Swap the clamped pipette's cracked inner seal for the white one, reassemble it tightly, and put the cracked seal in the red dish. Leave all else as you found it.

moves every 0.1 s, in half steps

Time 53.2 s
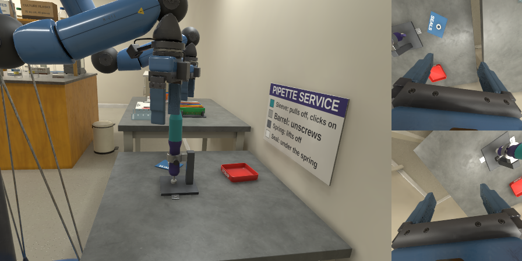C515 R485531384500600500522500598094e410496368 L492537498500600500522500598094e420502474

hold
R506498502500514500500 L501494492497486495500
R518494504500534500500 L505484478496462486500
R542488507500556500500 L509476465490438480500
R568484512500578500462 L511466453483420473500
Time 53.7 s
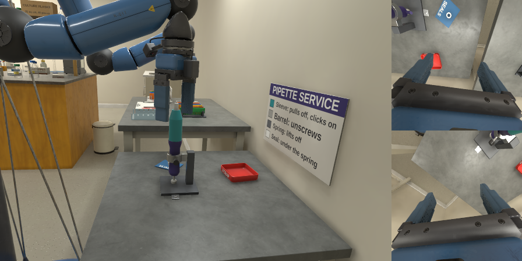C515 R492530386500600500552500585087e415493369 L494533492513599496487505599094e416504473

R585476517499588497500 L511462447475412473500
R588468521499590497500 L510460444466410474476
R579454522499592497500 L508458444458412475500
R562438523500592500500 L506458443452416480500
R547422524501590498500 L504458442444418484500
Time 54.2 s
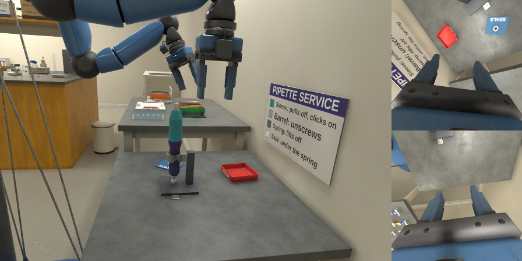C515 R513517391500600499599501514056e435473374 L496521476542589484425544548070e405507468

R535410520501590498500 L502456442439422486500
R529402516501592498500 L498454442434426491500
R523400512500592500500 L497456444428430495500
R522408509500588500500 L497456446424434500500
R525420508501582498500 L496456448420438505500
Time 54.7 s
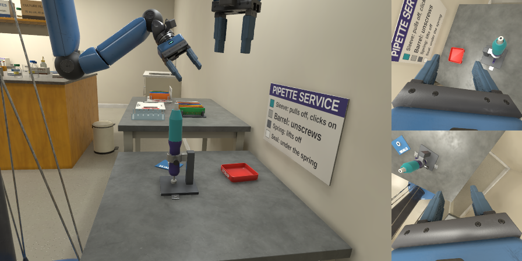C515 R521492395500600499575500434056e445454377 L496509461563570466423548458070e393509465

R521444507501566498500 L493458449417446509500
R513468504500546500500 L492462453419454509500
R508486503500526500500 L494468462434464510500
R503494499500510500500 L494478473453476510500
L496488486473488506500
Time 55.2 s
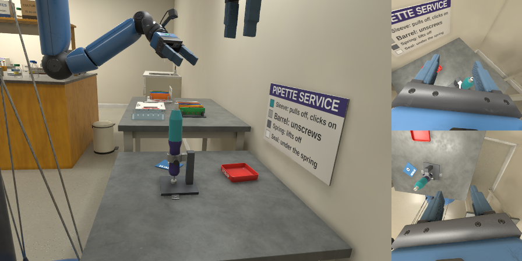C515 R524485396500600500552500414056e448445378 L494500450572551453444502417070e384509463

L499494496489496503500
hold
hold
hold
B495500497
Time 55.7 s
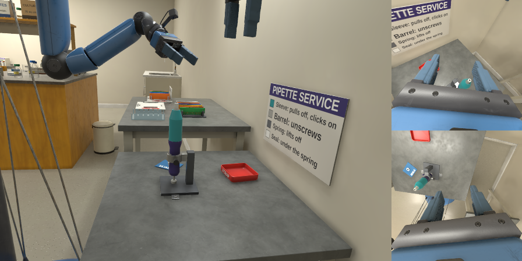C515 R524485396500600500552500415056e448446378 L494500450572550452444500417070e383509462

B482500489
R496498501 B467500479
R487492502501500498500 B458500474
B458500475
B469500482
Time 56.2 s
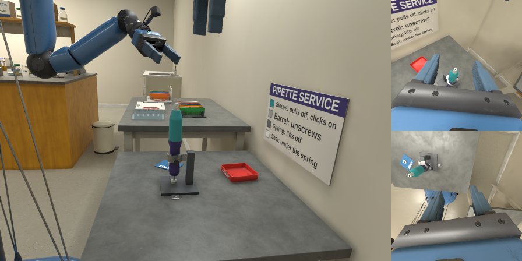C515 R502484387500600500545500411056e429446375 L477499443568550446438500422070e370509464

B486500492
hold
hold
hold
hold
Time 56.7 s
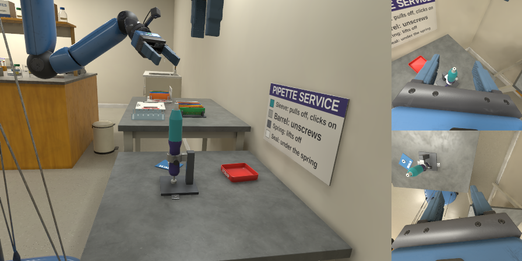C515 R505487386499600500544500410056e425446375 L480501443567551446437499422070e368509465

hold
hold
hold
hold
hold
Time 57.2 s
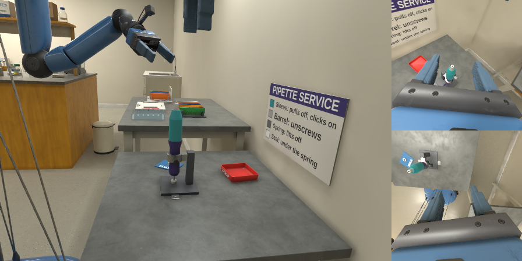C515 R500485387500600500544500410056e425446375 L475500443568550446437500422070e367509465

B500500500
R503506499 L503506499
R494512500e500516500 L494512500e500516500
R491522501e500532500 L489524501e502532501
R496536501e500542500 L496538501e500542500
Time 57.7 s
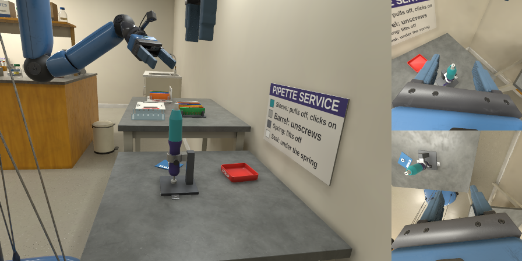C515 R501490386500600500544500410056e425449375 L476505443567550446437500422070e367512465

R502548501e498544499 L502548501e496542499
R504554499e498546499 L504552499e494540498
R504546499e500542500 L504546499e498540499
R500538500e500538500 L500540500e500540500
R497536501e500540500 L496538501e500540500
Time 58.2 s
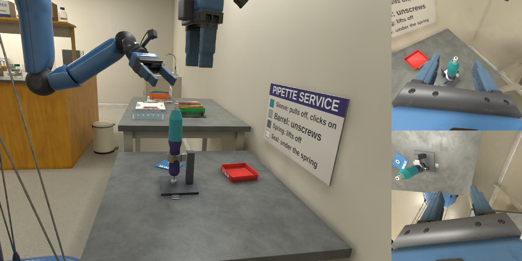C515 R502503386500600500544500410056e424461375 L477518443567550446437500422070e367524465

R496536501e500540500 L496538501e500540500
R498538499e500540500 L498538499e500540500
R500540500e500540500 L500540500e500540500
R502540501e500540500 L502540501e500540500
R502540501e500540500 L500540500e500540500
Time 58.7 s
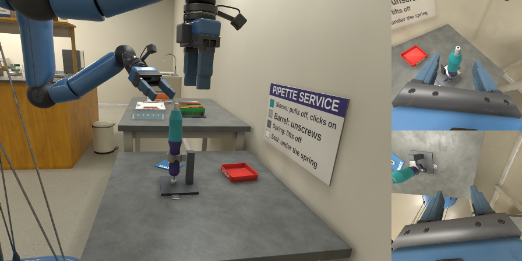C515 R501514387500600500544500410056e424473375 L476529443567550446437500422070e366535465

R500538500e500540500 L500538500e500540500
R498536499e500540500 L498538499e500540500
R498538499e500540500 L498538499e500540500
R500534500e500538500 L500534500e504540501
R500524500e502532501 L500524500e508538501
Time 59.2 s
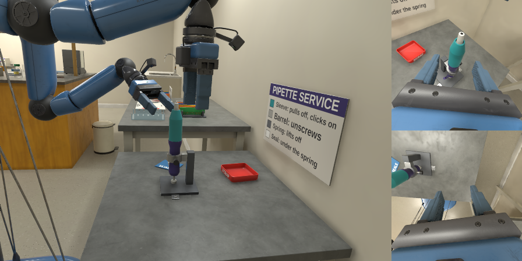C515 R501525386500600500544500410056e424484375 L476540443567550446437500422070e367546465

R500510500 L500512500e506522502
hold
R498500499
hold
hold
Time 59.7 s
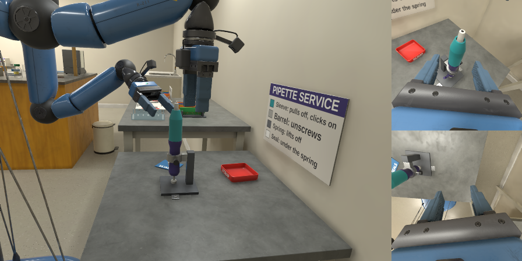C515 R501525386500600500544500410056e425486375 L476540443567550446437500422070e367549465

L515514488
L531528476
L540534469
L544538464
L542540463
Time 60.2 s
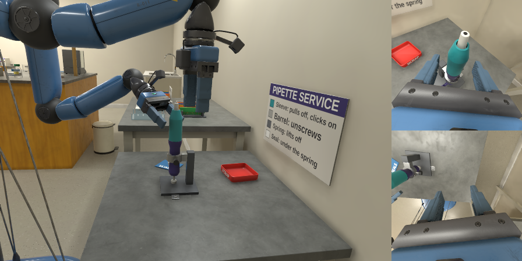C515 R501525386500600500544500410056e425486375 L486549435567550446437500422070e372549465

L541538465
L535532471
L523522480
L511512491
hold
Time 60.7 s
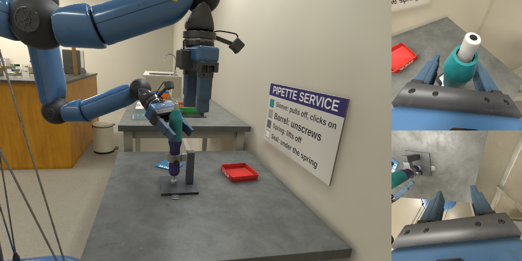C515 R501526386500600500544500410056e425486375 L493555430567550446437500422070e377549465

hold
L498498499500502500460
L498498499500502500460
L500500500500500500460
hold
L500500500500500500460
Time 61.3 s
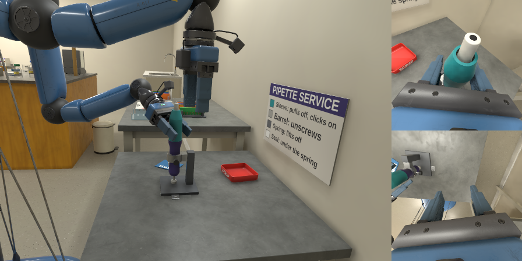C515 R501526386500600500544500410056e425486375 L493555430567550445437500422049e377549465

L498498499500500500460
L498498499500500500490
L498498499500500500490
L498498499500500500490
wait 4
L498490499
L498480499
L498470499
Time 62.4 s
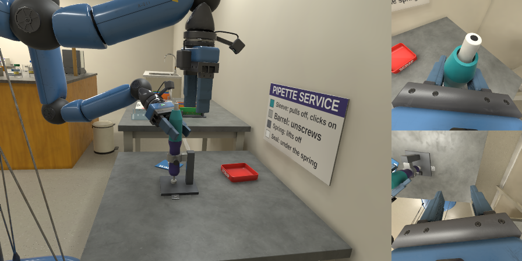C515 R502526386500600500544500410056e425486375 L493554430567550445437500422044e377549465

L496466501
L497458501
L500442500
L502424501
L500412500
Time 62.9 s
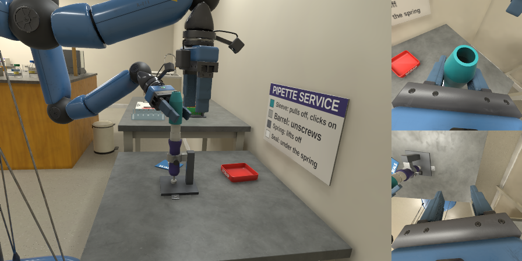C515 R501526386500600500544500410056e425486375 L493539430567550445437500422044e383548465

L500410500
L497418497
L483442480500506500500
L469470460500512500500
L454504436500518500500
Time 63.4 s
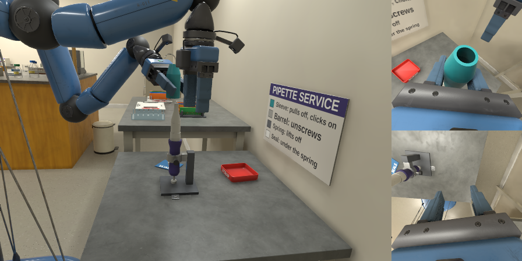C515 R501526386500600500544500410056e425486375 L489521425565551443434500425044e394546464

L441534417502524501500
L444560414500524500500
R499498504 L457576419500522500500
R496502526500496500500 L470588425500520500500
R491504554500492500500 L481596429498518499500
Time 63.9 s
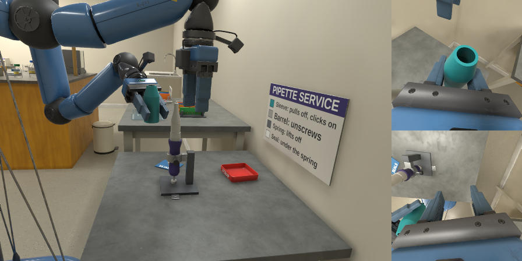C515 R501526389500600500545500411056e424486376 L476538403551551431420501441044e380549463

R482506580499488502500 L492598434498514499500
R478502600499486502500 L497600438498512499500
R473498607500486500500 L501602439500512500500
R471492606501486498500 L505604441500510500500
R470488604501486498500 L507604446498508499500
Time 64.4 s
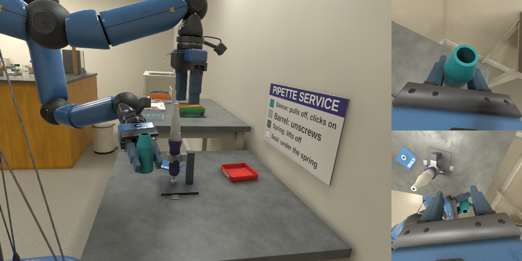C515 R495526415500600499556500417056e421485390 L475566385542551425413500451044e379549462

R467484599503486497500 L507604454498506499500
R469484587503486497500 L506600468500504500500
R473492569503488497500 L504586482
R479506539503492499500 L503564492
R486520510499496502500 L503546499
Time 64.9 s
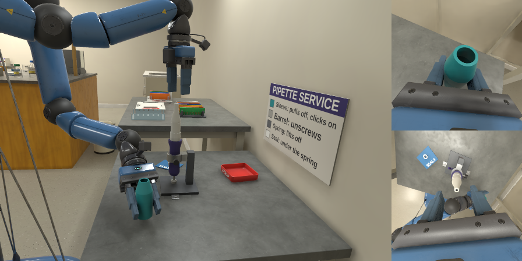C515 R487524436502600501566500424056e417486401 L476591377540550423411500454044e383548459

R491526495 L502532501
R494524492499500504500 L500524500
R498514493 L500514500
L499504502
hold
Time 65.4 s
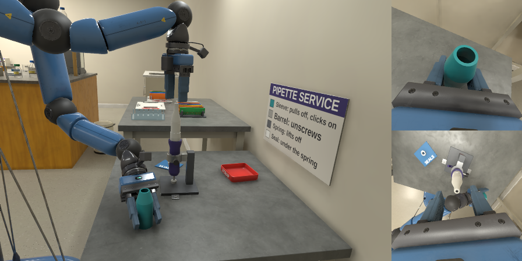C515 R486529435500600500566500425056e416488400 L477596377540550423411500454044e385548458

hold
L500500500500502500524
hold
L500500500500500500500
hold
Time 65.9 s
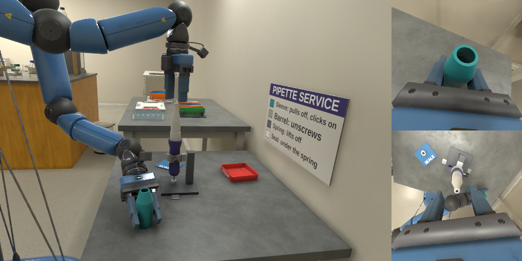C515 R486529435500600500566500425056e416488400 L477596377539550423411500454044e385548458

hold
hold
R498502499 L499498502
R498520499498500499500 L492488512
R500542500 L486476525
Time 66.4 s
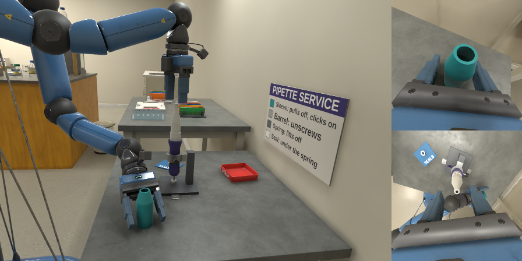C515 R486531435500600500566500425056e416489400 L476595378539550423411500454068e383548459

R499554502 L482468534
R499556502 L481464538
R500558500 L479464537
R501556498 L482466536
R501548498 L484472530
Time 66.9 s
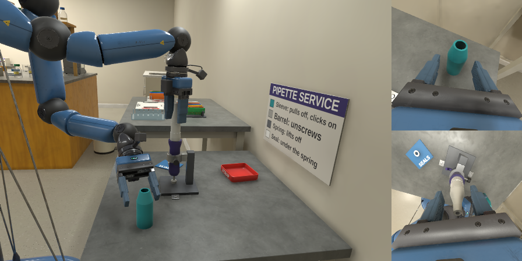C515 R486546435500600499566500425056e415492400 L471586388539550423411500454068e374549464

R500536500 L489480522
R499520502 L494488511
hold
hold
R501498498500500500460
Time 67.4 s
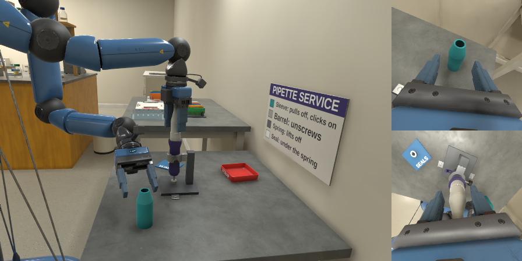C515 R486552435500600500566500425056e414493400 L469583391539550423411500454068e371549465

R499498497500500500460
R500498500500500500460
hold
R500500500500500500460
R498500499500500500461
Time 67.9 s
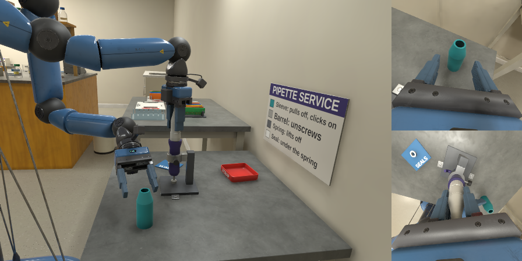C515 R486552435500600500566500425029e414492400 L469583391539550423411500454068e372549465

R497500501
hold
hold
hold
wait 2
R497500501500456500500
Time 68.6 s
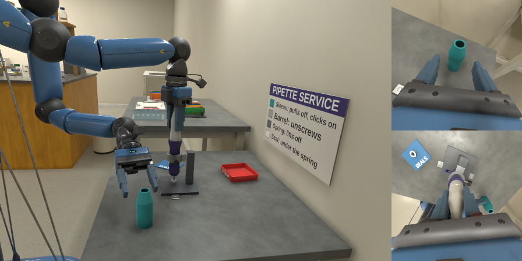C515 R486552435500600499569499428029e414493400 L469583391539550423411500454068e372549465

R497498501500410500500
R497498501502394501500
R497498501502392501500
R497498503500392500500
R495498503502392501500
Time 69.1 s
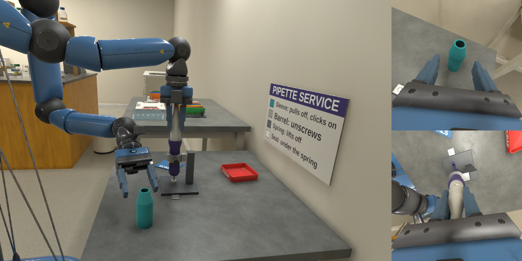C515 R487551435501600500598499519029e414493400 L469583391539550423411500454068e372549465

R495498503502392501500
R495498503499392502500
R493496502499390502500
R493496502501392503500
R493496502499392502500
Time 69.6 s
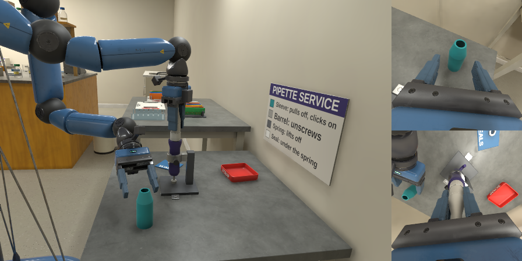C515 R487551435501600500535500594029e414493400 L469584391539550423411500454068e372549465

R493496502499392502500
R492496499499392502500
R492496499499392502500
R492496499499392502500
R492494499499394502500
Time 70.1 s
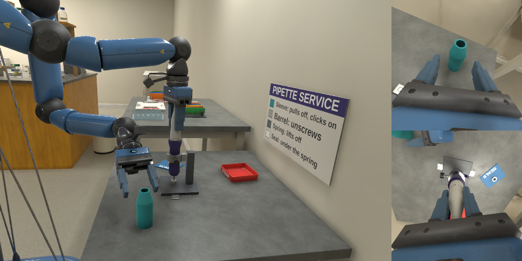C515 R487551435501600501438500578029e414493400 L469584391539550423411500454068e372549465

R492494497499392502500
R492494497499392502500
R492494497497392501500
R494494498497392501500
R495494496500392500500
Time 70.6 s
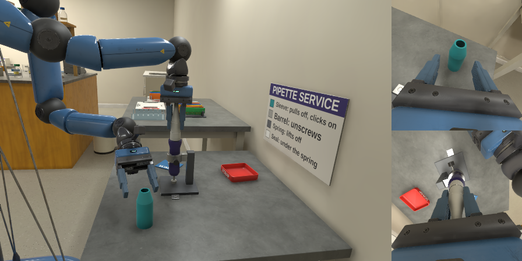C515 R487551435500600501401500488029e414492400 L469583391539550423411500454068e372549465

R495494496500394500500
R495494496498394499500
R497492497498400499500
R497492497500436500500
hold
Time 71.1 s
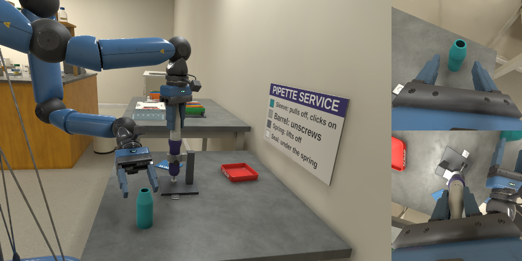C515 R486551435500600500438500421029e414493400 L469583391539550423411500454068e372549465

hold
hold
R498498499
hold
hold
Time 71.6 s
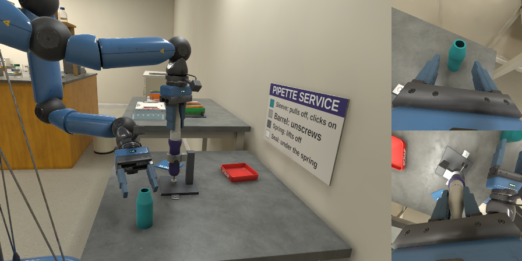C515 R486551435500600500438500421029e415492400 L469583391539550423411500454068e372549465

hold
R500500500
hold
hold
hold
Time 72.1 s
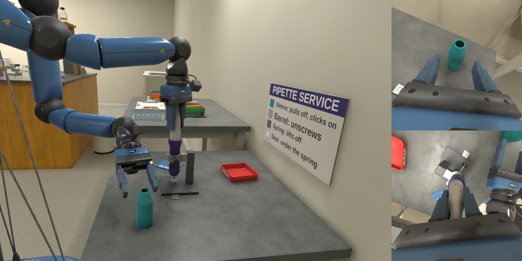C515 R486551435500600500438500421029e415492400 L469583391539550423411500454068e372549465

R498500499500500500511
hold
hold
hold
R500496500500510500500
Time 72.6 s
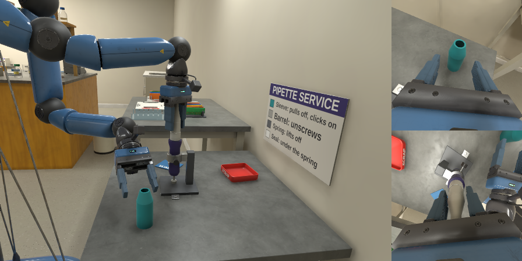C515 R486551435499600500438500422040e415492400 L469583391539550423411500454068e372549465

R500494500498550499500
R501494498498590499500
R499498497500606500500
R498500499500608500500
R500500500500608500500
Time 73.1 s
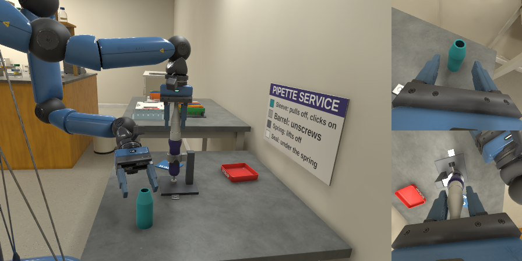C515 R486551435499600500400499498040e414493400 L469583391539550423411500454068e372549465

R500498500500610500500
R500500500500610500500
R500500500500608500500
R500500500500608500500
R500500500500608500500
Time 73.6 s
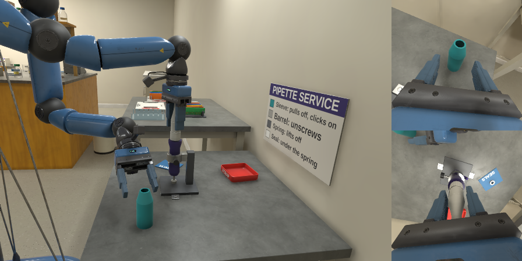C515 R486551435500600500449499586040e414493400 L469583391539550423411500454068e372549465

R500500500500608500500
R500500500500610500500
R500500500500610500500
R498500499500608500500
R498500499500608500500
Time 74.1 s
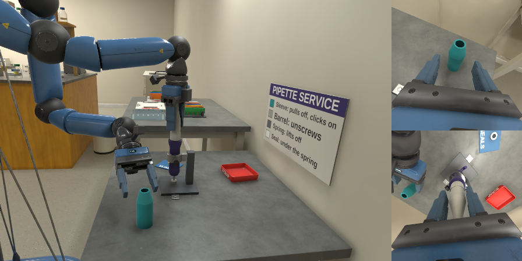C515 R486551435500600500548499587040e414494399 L469583391539550423411500454068e372549465

R500500500500608500500
R500500500500608500500
R500500500500610500500
R499502502500610500500
R499500502500608500500
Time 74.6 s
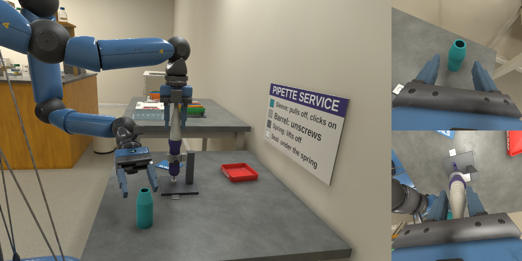C515 R486551435500600500600500501040e414493400 L469583391539550423411500454068e372549465

R500500500500608500500
R501500498500598500460
R498500499500558500500
R498498499500520500500
R500500500
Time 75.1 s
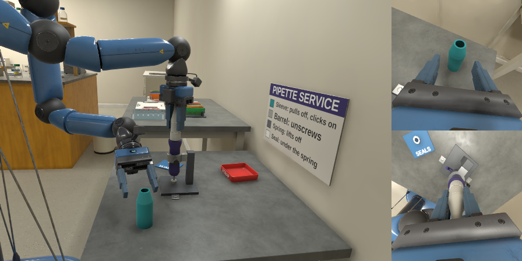C515 R486551435500600500584500446029e414493400 L469583391539550423411500454068e372549465

hold
hold
R497500501499488502500
R497498501500444500500
R497498501500402500500
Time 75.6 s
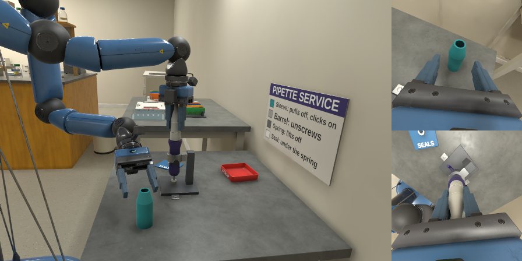C515 R487551435501600500596499472028e414493400 L469583391539550423411500454068e372549465

R497498503499386502500
R497498503500384500500
R495498503500382500500
R495496503500382500500
R495496503500382500500
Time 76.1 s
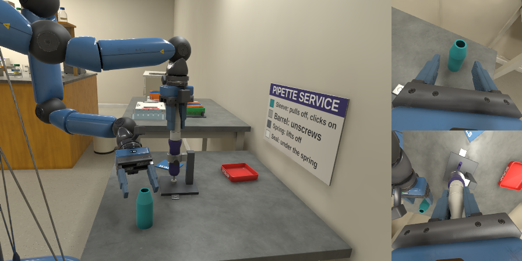C515 R487551435501600500568499574028e414493399 L469584391539550423411500454068e372549465

R493496502500384500500
R493496502500382500500
R493496502499382502500
R493496502500384500500
R492494499500384500500
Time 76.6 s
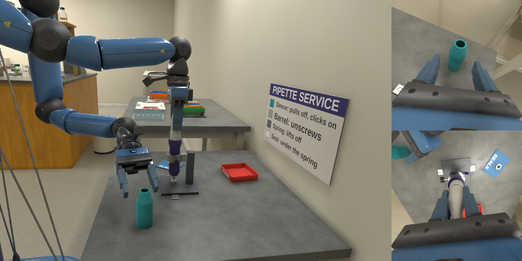C515 R487551435500600501464500593028e415493400 L469584391539550423411500454068e372549465

R492494499499382502500
R492494499499382502500
R492494497500384500500
R494494498500384500500
R494494498500384500500
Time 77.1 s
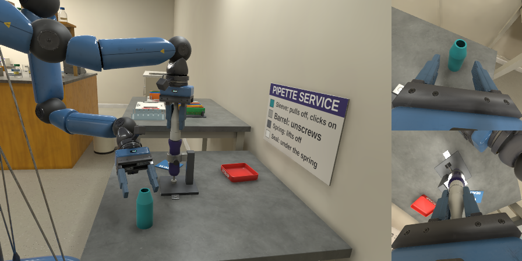C515 R487551435500600501400500509028e414493400 L469583391539550423411500454068e371549465

R495492496500382500500
R495492496500382500500
R497492497500384500500
R497492497500384500500
R497492497500394500500
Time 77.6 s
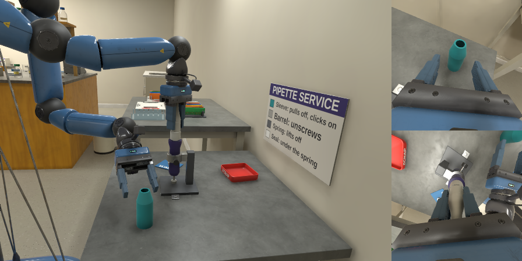C515 R486551435500600500447500415028e414493400 L469583391539550423411500454068e372549465

R499492497500438500500
R499492497500478500500
hold
hold
R498498499
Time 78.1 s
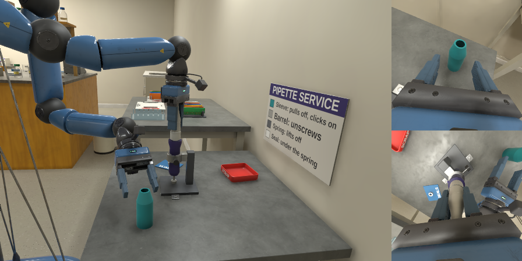C515 R486551435500600500464500407028e414493400 L469583391539550423411500454068e372549465

hold
hold
hold
hold
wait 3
R500498500500500500511
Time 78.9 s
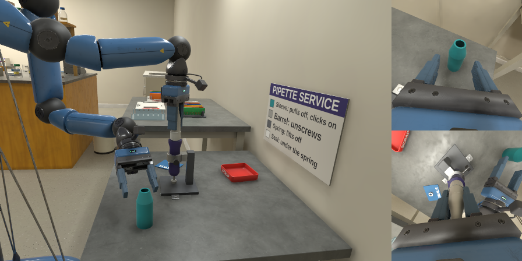C515 R486551435500600500464500407028e414493400 L469583391539550423411500454068e372549465

hold
hold
hold
R498500499500502500500
R498498499500534500500
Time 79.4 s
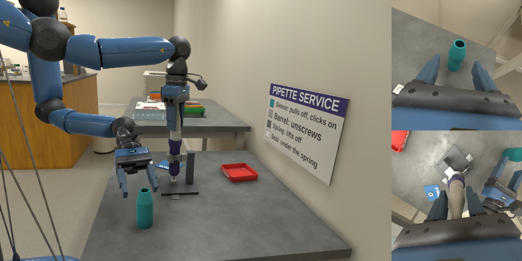C515 R486551435500600500463500407039e414492400 L469583391539550423411500454068e372549465

R498494499500578500500
R500494500500602500500
R500498500500608500500
R500500500500610500500
R500502500500608500500
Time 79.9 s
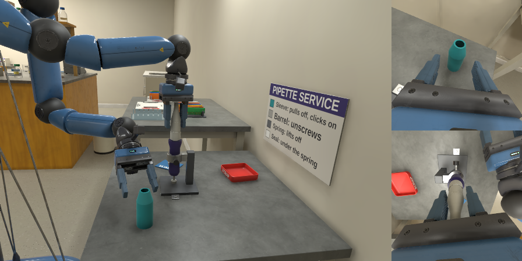C515 R486550435500600500404500472039e414493400 L469583391539550423411500454068e372549465

R500500500500608500500
R498500499500608500500
R498500499500608500500
R500500500499608502500
R500500500499610502500
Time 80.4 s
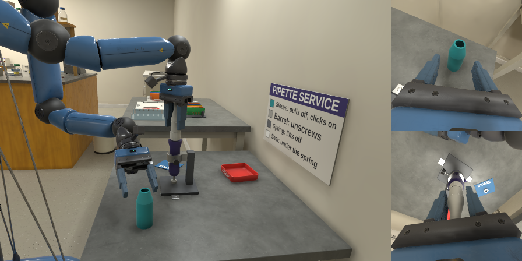C515 R486550435500600500428500569039e414493400 L469583391539550423411500454068e372549465

R500500500500608500500
R500500500500608500500
R500500500500610500500
R500500500500608500500
R498500499500608500500
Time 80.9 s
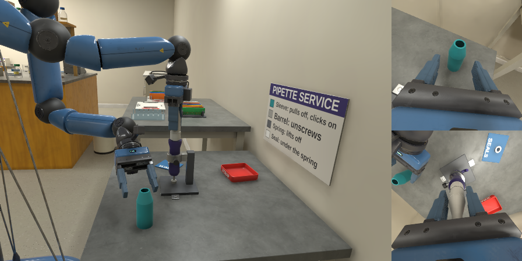C515 R486551435500600500523500597039e414493400 L469583391539550423411500454068e372549465

R500500500500608500500
R500500500500610500500
R500500500498610499500
R500500500498608499500
R500500500500608500500
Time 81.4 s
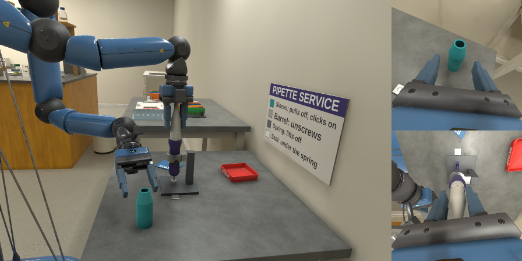C515 R486551435500600500596500528039e414493400 L469583391539550423411500454068e372549465

R498500499500606500460
R500498500500576500500
R500498500500532500500
hold
hold
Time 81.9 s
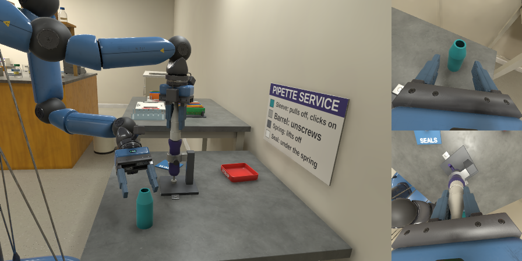C515 R487551435500600500596500474028e415492400 L469583391539550423411500454068e372549465

R496500501
R496500501500498500500
R496500501500464500500
R496500501500416500500
R496498501500390500500
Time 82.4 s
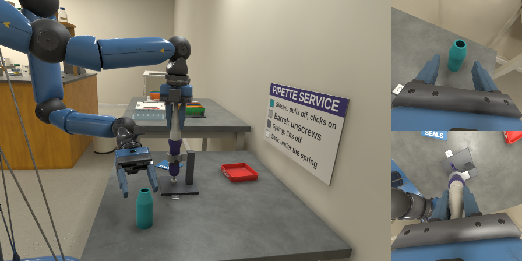C515 R487551435500600500600500504028e414493400 L469583391539550423411500454068e372549465

R496498501500384500500
R496498501500382500500
R496498501500382500500
R496498501500382500500
R496498501499382502500
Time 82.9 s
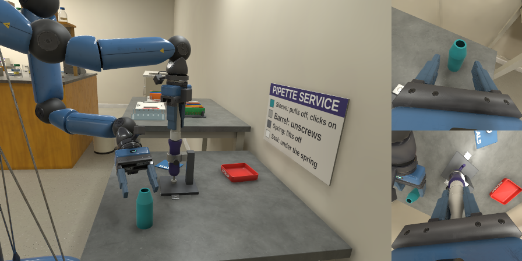C515 R487551435501600500542500591028e414493400 L469583391539550423411500454068e372549465

R496496501499382502500
R494496500500384500500
R494496500499382502500
R494496500499382502500
R494496500499384502500
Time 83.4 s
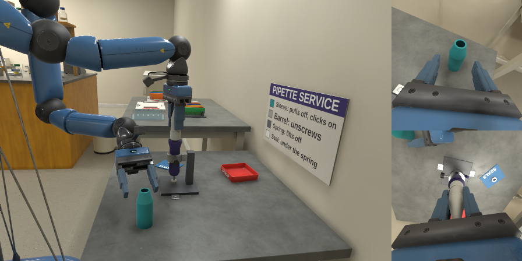C515 R487551435501600500437500578028e414493400 L469583391539550423411500454068e372549465

R494496498499382502500
R494494498499382502500
R494494498499382502500
R494494498499382502500
R496494499500384500500
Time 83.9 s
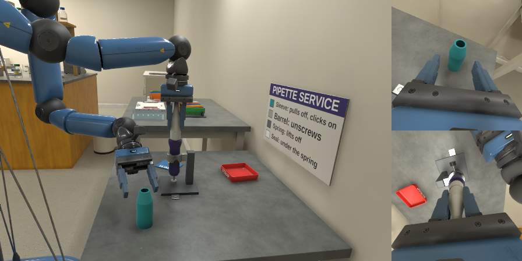C515 R487550435500600500403500478028e414493400 L469583391539550423411500454068e372549465

R496494499500384500500
R496494499500382500500
R496492499500382500500
R496492499500384500500
R496492499500418500500
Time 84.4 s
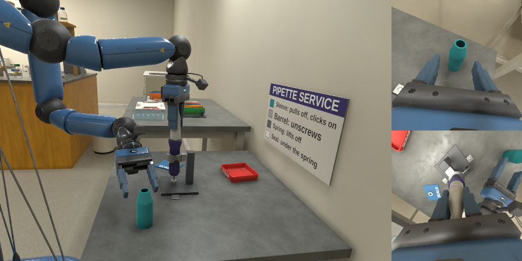C515 R486550435500600500476500403028e414493400 L469584391539550423411500454068e372549465

R496492499500464500500
hold
hold
R496498499500500500500
hold
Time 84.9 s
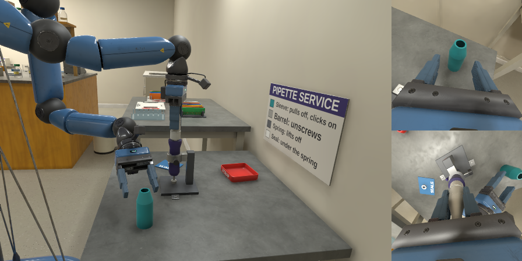C515 R486550435500600500491500400028e414493400 L469583391539550423411500454068e372549465

hold
hold
R496498499500500500512
hold
hold
hold
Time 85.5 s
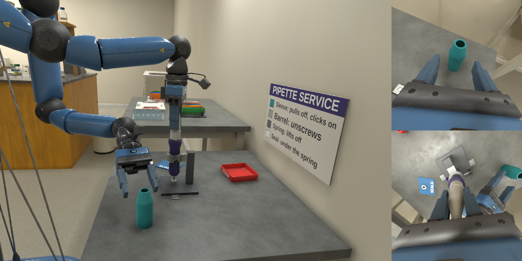C515 R486550435500600500490500400038e414493400 L469583391539550423411500454068e372549465

hold
R500498500
R502498501500506500500
R502498501500546500500
R500496500500588500500
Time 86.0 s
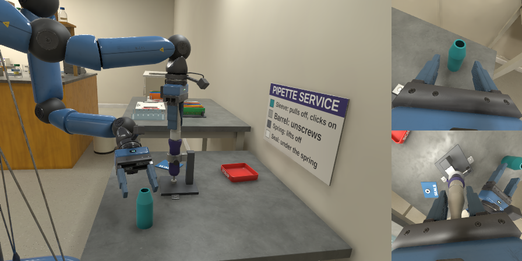C515 R486550435500600500466500406040e414493400 L469583391539550423411500454068e371549465

R498496499500604500500
R498498499500606500500
R498500499500608500500
R500500500499608502500
R500502500499608502500
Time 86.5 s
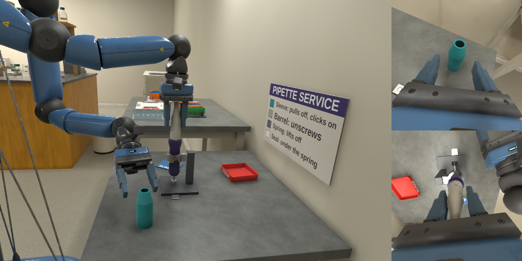C515 R486550435499600500402499480040e414493400 L469583391539550423411500454068e372549465

R500500500500610500500
R500500500498608499500
R500500500500608500500
R499500502500608500500
R498500499500608500500
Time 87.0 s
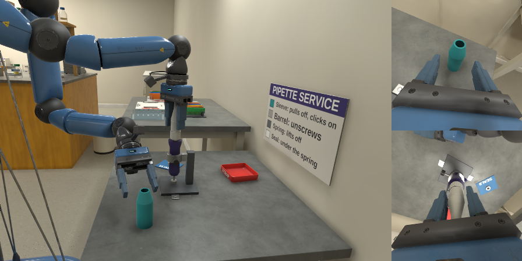C515 R486550435500600500434500575040e414493400 L469583391539550423411500454068e372549465

R500498500500608500500
R500500500500608500500
R500500500500608500500
R498500499500608500500
R500500500500608500500
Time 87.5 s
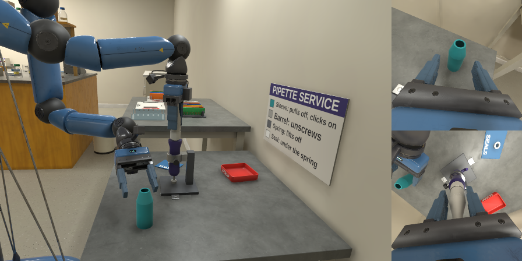C515 R486550435500600500531500595040e414493400 L469583391539550423411500454068e372549465

R500500500500608500500
R500500500500608500500
R500500500500608500500
R500500500500608500500
R500500500500602500460
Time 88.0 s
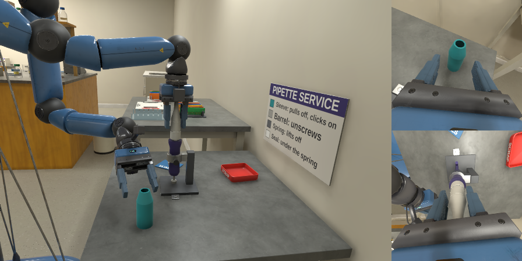C515 R486550435500600500598500522040e414493400 L469583391539550423411500454068e372549465

R500500500500562500500
R498500499500520500500
hold
hold
hold
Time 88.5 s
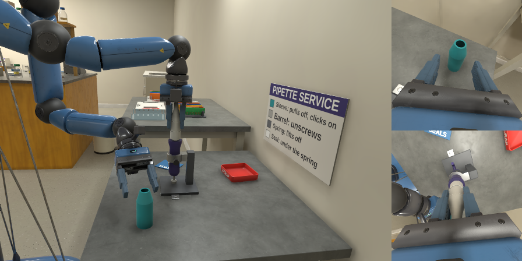C515 R487550435501600500600499504029e414494400 L469583391539550423411500454068e372549465

R496500501499492502500
R496498501500450500500
R496498501500406500500
R496498501500388500500
R496498501500384500500
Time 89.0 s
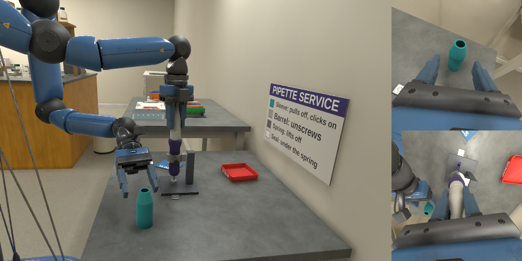C515 R487550435500600500575499567029e414493400 L469583391539550423411500454068e372549465

R496498501500382500500
R496498501500384500500
R496496501500384500500
R496496501500382500500
R496496501500382500500
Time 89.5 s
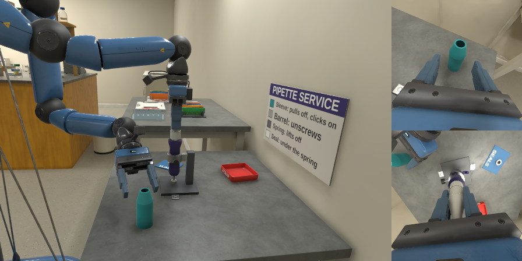C515 R487550435500600500474500597029e414493400 L469584391539550423411500454068e372549465

R496496501500382500500
R496496499500382500500
R496494499500384500500
R496494499500384500500
R496494499500382500500
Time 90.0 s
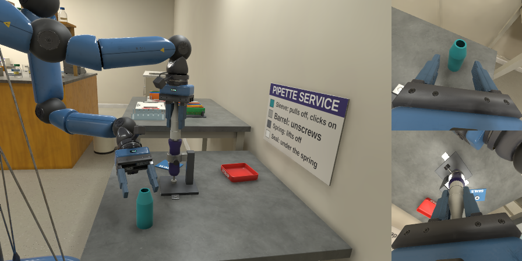C515 R487550435500600500402500520029e414493400 L469583391539550423411500454068e371549465

R496494499500382500500
R496494499500382500500
R496494499500382500500
R496492499500384500500
R496492499500384500500
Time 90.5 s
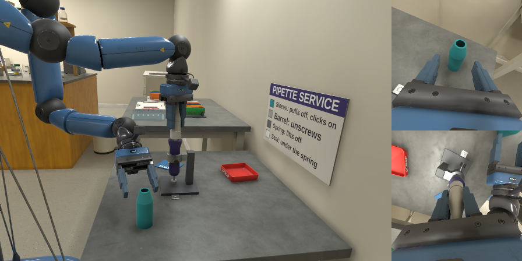C515 R487550435500600500438500422029e414493400 L469584391539550423411500454068e372549465

R496492499500382500500
R496492499500382500500
R496492499500392500500
R498498499499434502500
R500502500499476502500
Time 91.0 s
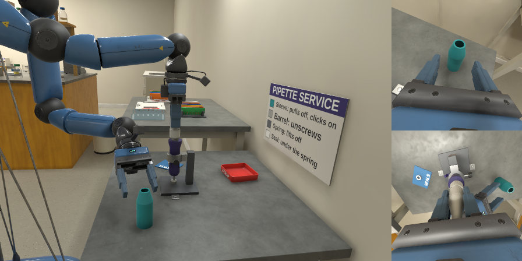C515 R486549435500600500519500402029e414493400 L469583391539550423411500454068e371549465

hold
hold
R498472499 L488478517504496501500
R498446499 L478456535507490504500
R499434502 L471436556509484505500
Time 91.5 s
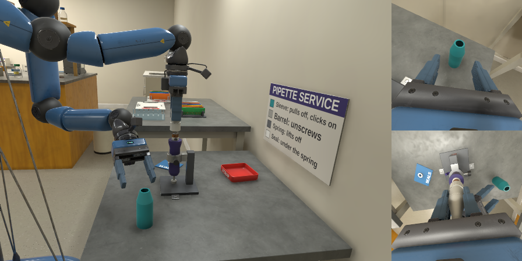C515 R486542435500600500520500402029e415492400 L466577397542554427413500450068e368549467

R499436497500502500500 L469424574509478505472
R506452481500504500500 L478418585507472504500
R515470461500508500500 L494418589505470504500
R526480433500514500500 L511418588505468504500
R534486408500520500500 L526420587506466506500
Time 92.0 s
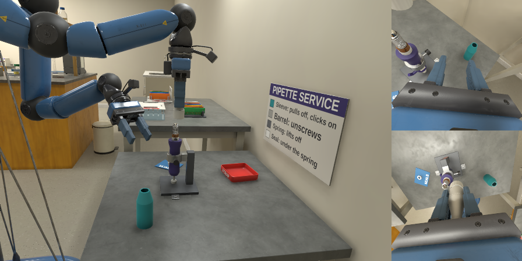C515 R490531424500600500511500401029e417490396 L464554421558560444431500428040e357548469

R534492397500522500500 L547424581506470508500
R531496394500522500500 L567432571508478509500
R531500394500524500500 L584448551510490509500
R531504394500524500500 L590468527511500512500
R529504400497520501500 L571492507507506511500
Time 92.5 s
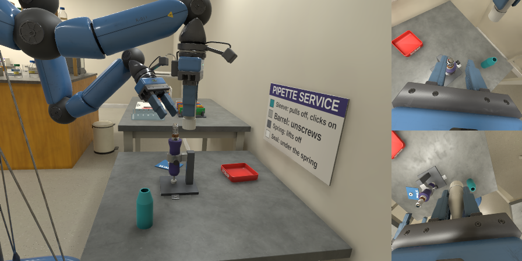C515 R499531394500600500489500401029e422491380 L484540434557569456439500421040e384548465

R524500409498518499500 L544508494504508506500
R514498431500514500500 L519508494
R507496454500510500500
R501496479 L497498501
R500498494 L499500502500500500500
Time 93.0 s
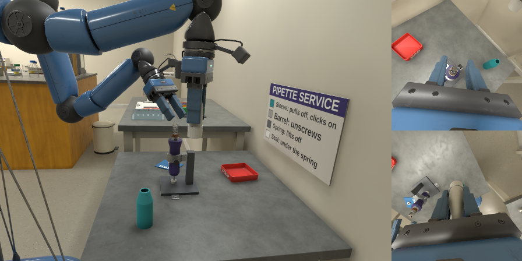C515 R502531380500600500479500402029e424488372 L488542433555571455437500422040e391547464

hold
L500500500
L498504499
L500520500
L500538500
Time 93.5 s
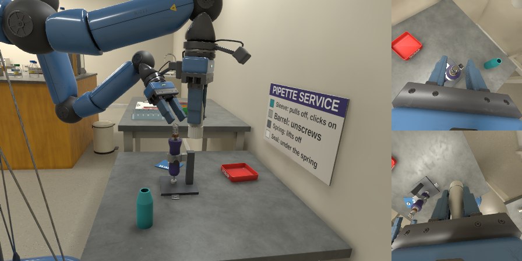C515 R502531380500600500479500402029e424488372 L488545433555571455437500422040e390547464

L500544500
R499500502 L502540501
L502522501
L500508500
hold
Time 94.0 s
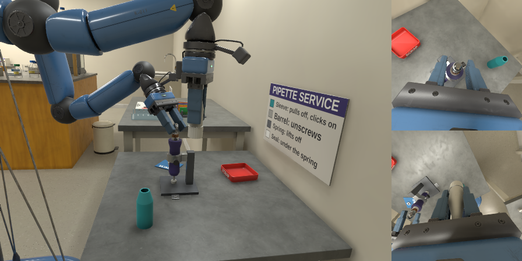C515 R502531380500600500479500402029e424488372 L489553433555571455437500422040e386548464

L498498499500500500472
hold
hold
hold
hold
hold
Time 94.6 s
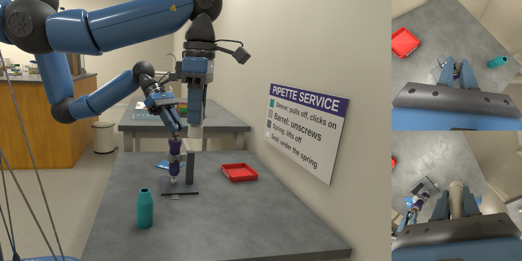C515 R502531380500600500479500402029e424488372 L488552433555571455437500422017e386548464

hold
hold
L500500500500500500493
L500500500500500500504
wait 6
L500478500
L500456500
L500448500
L496448499
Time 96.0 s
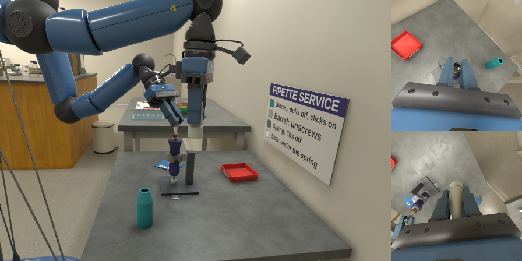C515 R502531380500600500479500402029e424488372 L489545433555571455437500422017e390547464

L483464494500502500500
L465484486500504500500
L441510474500508500500
L425534465500512500500
L428558462500514500500
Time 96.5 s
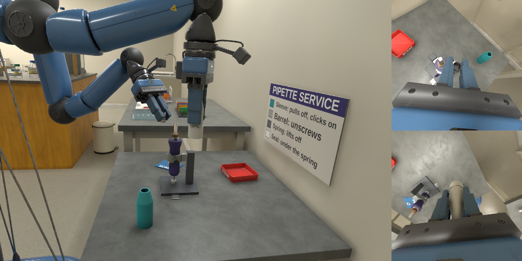C515 R502531380500600500479500402029e424488372 L476544428552571453433500426017e381549464

L440576459500514500500
L455588458500516500500
L468592458499516502500
L474594458499516502500
L477594455500516500500
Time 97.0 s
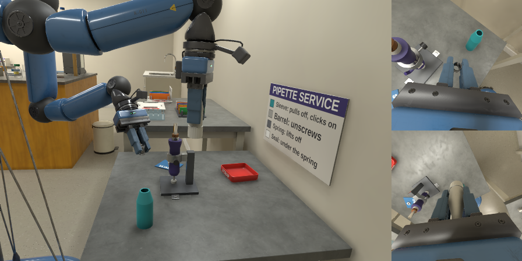C515 R502531380500600500479500402029e424488372 L464568416544571446423500437017e364549467

L478592453500516500500
L475588456500514500500
L478578465499512497500
L484566478498508499500
L490550491500504500500
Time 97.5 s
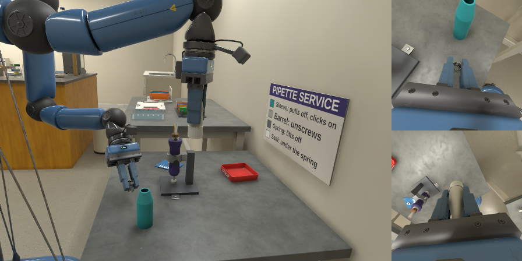C515 R502531380500600500479500402029e424488372 L459591406538571440415500447017e362549469

L497536497
L500528500
L499522502
L499512502
hold
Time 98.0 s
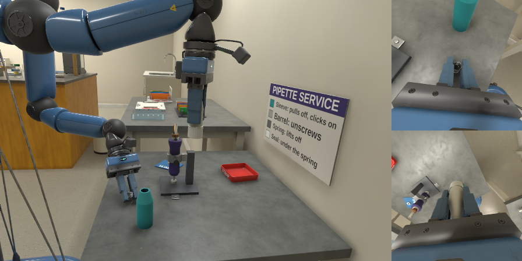C515 R502531380500600500479500402029e424488372 L458599406538571440415500447017e362549469

L500500500
hold
L500500500500500500523
hold
hold
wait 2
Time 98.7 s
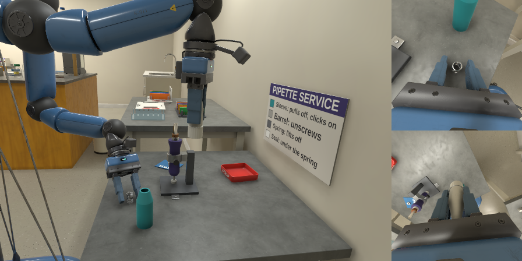C515 R502531380500600500479500402029e424488372 L458599406538571440415500447040e362549469

hold
L500496500
L500482500
L500468500
L498460499
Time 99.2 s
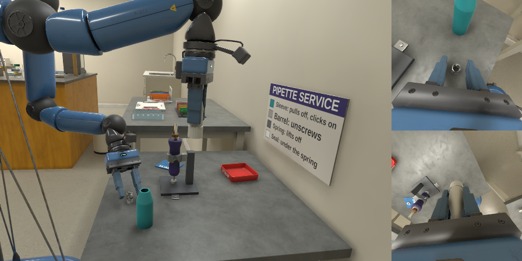C515 R502531380500600500479500402029e424488372 L458594406538571440415500447040e361549469

L500452500
L504434506500498500500
L509418511500494500500
L515408520501492503500
L520402523501490503500
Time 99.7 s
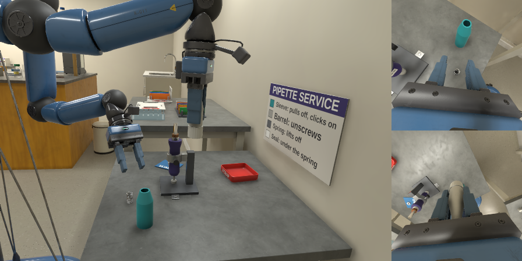C515 R502531380500600500479500402029e424488372 L461573409540571442418500443040e363549468

L527402526502490501500
L532402525500488500500
L539406530500486500500
L546410534500486500500
L556420542498486499500
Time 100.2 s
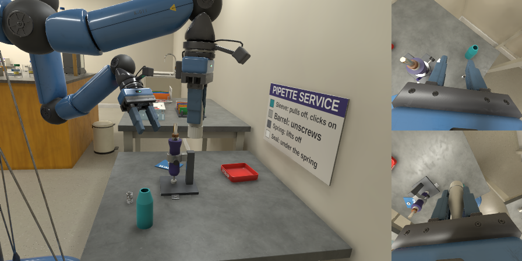C515 R502531380500600500479500402029e424488372 L471547418547571448426500433040e377549464

L562434548499484497500
L566458555501482498500
L565484559500482500500
L550510552500486500500
L530528537501490498500
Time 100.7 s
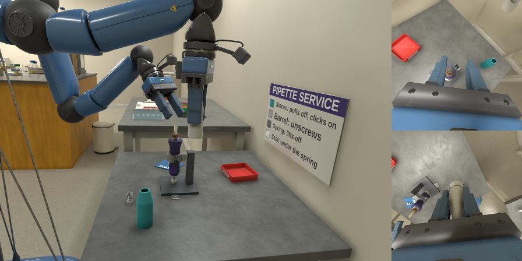C515 R502531380500600500479500402029e424488372 L488541432554571455436500423040e392547464

L513536519
L503540505500498500500
L498542499
L499542497
L501534498
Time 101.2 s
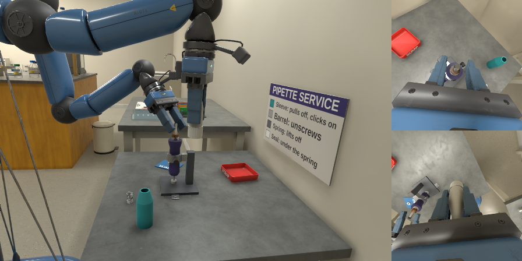C515 R502531380500600500479500402029e424488372 L489553433555571456437500422040e386548464

L500528500
L497516501
hold
hold
L500498500500500500460
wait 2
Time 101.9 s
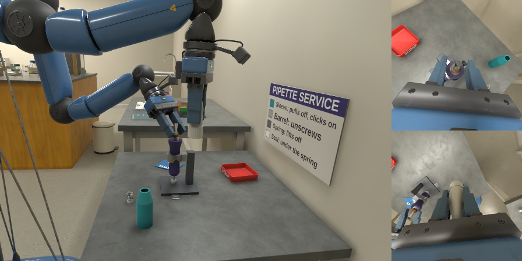C515 R502531380500600500479500402029e424488372 L488555433555571456437500422040e384548465

hold
hold
hold
hold
hold
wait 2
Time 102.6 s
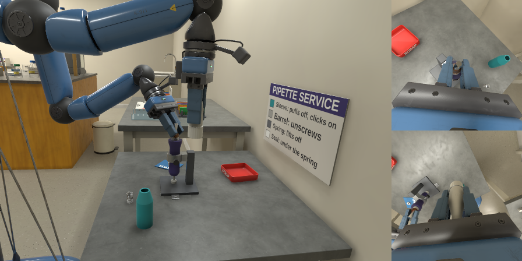C515 R502531380500600500479500402029e424488372 L488555433555571456437500422020e384548465

L500486500
L500474500
L500464500
L498458499
L497458501
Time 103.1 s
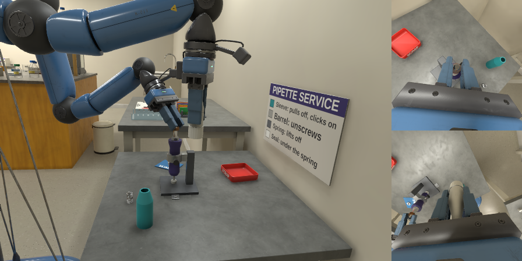C515 R502531380500600500479500402029e424488372 L488549433555571456437500422020e387548464

L497462501
L500462500
L501464503
L515472513500496500500
L534486524500492500500
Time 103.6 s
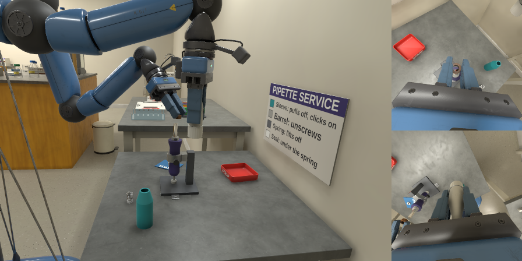C515 R502531380500600500479500402029e424488372 L491540435556571457439500421020e393546464

L561508537500488500500
L582528546500486500500
L587544548500488500500
L584558545500488500500
L579566541501490498500
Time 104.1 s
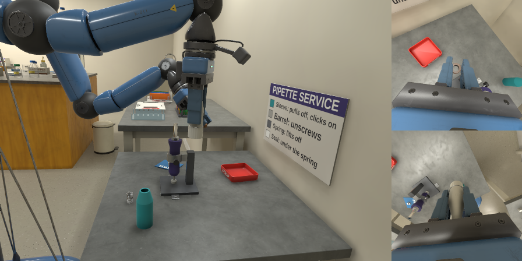C515 R502531380500600500479500402029e424488372 L513551447560571463448499415020e404543466

L576570538501492498500
L574574537501492498500
L573576535503492499500
L569580533502492501500
L565582532500492500500
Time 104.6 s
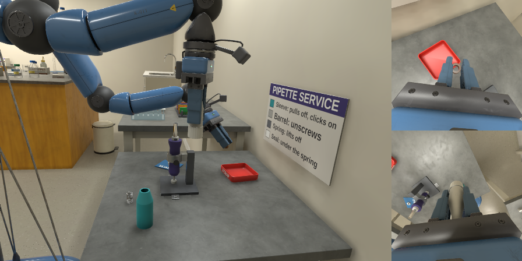C515 R502531380500600500479500402029e424488372 L534572456562571467454500411020e416537469

L560580530501492498500
L551576525501494498500
L532562517500496500500
L514544509
L503524503
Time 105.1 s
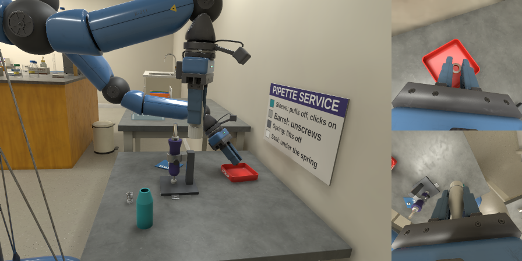C515 R502531380500600500479500402029e424488372 L544589461564571469457499410020e429529471

hold
hold
L500518500
L502538501502500501500
L504540501
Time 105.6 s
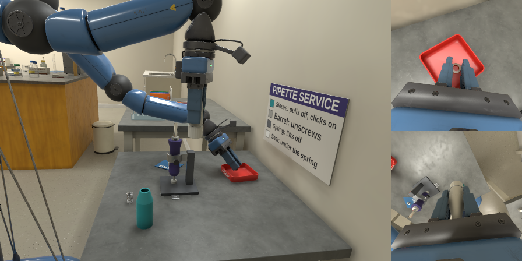C515 R502531380500600500479500402029e424488372 L544594461564571470457500410020e431526472

L504534499
L500520500
hold
hold
L498496499
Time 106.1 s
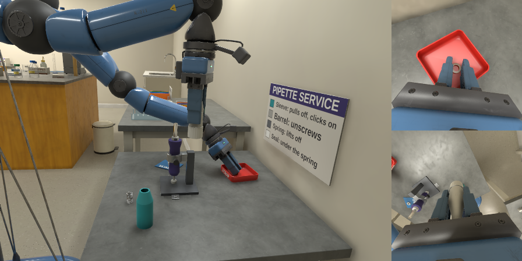C515 R502531380500600500479500402029e424488372 L545598461564571470457500410020e434523472

hold
L500498500
hold
L500502500500500500516
hold
hold
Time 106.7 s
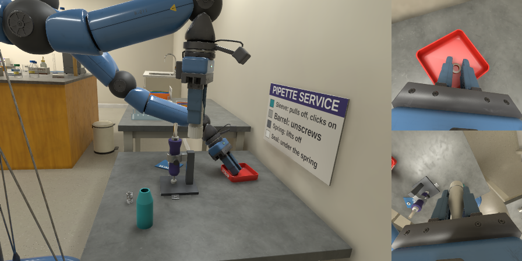C515 R502531380500600500479500402029e424488372 L545598461564571470457500410020e435523472

hold
hold
hold
L500498500
L500490500
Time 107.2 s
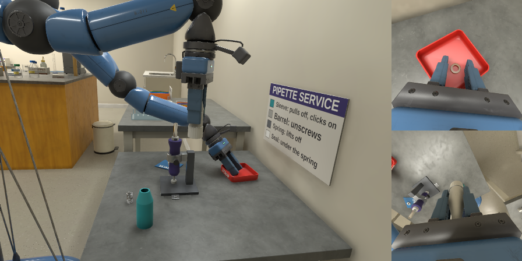C515 R502531380500600500479500402029e424488372 L545598461564571470457500410036e435523472

L500480500
L500470500
L497464501
L484466503
L465474505
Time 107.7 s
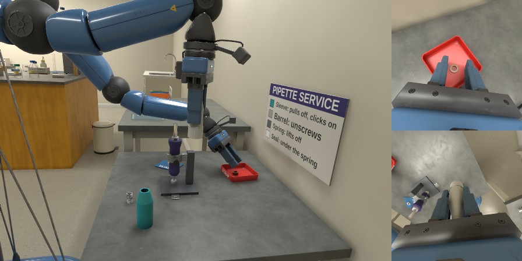C515 R502531380500600500479500402029e424488372 L542590462564571470457500410036e429528471

L437482511
L412488517500500500508
L398498521
L396504523500498500500
L396510523500494500500
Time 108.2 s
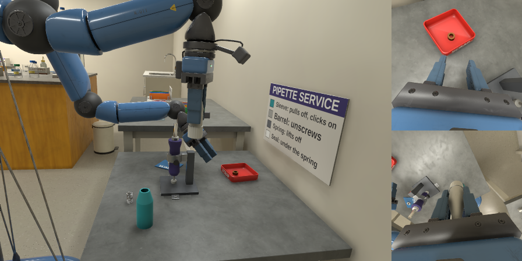C515 R502531380500600500479500402029e424488372 L517588467564571472459501409044e403543471

L397512525498492499500
L397514525498492499500
L397512525500492500500
L400510524500492500500
L408508522500490500500
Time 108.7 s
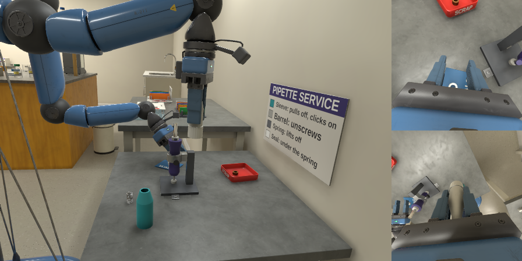C515 R502531380500600500479500402029e424488372 L489591475567571477467500406044e375549467

L429510517500492500500
L455512510500496500500
L480510504
L496504501
L500500500
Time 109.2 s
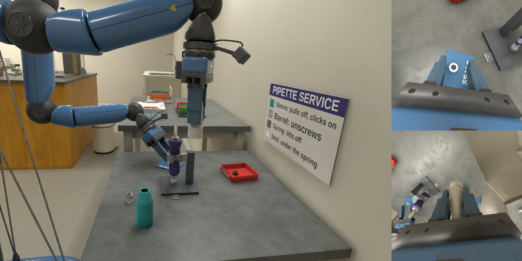C515 R502531380500600500479500402029e424488372 L480593477567571479469500405044e365549463

hold
hold
L504502501
L511508504
L509520503498498499500
L504530501
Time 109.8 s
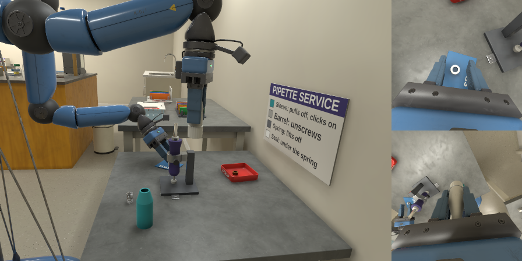C515 R502531380500600500479500402029e424488372 L482595477568571479470500405044e366549464

L500522500500500500500
hold
hold
L498498499500500500460
L498500499500500500460
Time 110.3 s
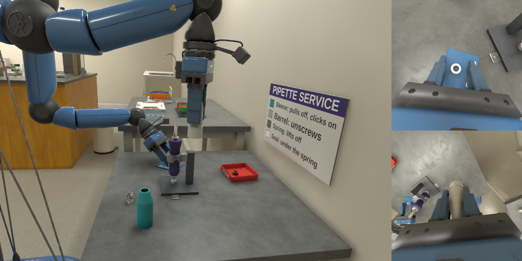C515 R502531380500600500479500402029e424488372 L482598477568571479470500405044e367549464

L500500500500500500460
L500500500500500500460
L500500500500500500473
hold
hold
hold
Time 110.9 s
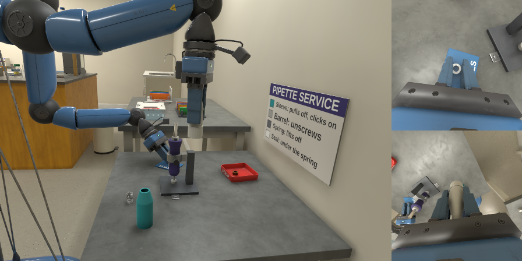C515 R502531380500600500479500402029e424488372 L482598477568571479470500405020e367549464

L498486499
L498468499
L494446487500504500500
L490428473500508500500
L486414460501510503500
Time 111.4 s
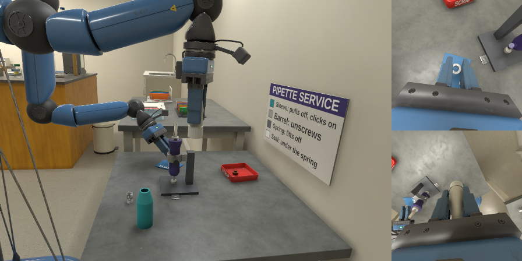C515 R502531380500600500479500402029e424488372 L480587474567571477467500405020e365549463

L485406449501514503500
L488402441500516500500
L494404441498516499500
L504406438498518499500
L511408434498520499500
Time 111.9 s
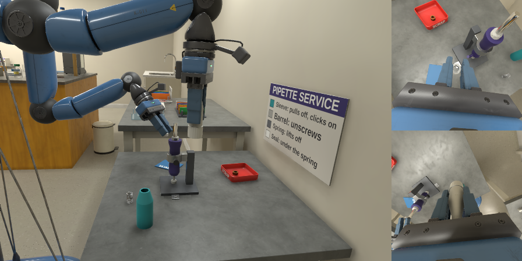C515 R502531380500600500479500402029e424488372 L478561459563571468454500411020e368549465

L521414429498518499500
L531424424498518499500
L538440422500518500500
L537458426500518500500
L529482444498512499500
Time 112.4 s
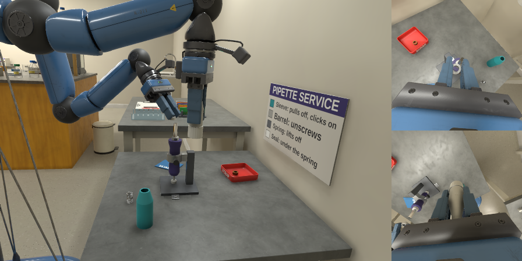C515 R502531380500600500479500402029e424488372 L486542438556571458440500420020e389548465

L518500466498508499500
L508504484
hold
hold
hold
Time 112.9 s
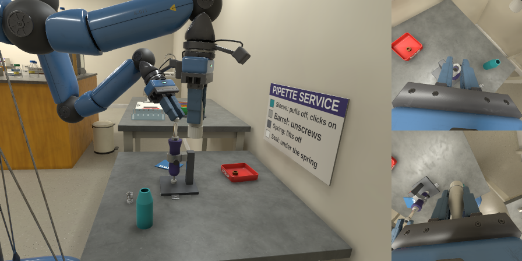C515 R502531380500600500479500402029e424488372 L489543433555571455437500422020e391547464

hold
L500502500
L498504499501500498500
L498506499
L500508500
L500510500
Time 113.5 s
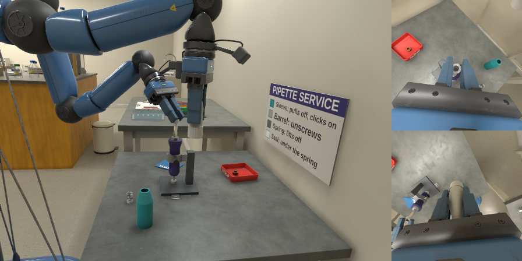C515 R502531380500600500479500402029e424488372 L489544433555571456437500422020e390547464

L500510500
L500510500
L500514500
L500518500
L500522500
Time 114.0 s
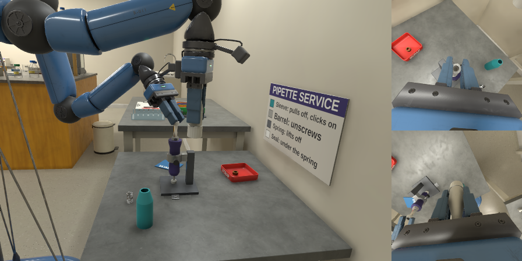C515 R502531380500600500479500402029e424488372 L489546433556570455437501422020e388547464

L500522500
L500526500
L500528500
L500528500
L500528500
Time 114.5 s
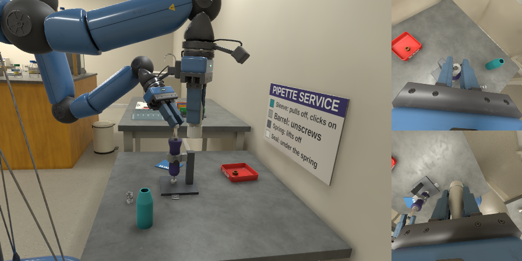C515 R502531380500600500479500402029e424488372 L488548433557569455437501422020e387548464

L500528500
L500528500
L500528500
L500530500
L500530500
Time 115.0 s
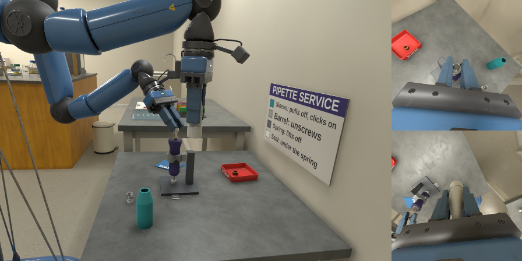C515 R502531380500600500479500402029e424488372 L488551433557569455437501422020e385548464

L500528500
L500528500
L500528500
L500528500
L500528500
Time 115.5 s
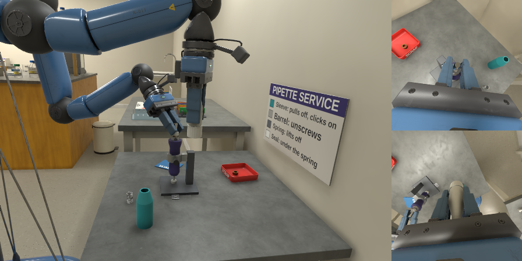C515 R502531380500600500479500402029e424488372 L488554433557569455437501422020e384548465

L500530500
L500530500
L499528502
L499528502
hold
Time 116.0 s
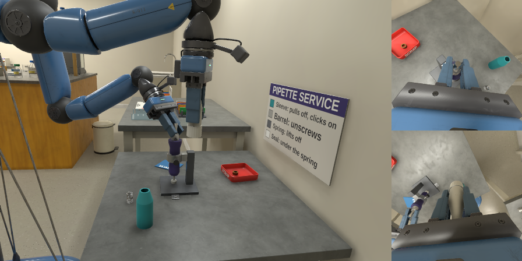C515 R501531380500600500479500402029e424488372 L488555433557569455437501422020e383548465

hold
L500522500
L500514500
L500508500
L500502500501500504520
L499500502
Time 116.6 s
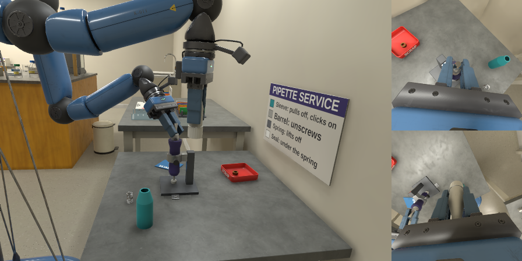C515 R502531380500600500479500402029e424488372 L489555433556570455437500422020e384548465

hold
hold
hold
hold
hold
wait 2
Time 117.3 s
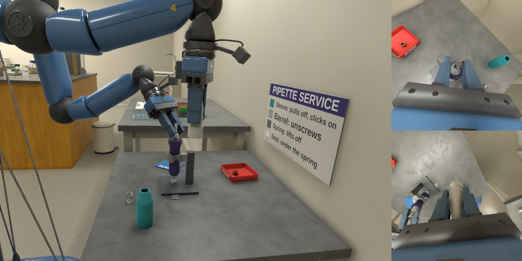C515 R502531380500600500479500402029e424488372 L488555433555570455437500422034e384548465

hold
L501496498
L501480498
L498462499
L498452499
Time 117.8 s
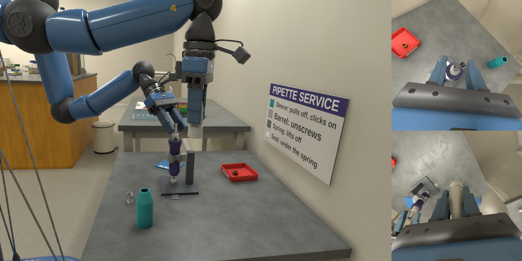C515 R502531380500600500479500402029e424488372 L489551433555570455437500422040e386548464

L496446499
L482444490500504500500
L465450478500508500500
L450476460502514501500
L439506448502520501504
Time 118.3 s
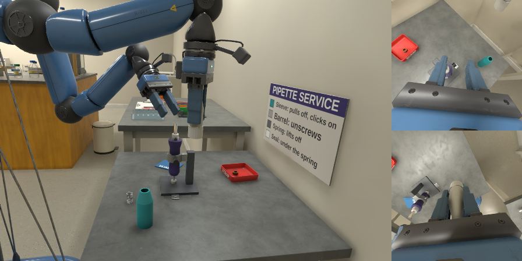C515 R502531380500600500479500402029e424488372 L482539428552571453433500426040e389547463

L437542441499522502500
L444572439499522502500
L450592446500520500500
L454600453500516500500
L459602459500514500500
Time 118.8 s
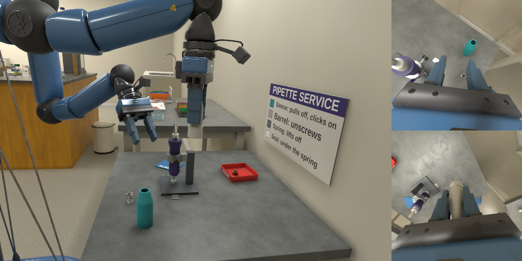C515 R502531380500600500479500402029e424488372 L466559413542572444420500440044e371549465

L463604465498512499500
L467604472498510499500
L473598480498506499500
L483576488498504499500
L493550496
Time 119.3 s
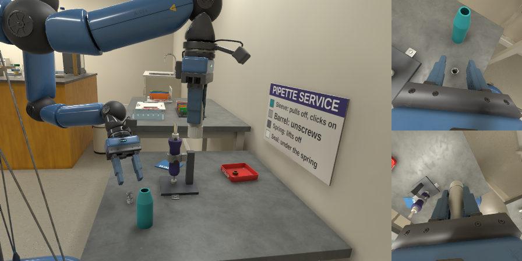C515 R502531380500600500479500402029e424488372 L458585406538571440415500447044e362549469

L496524499
L498506499
hold
hold
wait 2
L500512500
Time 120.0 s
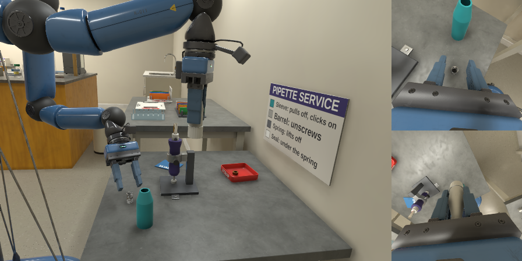C515 R502531380500600500479500402029e424488372 L458589406538571440415500447044e361549469

L500526500
L500532500
L500532500
L500528500
L500524500
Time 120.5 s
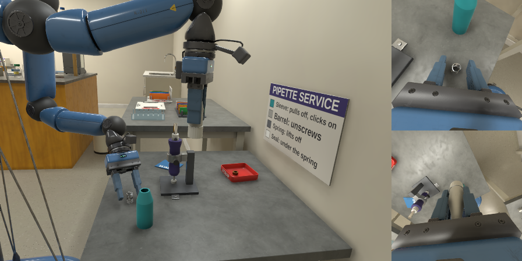C515 R502531380500600500479500402029e424488372 L458597406538571440415500447044e362549469

L500514500
hold
hold
L500498500500500500468
hold
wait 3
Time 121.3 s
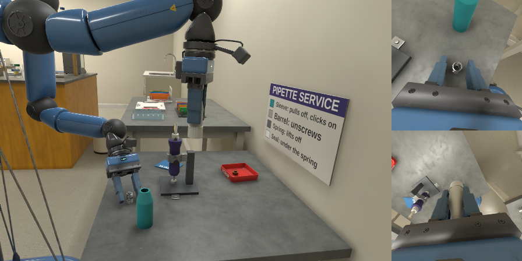C515 R502531380500600500479500402029e424488372 L458599406538571440415500447034e362549469

hold
hold
hold
hold
L498500499500500500493
L498500499500500500504
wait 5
L500486500
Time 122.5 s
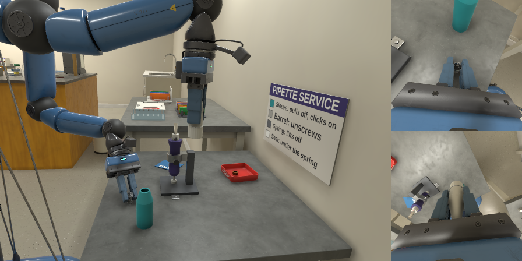C515 R502531380500600500479500402029e424488372 L458599406538570440415500447017e362549469

L501468503
L503446509500498500500
L504426518500494500500
L509412530500490500500
L514404540502488501500
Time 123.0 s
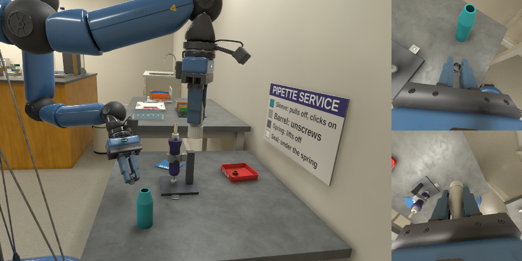C515 R502531380500600500479500402029e424488372 L460582410540570442418500443017e360548469

L520404547502488501500
L524404548502486501500
L532406549502484501500
L542410545502484501500
L553416545501484503500
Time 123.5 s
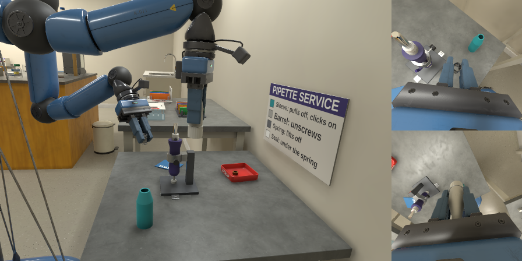C515 R502531380500600500479500402029e424488372 L467556423547572449426500432017e369549466

L563422544502484501500
L574438539500484500500
L577458534499486497500
L562480523499490497500
L540498513499492497500
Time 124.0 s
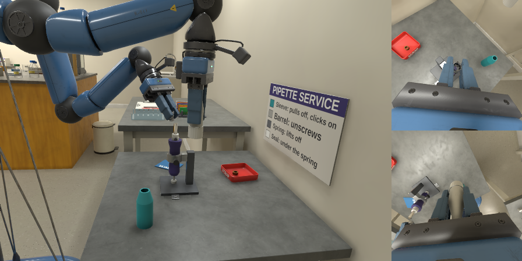C515 R502531380500600500479500402029e424488372 L486542433554572455436500423017e391547464

L518502504
L504500499
hold
hold
L498502499
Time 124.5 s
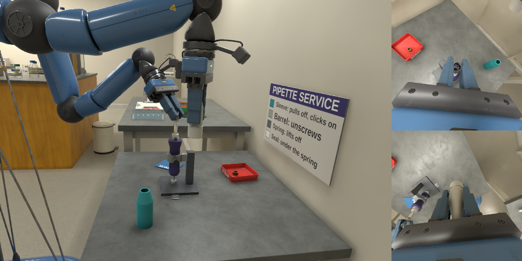C515 R502531380500600500479500402029e424488372 L489542433555571456437500422017e391547464

L497504501
L497510501
L500516500498500499500
L500524500
L498532499
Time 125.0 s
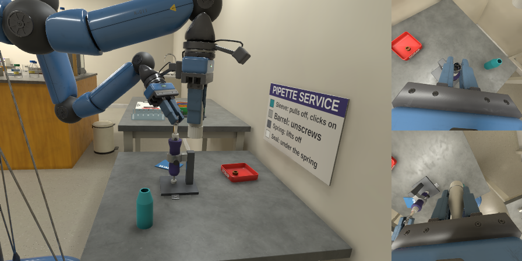C515 R502531380500600500479500402029e424488372 L488546433555570455437500422017e389547464

L500534500
L500530500
L497518501
hold
hold
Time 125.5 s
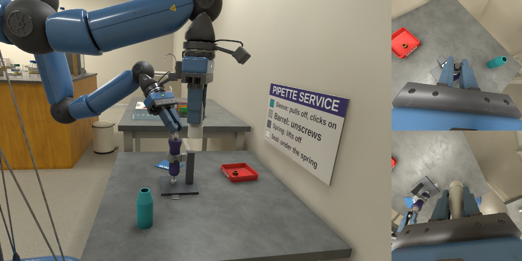C515 R502531380500600500479500402029e424488372 L488552433555570455437500422017e385548464

L500500500502500501523
hold
hold
hold
hold
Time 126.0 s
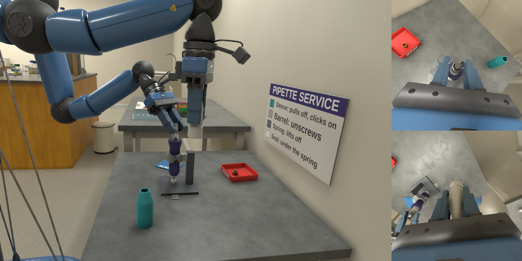C515 R502531380500600500479500402029e424488372 L488552433555571456437500422039e385548464

hold
R499500504 L497496501
R492504523500494500500 L492484506
R486508550500488500500 L486472510
R479508577500484500500 L482464515
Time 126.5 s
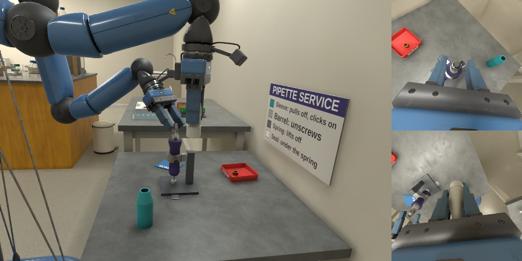C515 R501532386500600500484500401029e423490375 L487549434555571456437500422040e386548465

R474508597500482500500 L478460516498500499500
R473506603500480500500 L465466505497502497500
R471502602500478500500 L451480490495506496500
R469498601500478500500 L433504467492514491500
R469496601502478501500 L418528448489520488530
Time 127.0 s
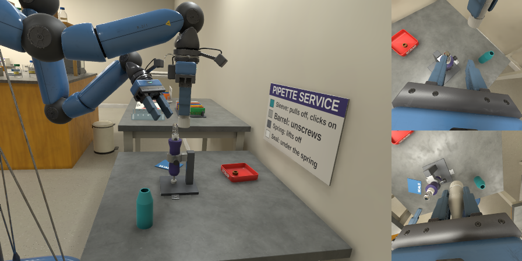C515 R493534414500600499504499400029e419492389 L475543433555567450433500426040e376549465

R470498598502480501500 L422552436489522488500
R471502589501482498500 L437568435489522490500
R478508566501486498500 L459580434489522490500
R486514542502490501500 L476586431488522492500
R496520520 L496590429491520495500
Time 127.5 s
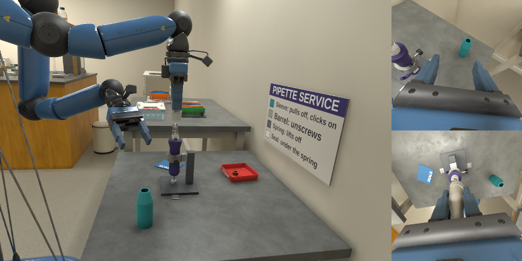C515 R486535435500600500519500402029e416490400 L460562415549555433419500441070e354548469

R501520504 L511590428493518496500
R501512498500500500500 L525582430493518496500
L532570435495514496500
L530548449498510499500
L522530465498506499500
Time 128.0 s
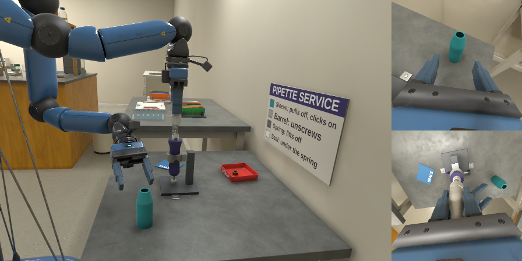C515 R487538435500600500519500402029e415490400 L465583397540550424412500453070e366549467

L514514484
L504502495500502500500
hold
hold
L500500500
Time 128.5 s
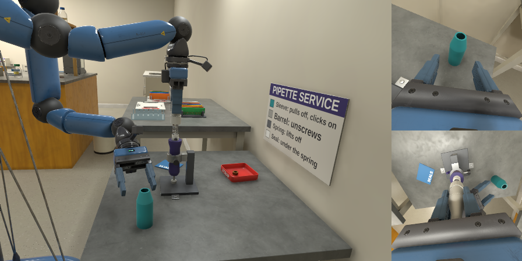C515 R486538435500600500519500402029e415490400 L467584395539550423411500455070e369549466

R500502500
R500506500
R498508499
R498508499
R500510500
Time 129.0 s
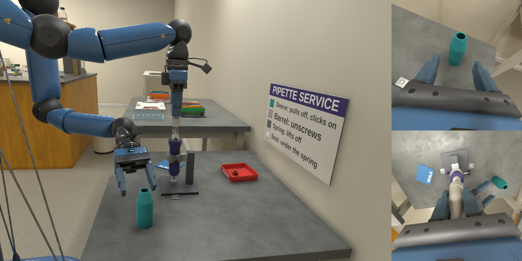C515 R486540435500600500519500402029e415491400 L467585395539550423411500455070e369549466

R500510500
R500510500
R498510499
R498510499
R500510500
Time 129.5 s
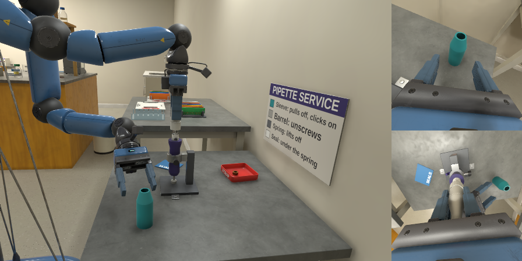C515 R486543435500600500519500402029e415491400 L467585395539550423411500455070e369549466

R500510500
R500508500
R500510500
R500510500
R498510499
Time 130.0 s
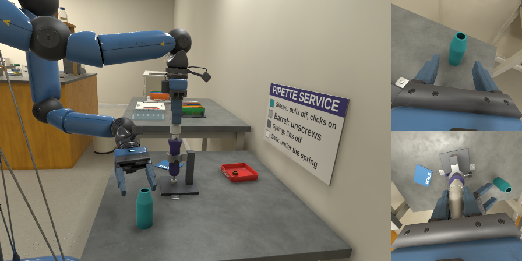C515 R487546435500600500519500402029e415492400 L467585395539550423411500455070e369549466

R498510499
R500508500
R500508500
R500510500
R500510500
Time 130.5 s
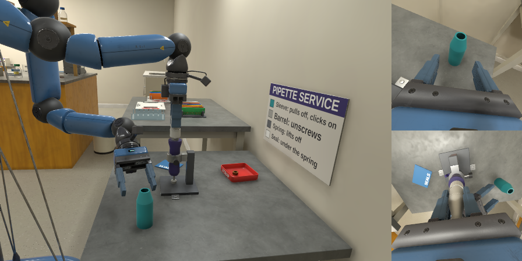C515 R486549435500600500519500402029e415492400 L467585395539550423411500455070e369549466

R500508500
R500508500
hold
hold
R498504499500546500500
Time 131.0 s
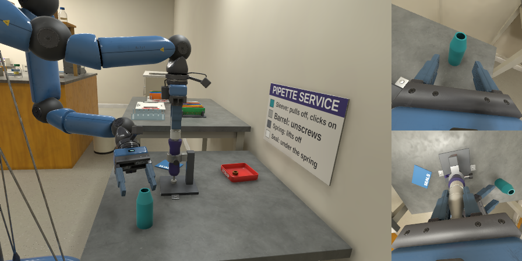C515 R487550435500600500515500401029e415492400 L467585395539550423411500455070e369549466

R498504499500590500500
R498504499500604500500
R498504499500608500500
R498504499500608500500
R498504499499606502500
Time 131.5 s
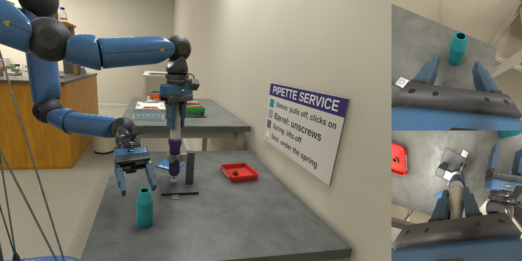C515 R487550435500600500425500434029e415492400 L467585395539550423411500455070e369549466

R498504499499606502500
R498504499500606500500
R498504499499606502500
R498504499499606502500
R498504499500608500500
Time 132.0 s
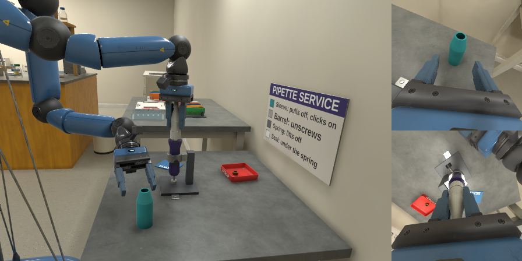C515 R487550435500600500404500529029e415492400 L467584395539550423411500455070e369549466

R498504499499608502500
R498504499499606502500
R498504499500606500500
R498504499500608500500
R498504499499608502500
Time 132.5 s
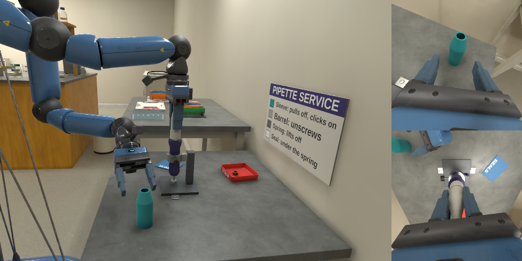C515 R487550435500600500474500597029e415492400 L467585395539550423411500455070e369549466

R498504499500606500500
R498504499500606500500
R498504499500608500500
R498504499500608500500
R498504499500606500500
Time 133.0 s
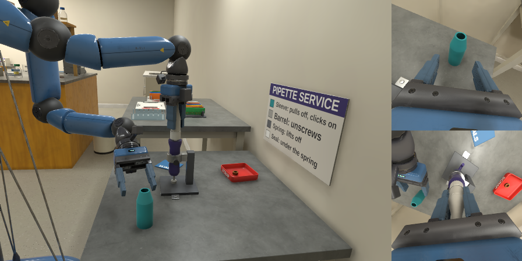C515 R487550435500600500569500573029e415492400 L467585395539550423411500455070e369549466

R497504501500606500500
R497504501500606500500
R498504499500600500500
R498504499500562500500
R498504499500522500500
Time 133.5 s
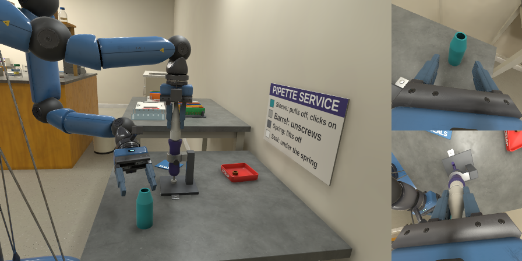C515 R487551435500600500600500504029e415492400 L467585395539550423411500455070e369549466

hold
hold
R500500500
hold
hold
hold
R500500500500500500511
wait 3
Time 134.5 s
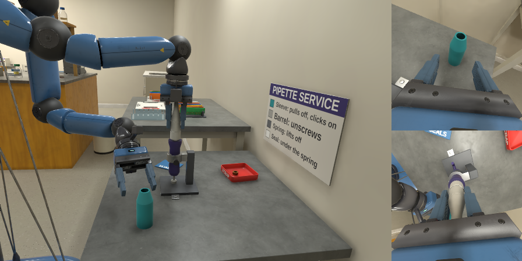C515 R487551435500600500600500503039e415492400 L467585395539550423411500455070e369549466

hold
hold
R500498500500498500500
R498500499500462500500
R497502501500418500500
R497502501500398500500
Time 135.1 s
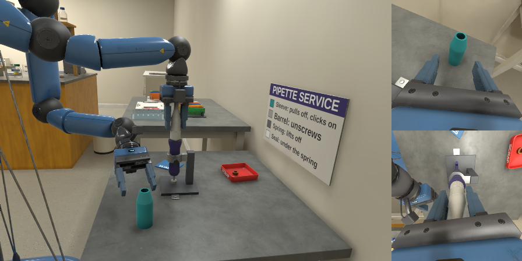C515 R486551435500600500590500543040e415492400 L467585395539550423411500455070e369549466

R500498500500392500500
R500500500500392500500
R500500500500392500500
R500498500500392500500
R500498500500392500500
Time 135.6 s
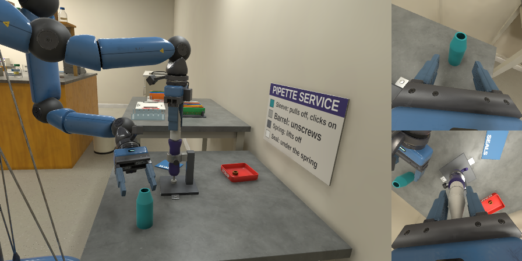C515 R487551435500600500508500600040e414492400 L467585395539550423411500455070e369549466

R498498499500392500500
R498500499499392502500
R500500500499392502500
R500498500500394500500
R498498499500392500500
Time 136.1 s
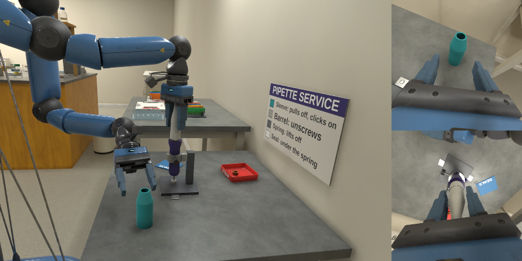C515 R486551435500600500419500558040e415492400 L467585395539550423411500455070e369549466

R498500499500392500500
R500498500500392500500
R500500500500392500500
R500498500500392500500
R500500500500392500500
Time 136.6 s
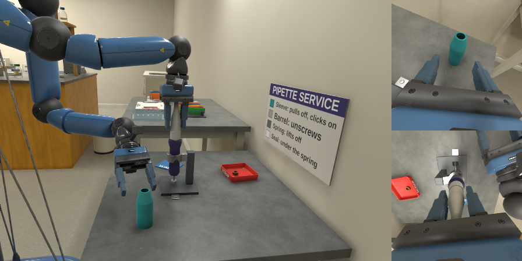C515 R486551435500600500409500459040e415492400 L467585395539550423411500455070e369549466

R500498500500392500500
R500498500500392500500
R500500500500392500500
R500500500500396500460
R500498500500430500500
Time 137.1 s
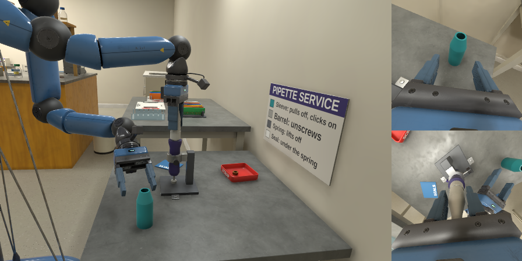C515 R486550435500600499484499401040e415492400 L467585395539550423411500455070e369549466

R500498500500472500500
hold
hold
hold
R498500499500504500500
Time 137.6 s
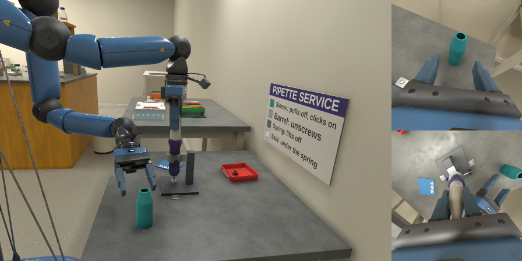C515 R487550435500600500490500401028e415492400 L467585395539550423411500455070e369549466

R498500499500540500500
R498500499500586500500
R498500499500610500500
R500500500500616500500
R498500499500616500500
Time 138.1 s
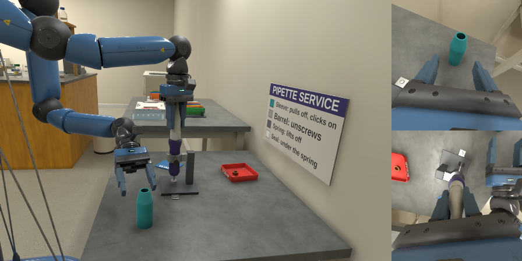C515 R487550435500600500417500445028e415492400 L467585395539550423411500455070e369549466

R498500499500614500500
R498500499500614500500
R498500499500616500500
R498500499500616500500
R498500499500614500500
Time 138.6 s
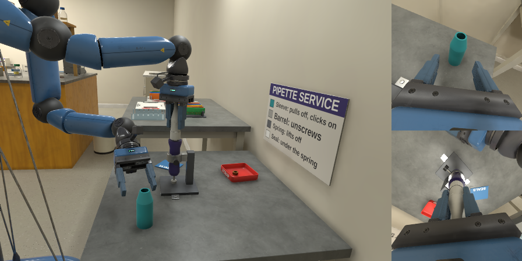C515 R487550435500600500413500550028e415492400 L467585395539550423411500455070e369549466

R498500499500614500500
R498500499500616500500
R498502499500616500500
R498502499500614500500
R498502499500614500500
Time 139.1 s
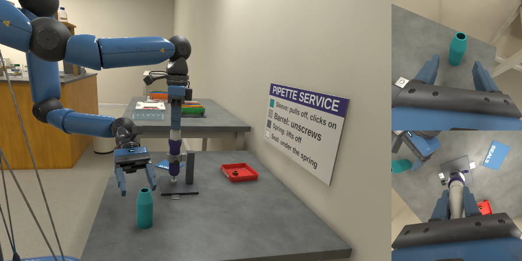C515 R487551435500600501505499600028e415492400 L467585395539550423411500455070e369549466

R498502499500614500500
R498502499500616500500
R498502499499616502500
R498502499499614502500
R497502501500614500500
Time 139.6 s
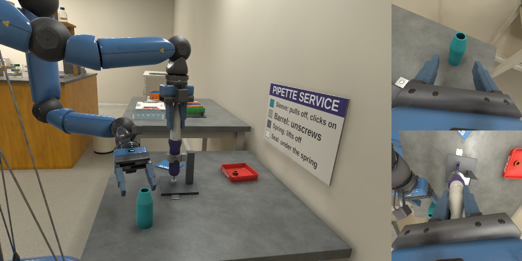C515 R487551435501600500592499540028e415492400 L467585395539550423411500455070e369549466

R497502501500616500500
R498502499499612502500
R498502499499576502500
R498502499500528500500
hold
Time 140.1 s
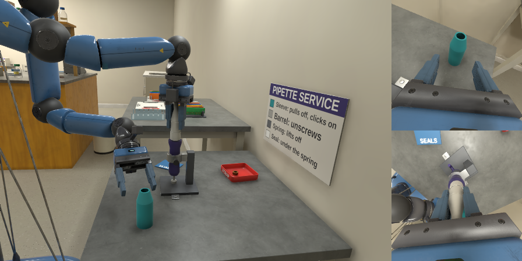C515 R487551435501600500597499474028e414493400 L467585395539550423411500455070e369549466

R497502501499500502500
hold
hold
R498502499499498502512
hold
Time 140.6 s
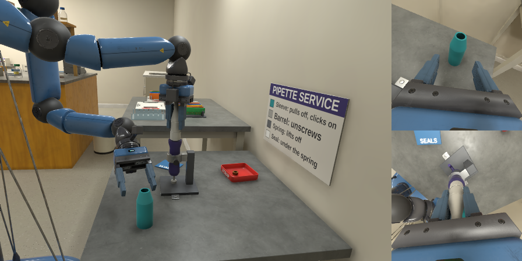C515 R487551435501600500596499474028e415492400 L467585395539550423411500455070e369549466

hold
hold
R500498500500496500500
R500496500500462500500
R500498500500420500500
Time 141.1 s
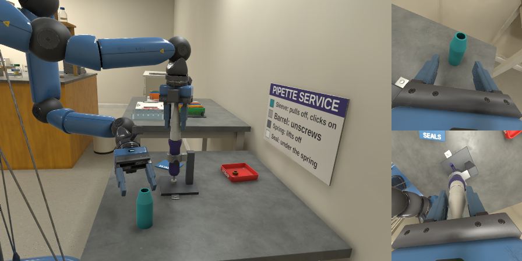C515 R486551435500600500600500495040e415492400 L467585395539550423411500455070e369549466

R499498502500398500500
R499500502500392500500
R500500500500392500500
R501498498500392500500
R500498500502392501500
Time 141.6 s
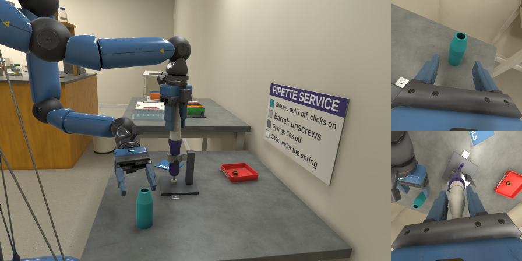C515 R487551435500600500556500583040e414492400 L467585395539550423411500455070e369549466

R498500499502392501500
R498500499500392500500
R500500500498392499500
R500498500500392500500
R500498500500392500500
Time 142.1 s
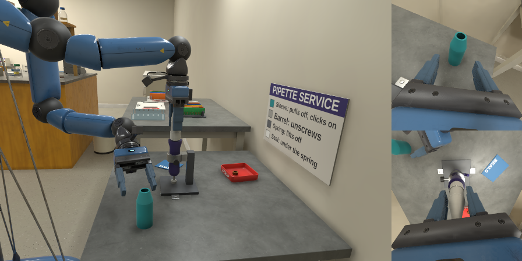C515 R486551435500600500457500590040e415492400 L467585395539550423411500455070e369549466

R500500500500392500500
R500500500500392500500
R500498500500392500500
R498498499500392500500
R498500499500392500500
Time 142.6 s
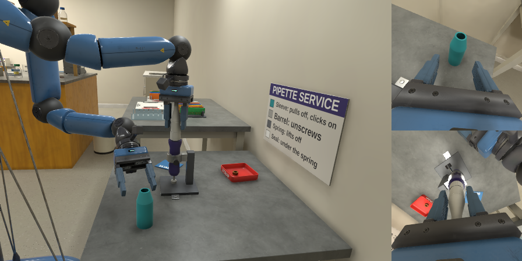C515 R486551435500600500400500508040e415492400 L467585395539550423411500455070e369549466

R498500499500392500500
R500498500500392500500
R500500500500392500500
R500500500500394500500
R500500500500396500460
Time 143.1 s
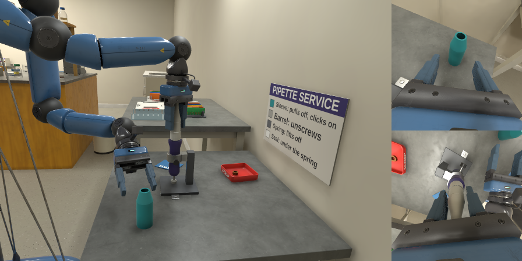C515 R486551435500600500442500419040e415492400 L467585395539550423411500455070e369549466

R500498500500428500500
R500500500500472500500
hold
R498500499
hold
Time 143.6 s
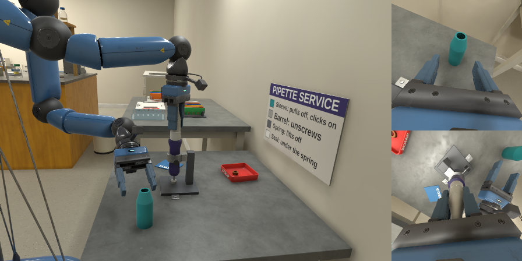C515 R487551435500600500461500408028e415492400 L467585395539550423411500455070e369549466

R498500499500504500500
R498500499500540500500
R498500499500586500500
R498500499500610500500
R498500499500614500500
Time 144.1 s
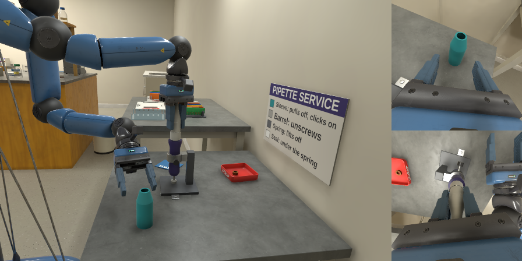C515 R487551435500600500413500451028e415492400 L467585395539550423411500455070e369549466

R498500499500614500500
R498500499500616500500
R498500499500616500500
R498500499500616500500
R498500499500614500500
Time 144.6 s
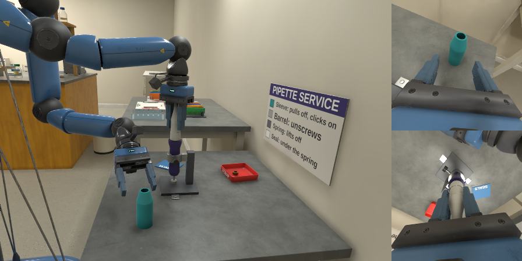C515 R487551435500600501417500556028e415492400 L467585395539550423411500455070e369549466

R498500499500614500500
R498500499500616500500
R498500499500616500500
R498500499499614502500
R498500499499616502500
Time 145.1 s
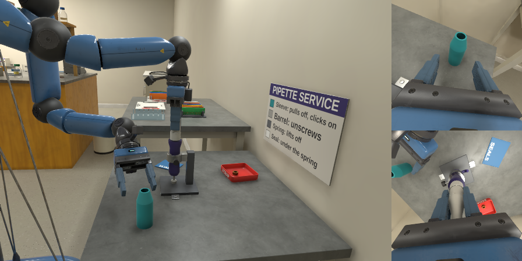C515 R487551435500600501513499599028e415492400 L467585395539550423411500455070e369549466

R498500499500616500500
R498500499499614502500
R498502499499614502500
R498502499500616500500
R498502499500616500500
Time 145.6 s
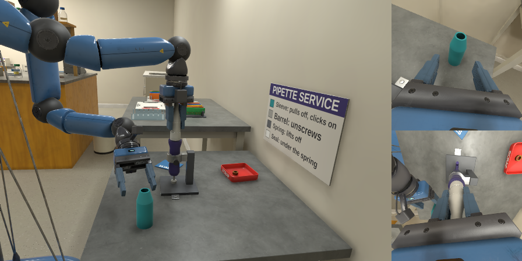C515 R487551435501600500595499533028e414493400 L467585395539550423411500455070e369549466

R498502499499614502500
R498502499499614502500
R498502499500612500500
R498502499500576500500
R498502499499530502500
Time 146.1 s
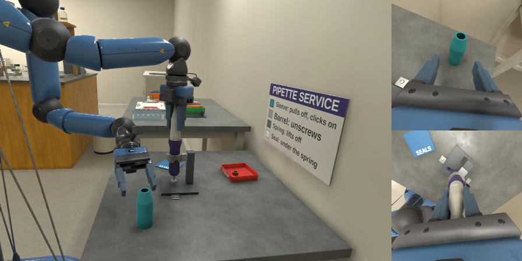C515 R487551435501600500585499447028e414493400 L467585395539550423411500455070e369549466

hold
hold
R498502499500498500511
hold
hold
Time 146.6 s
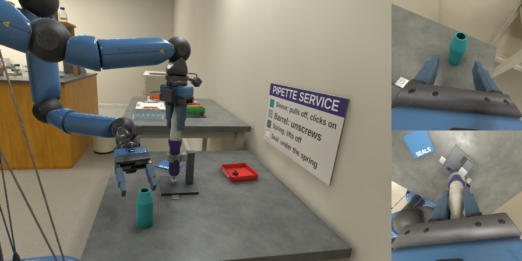C515 R487551435501600500585499447028e414493400 L467585395539550423411500455070e369549466

hold
hold
hold
R500498500500496500500
R500498500500462500500 L505504491
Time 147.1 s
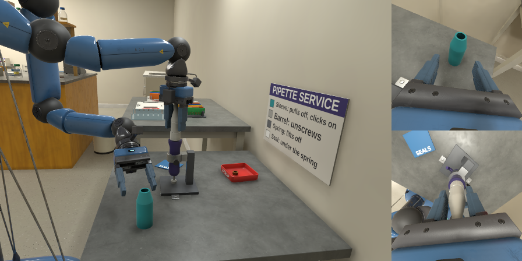C515 R486551435500600500587499452039e414493400 L467585395539550423411500455070e369549466

R500498500500420500500 L511512480
R500498500500398500500 L513516475
R500500500500392500500 L513516475502498501500
R500500500500392500500 L513516475
R500500500500392500500 L513516473500500500500
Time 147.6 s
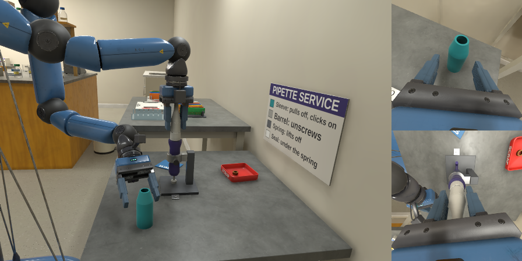C515 R486551435501600500589499546039e414493400 L471589388540550423411500454070e374549464

R500498500499392502500 L516516471
R500498500499392502500 L516518471
R500498500500394500500 L514518471
R498500499500392500500 L514520471
R498500499500392500500 L513518473
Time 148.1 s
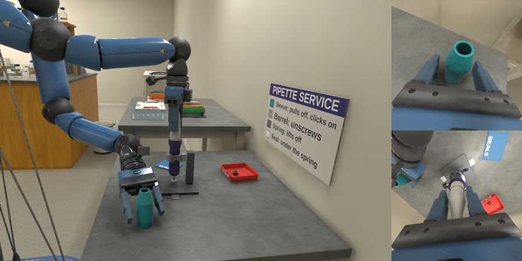C515 R486551435500600500506500600039e415492400 L475595379540550423411500454070e381549460

R500498500502392501500 L513514475
R500500500500392500500 L509510484
R500498500500392500500
R499500502500392500500
R499498502500392500500
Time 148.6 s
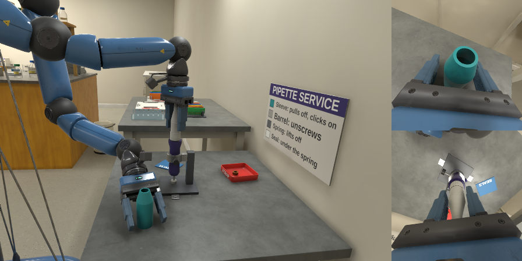C515 R487551435500600500417500556039e415492400 L477596377540550423411500454070e385548458

R498500499500392500500
R498500499500392500500
R500500500500392500500
R500498500500392500500
R500498500500392500500
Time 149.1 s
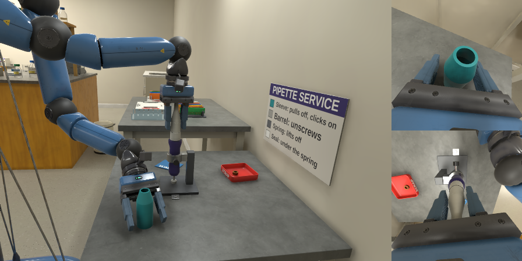C515 R486551435500600500410500457039e415492400 L477596377540550423411500454070e385548458

R498500499500394500460 L500500500500500500460
R500500500500428500500 L500500500500500500460
R500500500500474500500 L500498500500500500460
hold
L498500499
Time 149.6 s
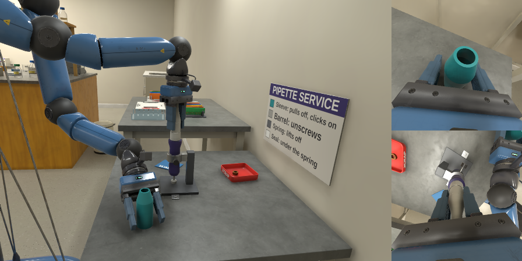C515 R487551435500600500436500423029e415491400 L477596377540550423411500454053e385548458

L498500499500500500460
L500500500500500500460
L500500500500500500490
L500500500500500500490
L500500500500500500490
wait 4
R498500499500546500500
R498500499500592500500
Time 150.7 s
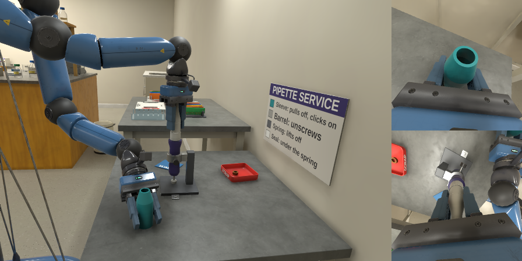C515 R487551435500600500425500434029e415492400 L477596377540550423411500454044e385548458

R498500499500606500500
R498500499500608500500
R498500499500610500500
R498500499500610500500
R498500499500608500500
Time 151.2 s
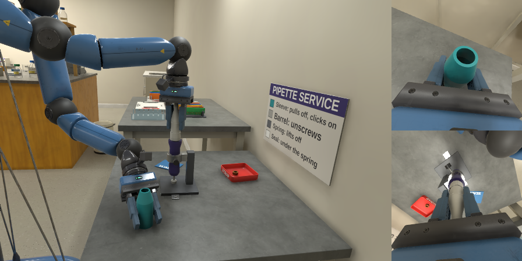C515 R487551435500600500405500531029e415492400 L477596377540550423411500454044e385548458

R498500499500608500500
R498500499500608500500
R498500499500608500500
R498500499500608500500 L498500499
R498500499499610502500
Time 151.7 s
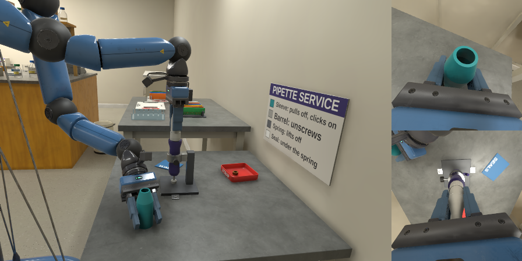C515 R487551435500600501478499597029e415492400 L477596377540550423411500454044e385548458

R498500499499610502500
R498500499500608500500
R498500499500608500500
R497502501499608502500
R497502501499608502500
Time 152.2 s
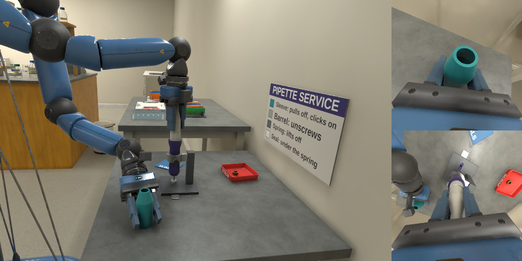C515 R487551435500600500573499568029e415492400 L477596377540550423411500454044e385548458

R497502501500608500500
R498502499500608500500
R498502499499606502500
R498502499499594502500
R497502501500578500500
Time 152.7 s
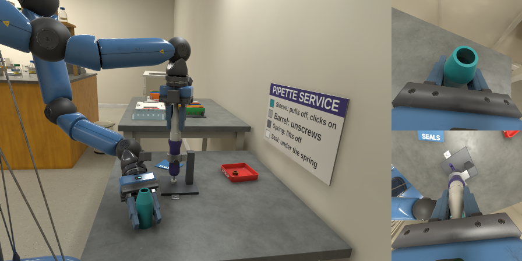C515 R487551435501600500597499476029e415492400 L476596377540550423411500454044e385548458

R497502501500560500500
R499502497500544500500
R497502497500524500500
hold
hold
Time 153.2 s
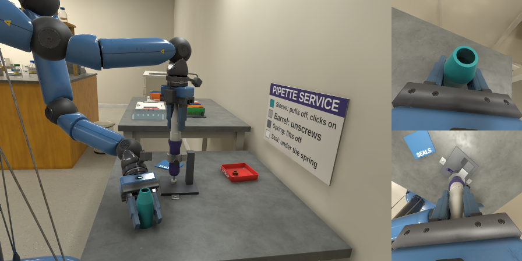C515 R487551436501600500585500447028e415492400 L477596377540550423411500454044e385548458

R498498499500500500500
hold
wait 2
R498498499
hold
hold
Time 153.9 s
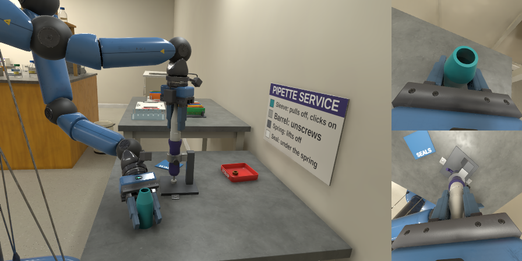C515 R487551436501600500585500447028e415491400 L477596377540550423411500454044e385548458

hold
R498498499500500500522
hold
hold
hold
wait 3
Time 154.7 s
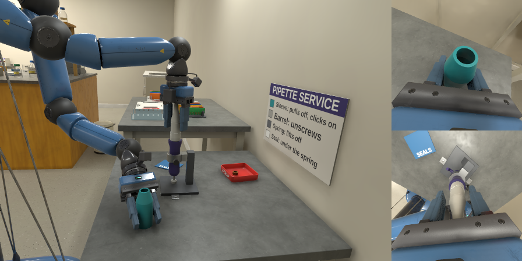C515 R487551436501600500585500447050e415491400 L476596377540550423411500454044e385548458

R501488498500502500500
R497468495500504500500
R497448495 L500492500
R499434497 L500478500
R500430500 L499454504
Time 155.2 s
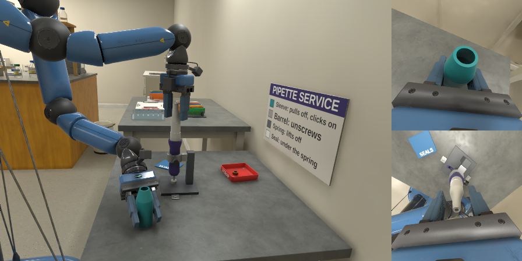C515 R487541435501600500584500446050e415492400 L477594377540550423411500454044e384548459

R499432502 L494430511
R506440489499502502500 L487410519
R517450468499506502500 L483400526498498499500
R529466438500510500500 L484398535
R539480408500514500500 L485398539498498499500
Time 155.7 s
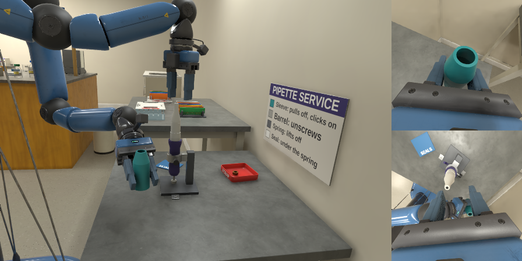C515 R490526428500600500582500442050e419485397 L473570383541550423412500453044e378549462

R541494389500516500500 L488398544498498499500
R536502385500516500500 L490400549498498499500
R529510385500514500500 L499402554498496499500
R526514384500514500500 L506404559498492499500
R520514387498514499500 L517410564499488497500
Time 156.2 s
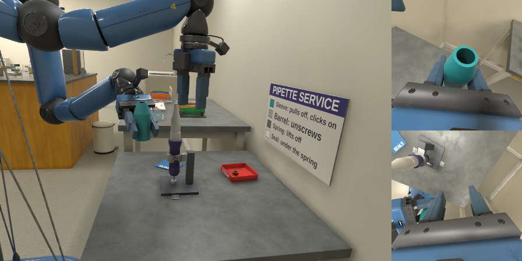C515 R500527396500600501572500431050e423487380 L472542398544548424414500449044e377549464

R519510391498514499500 L527416570499486497500
R515506408500512500500 L541424574500482500500
R509502435500508500500 L554434579501476503500
R506500464 L562448581502472501500
R502500488 L564464582502468501500
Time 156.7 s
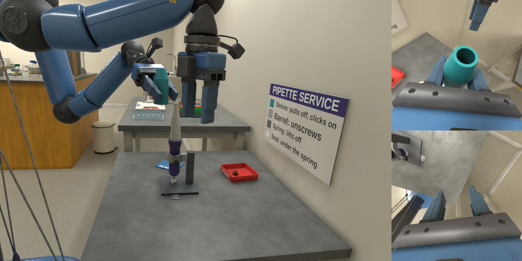C515 R503529374500600500566500425050e425487369 L484523418558549435425500433044e390547463

L555484569501472503500
L539506547502480501500
L522528524502488501500
L506546506
L500554500
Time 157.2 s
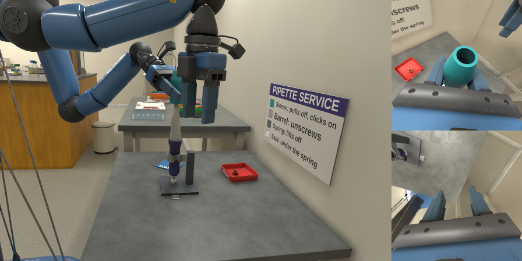C515 R503529374500600500566500425050e425487369 L493527430567551446437500422044e391547465

L498558499
L498560499
L500558500
L500552500
L498542499
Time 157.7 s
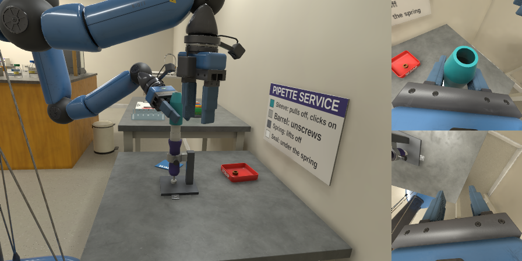C515 R503529374500600500566500425050e425487369 L493543430567550446437500422044e382549465

L498524499
L498508499
hold
L500500500
hold
L500500500
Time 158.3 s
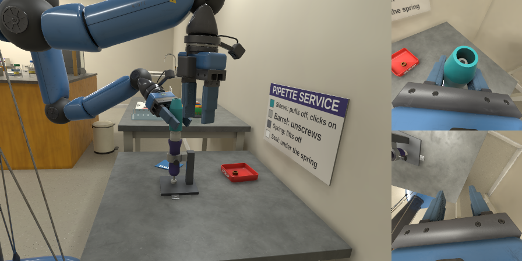C515 R503529374500600500566500425050e425487369 L493547429567550446437500422044e380549465

L499502502
L499506502
L500508500
L500508500
L500508500
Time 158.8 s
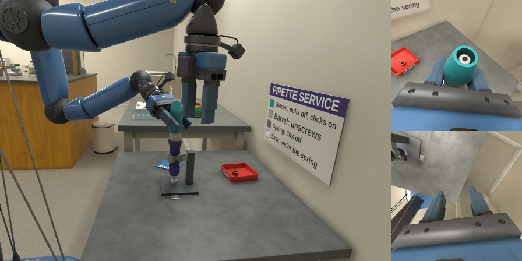C515 R503529374500600500566500425050e425487369 L493549430567550446437500422044e380549465

L500510500
L500510500
L500510500
L498508499
L498508499
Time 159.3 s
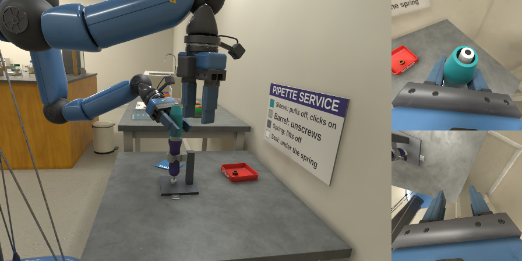C515 R503529374500600500566500425050e425487369 L493551430567550446437500422044e378549465

L500510500
L499510502
L499510502
L498510499
L498508499
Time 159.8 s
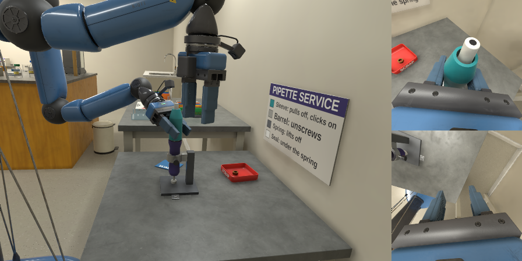C515 R503529374500600500566500425050e425487369 L493555430567550446437500422044e377549465

L500508500
L500510500
L500514500
L500518500500500500500
L500522500
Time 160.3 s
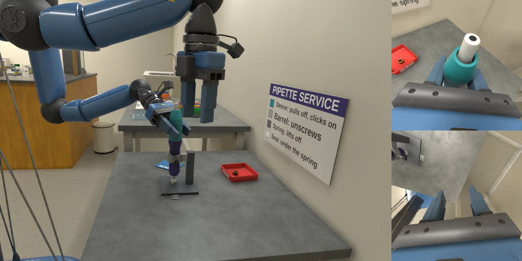C515 R502528374500600500566500425050e425487369 L493555430568549446437500422044e377549465

L500528500
L500528500
hold
hold
L500526500
L500520500
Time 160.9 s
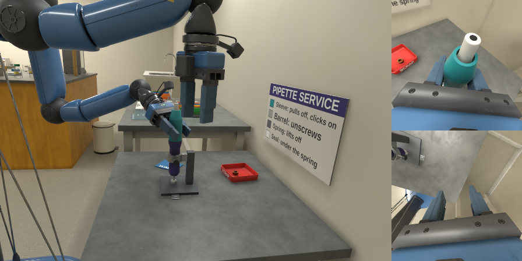C515 R502529374500600500566500425050e425487369 L493555430568549446438500422044e377549465

L500512500
L500504500
L500498500
L500496500
hold
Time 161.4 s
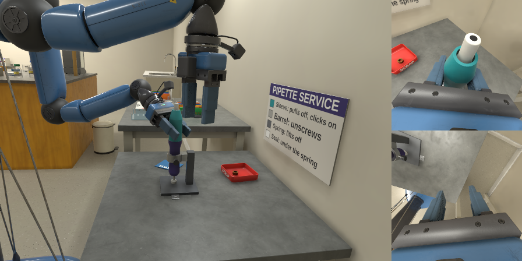C515 R503529374500600500566500425050e425487369 L493555430568549446438500422044e377549465

hold
L498498499500500500500
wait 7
L498498499500500500526
hold
hold
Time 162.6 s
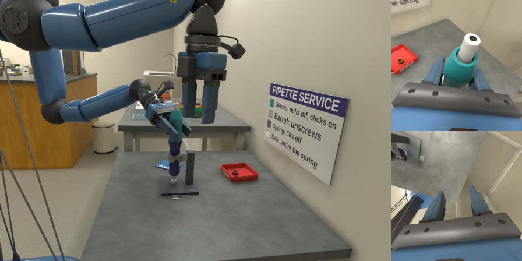C515 R503529374500600500566500425050e425487369 L493555430568549446438500422057e376549465

hold
hold
hold
L497498503
L482484515499502502500
L468470527
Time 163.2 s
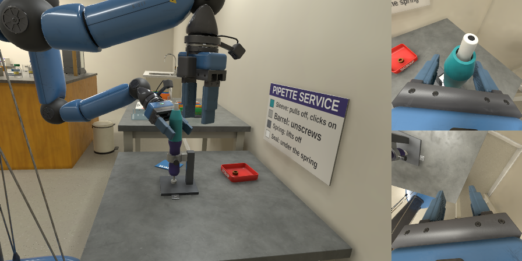C515 R503529374500600500566500425050e425487369 L491553431567550445437500422070e376549465

L454458537
L446454543
L443454544
L444454543
L446454543
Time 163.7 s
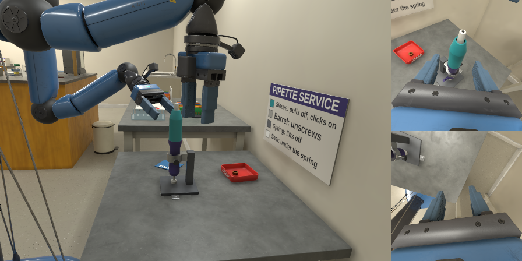C515 R503529374500600500566500425050e425487369 L477541443567550445437500422070e367549465

L451456541
L460468531
L474478521
L488490511
hold
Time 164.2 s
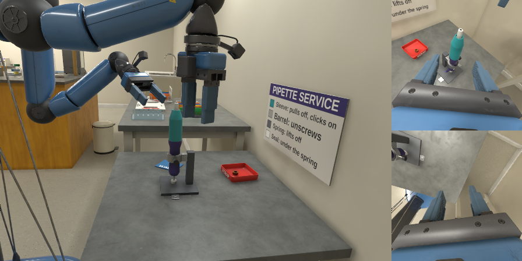C515 R503529374500600500566500425050e425487369 L468533450567550445437500422070e365549464

L500500500
hold
hold
hold
hold
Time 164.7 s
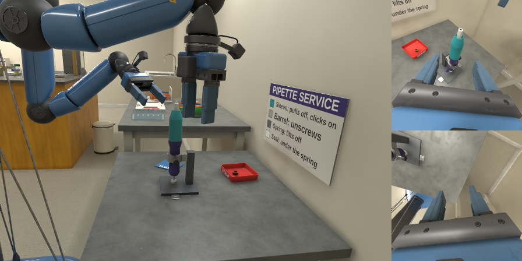C515 R503529374500600500566500425050e425487369 L468533450567550445437500422070e365549464

hold
hold
hold
hold
hold
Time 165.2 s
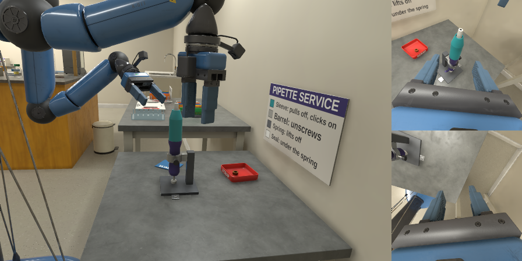C515 R503529374500600500566500425050e425487369 L468533450567550445437500422070e365549464

done
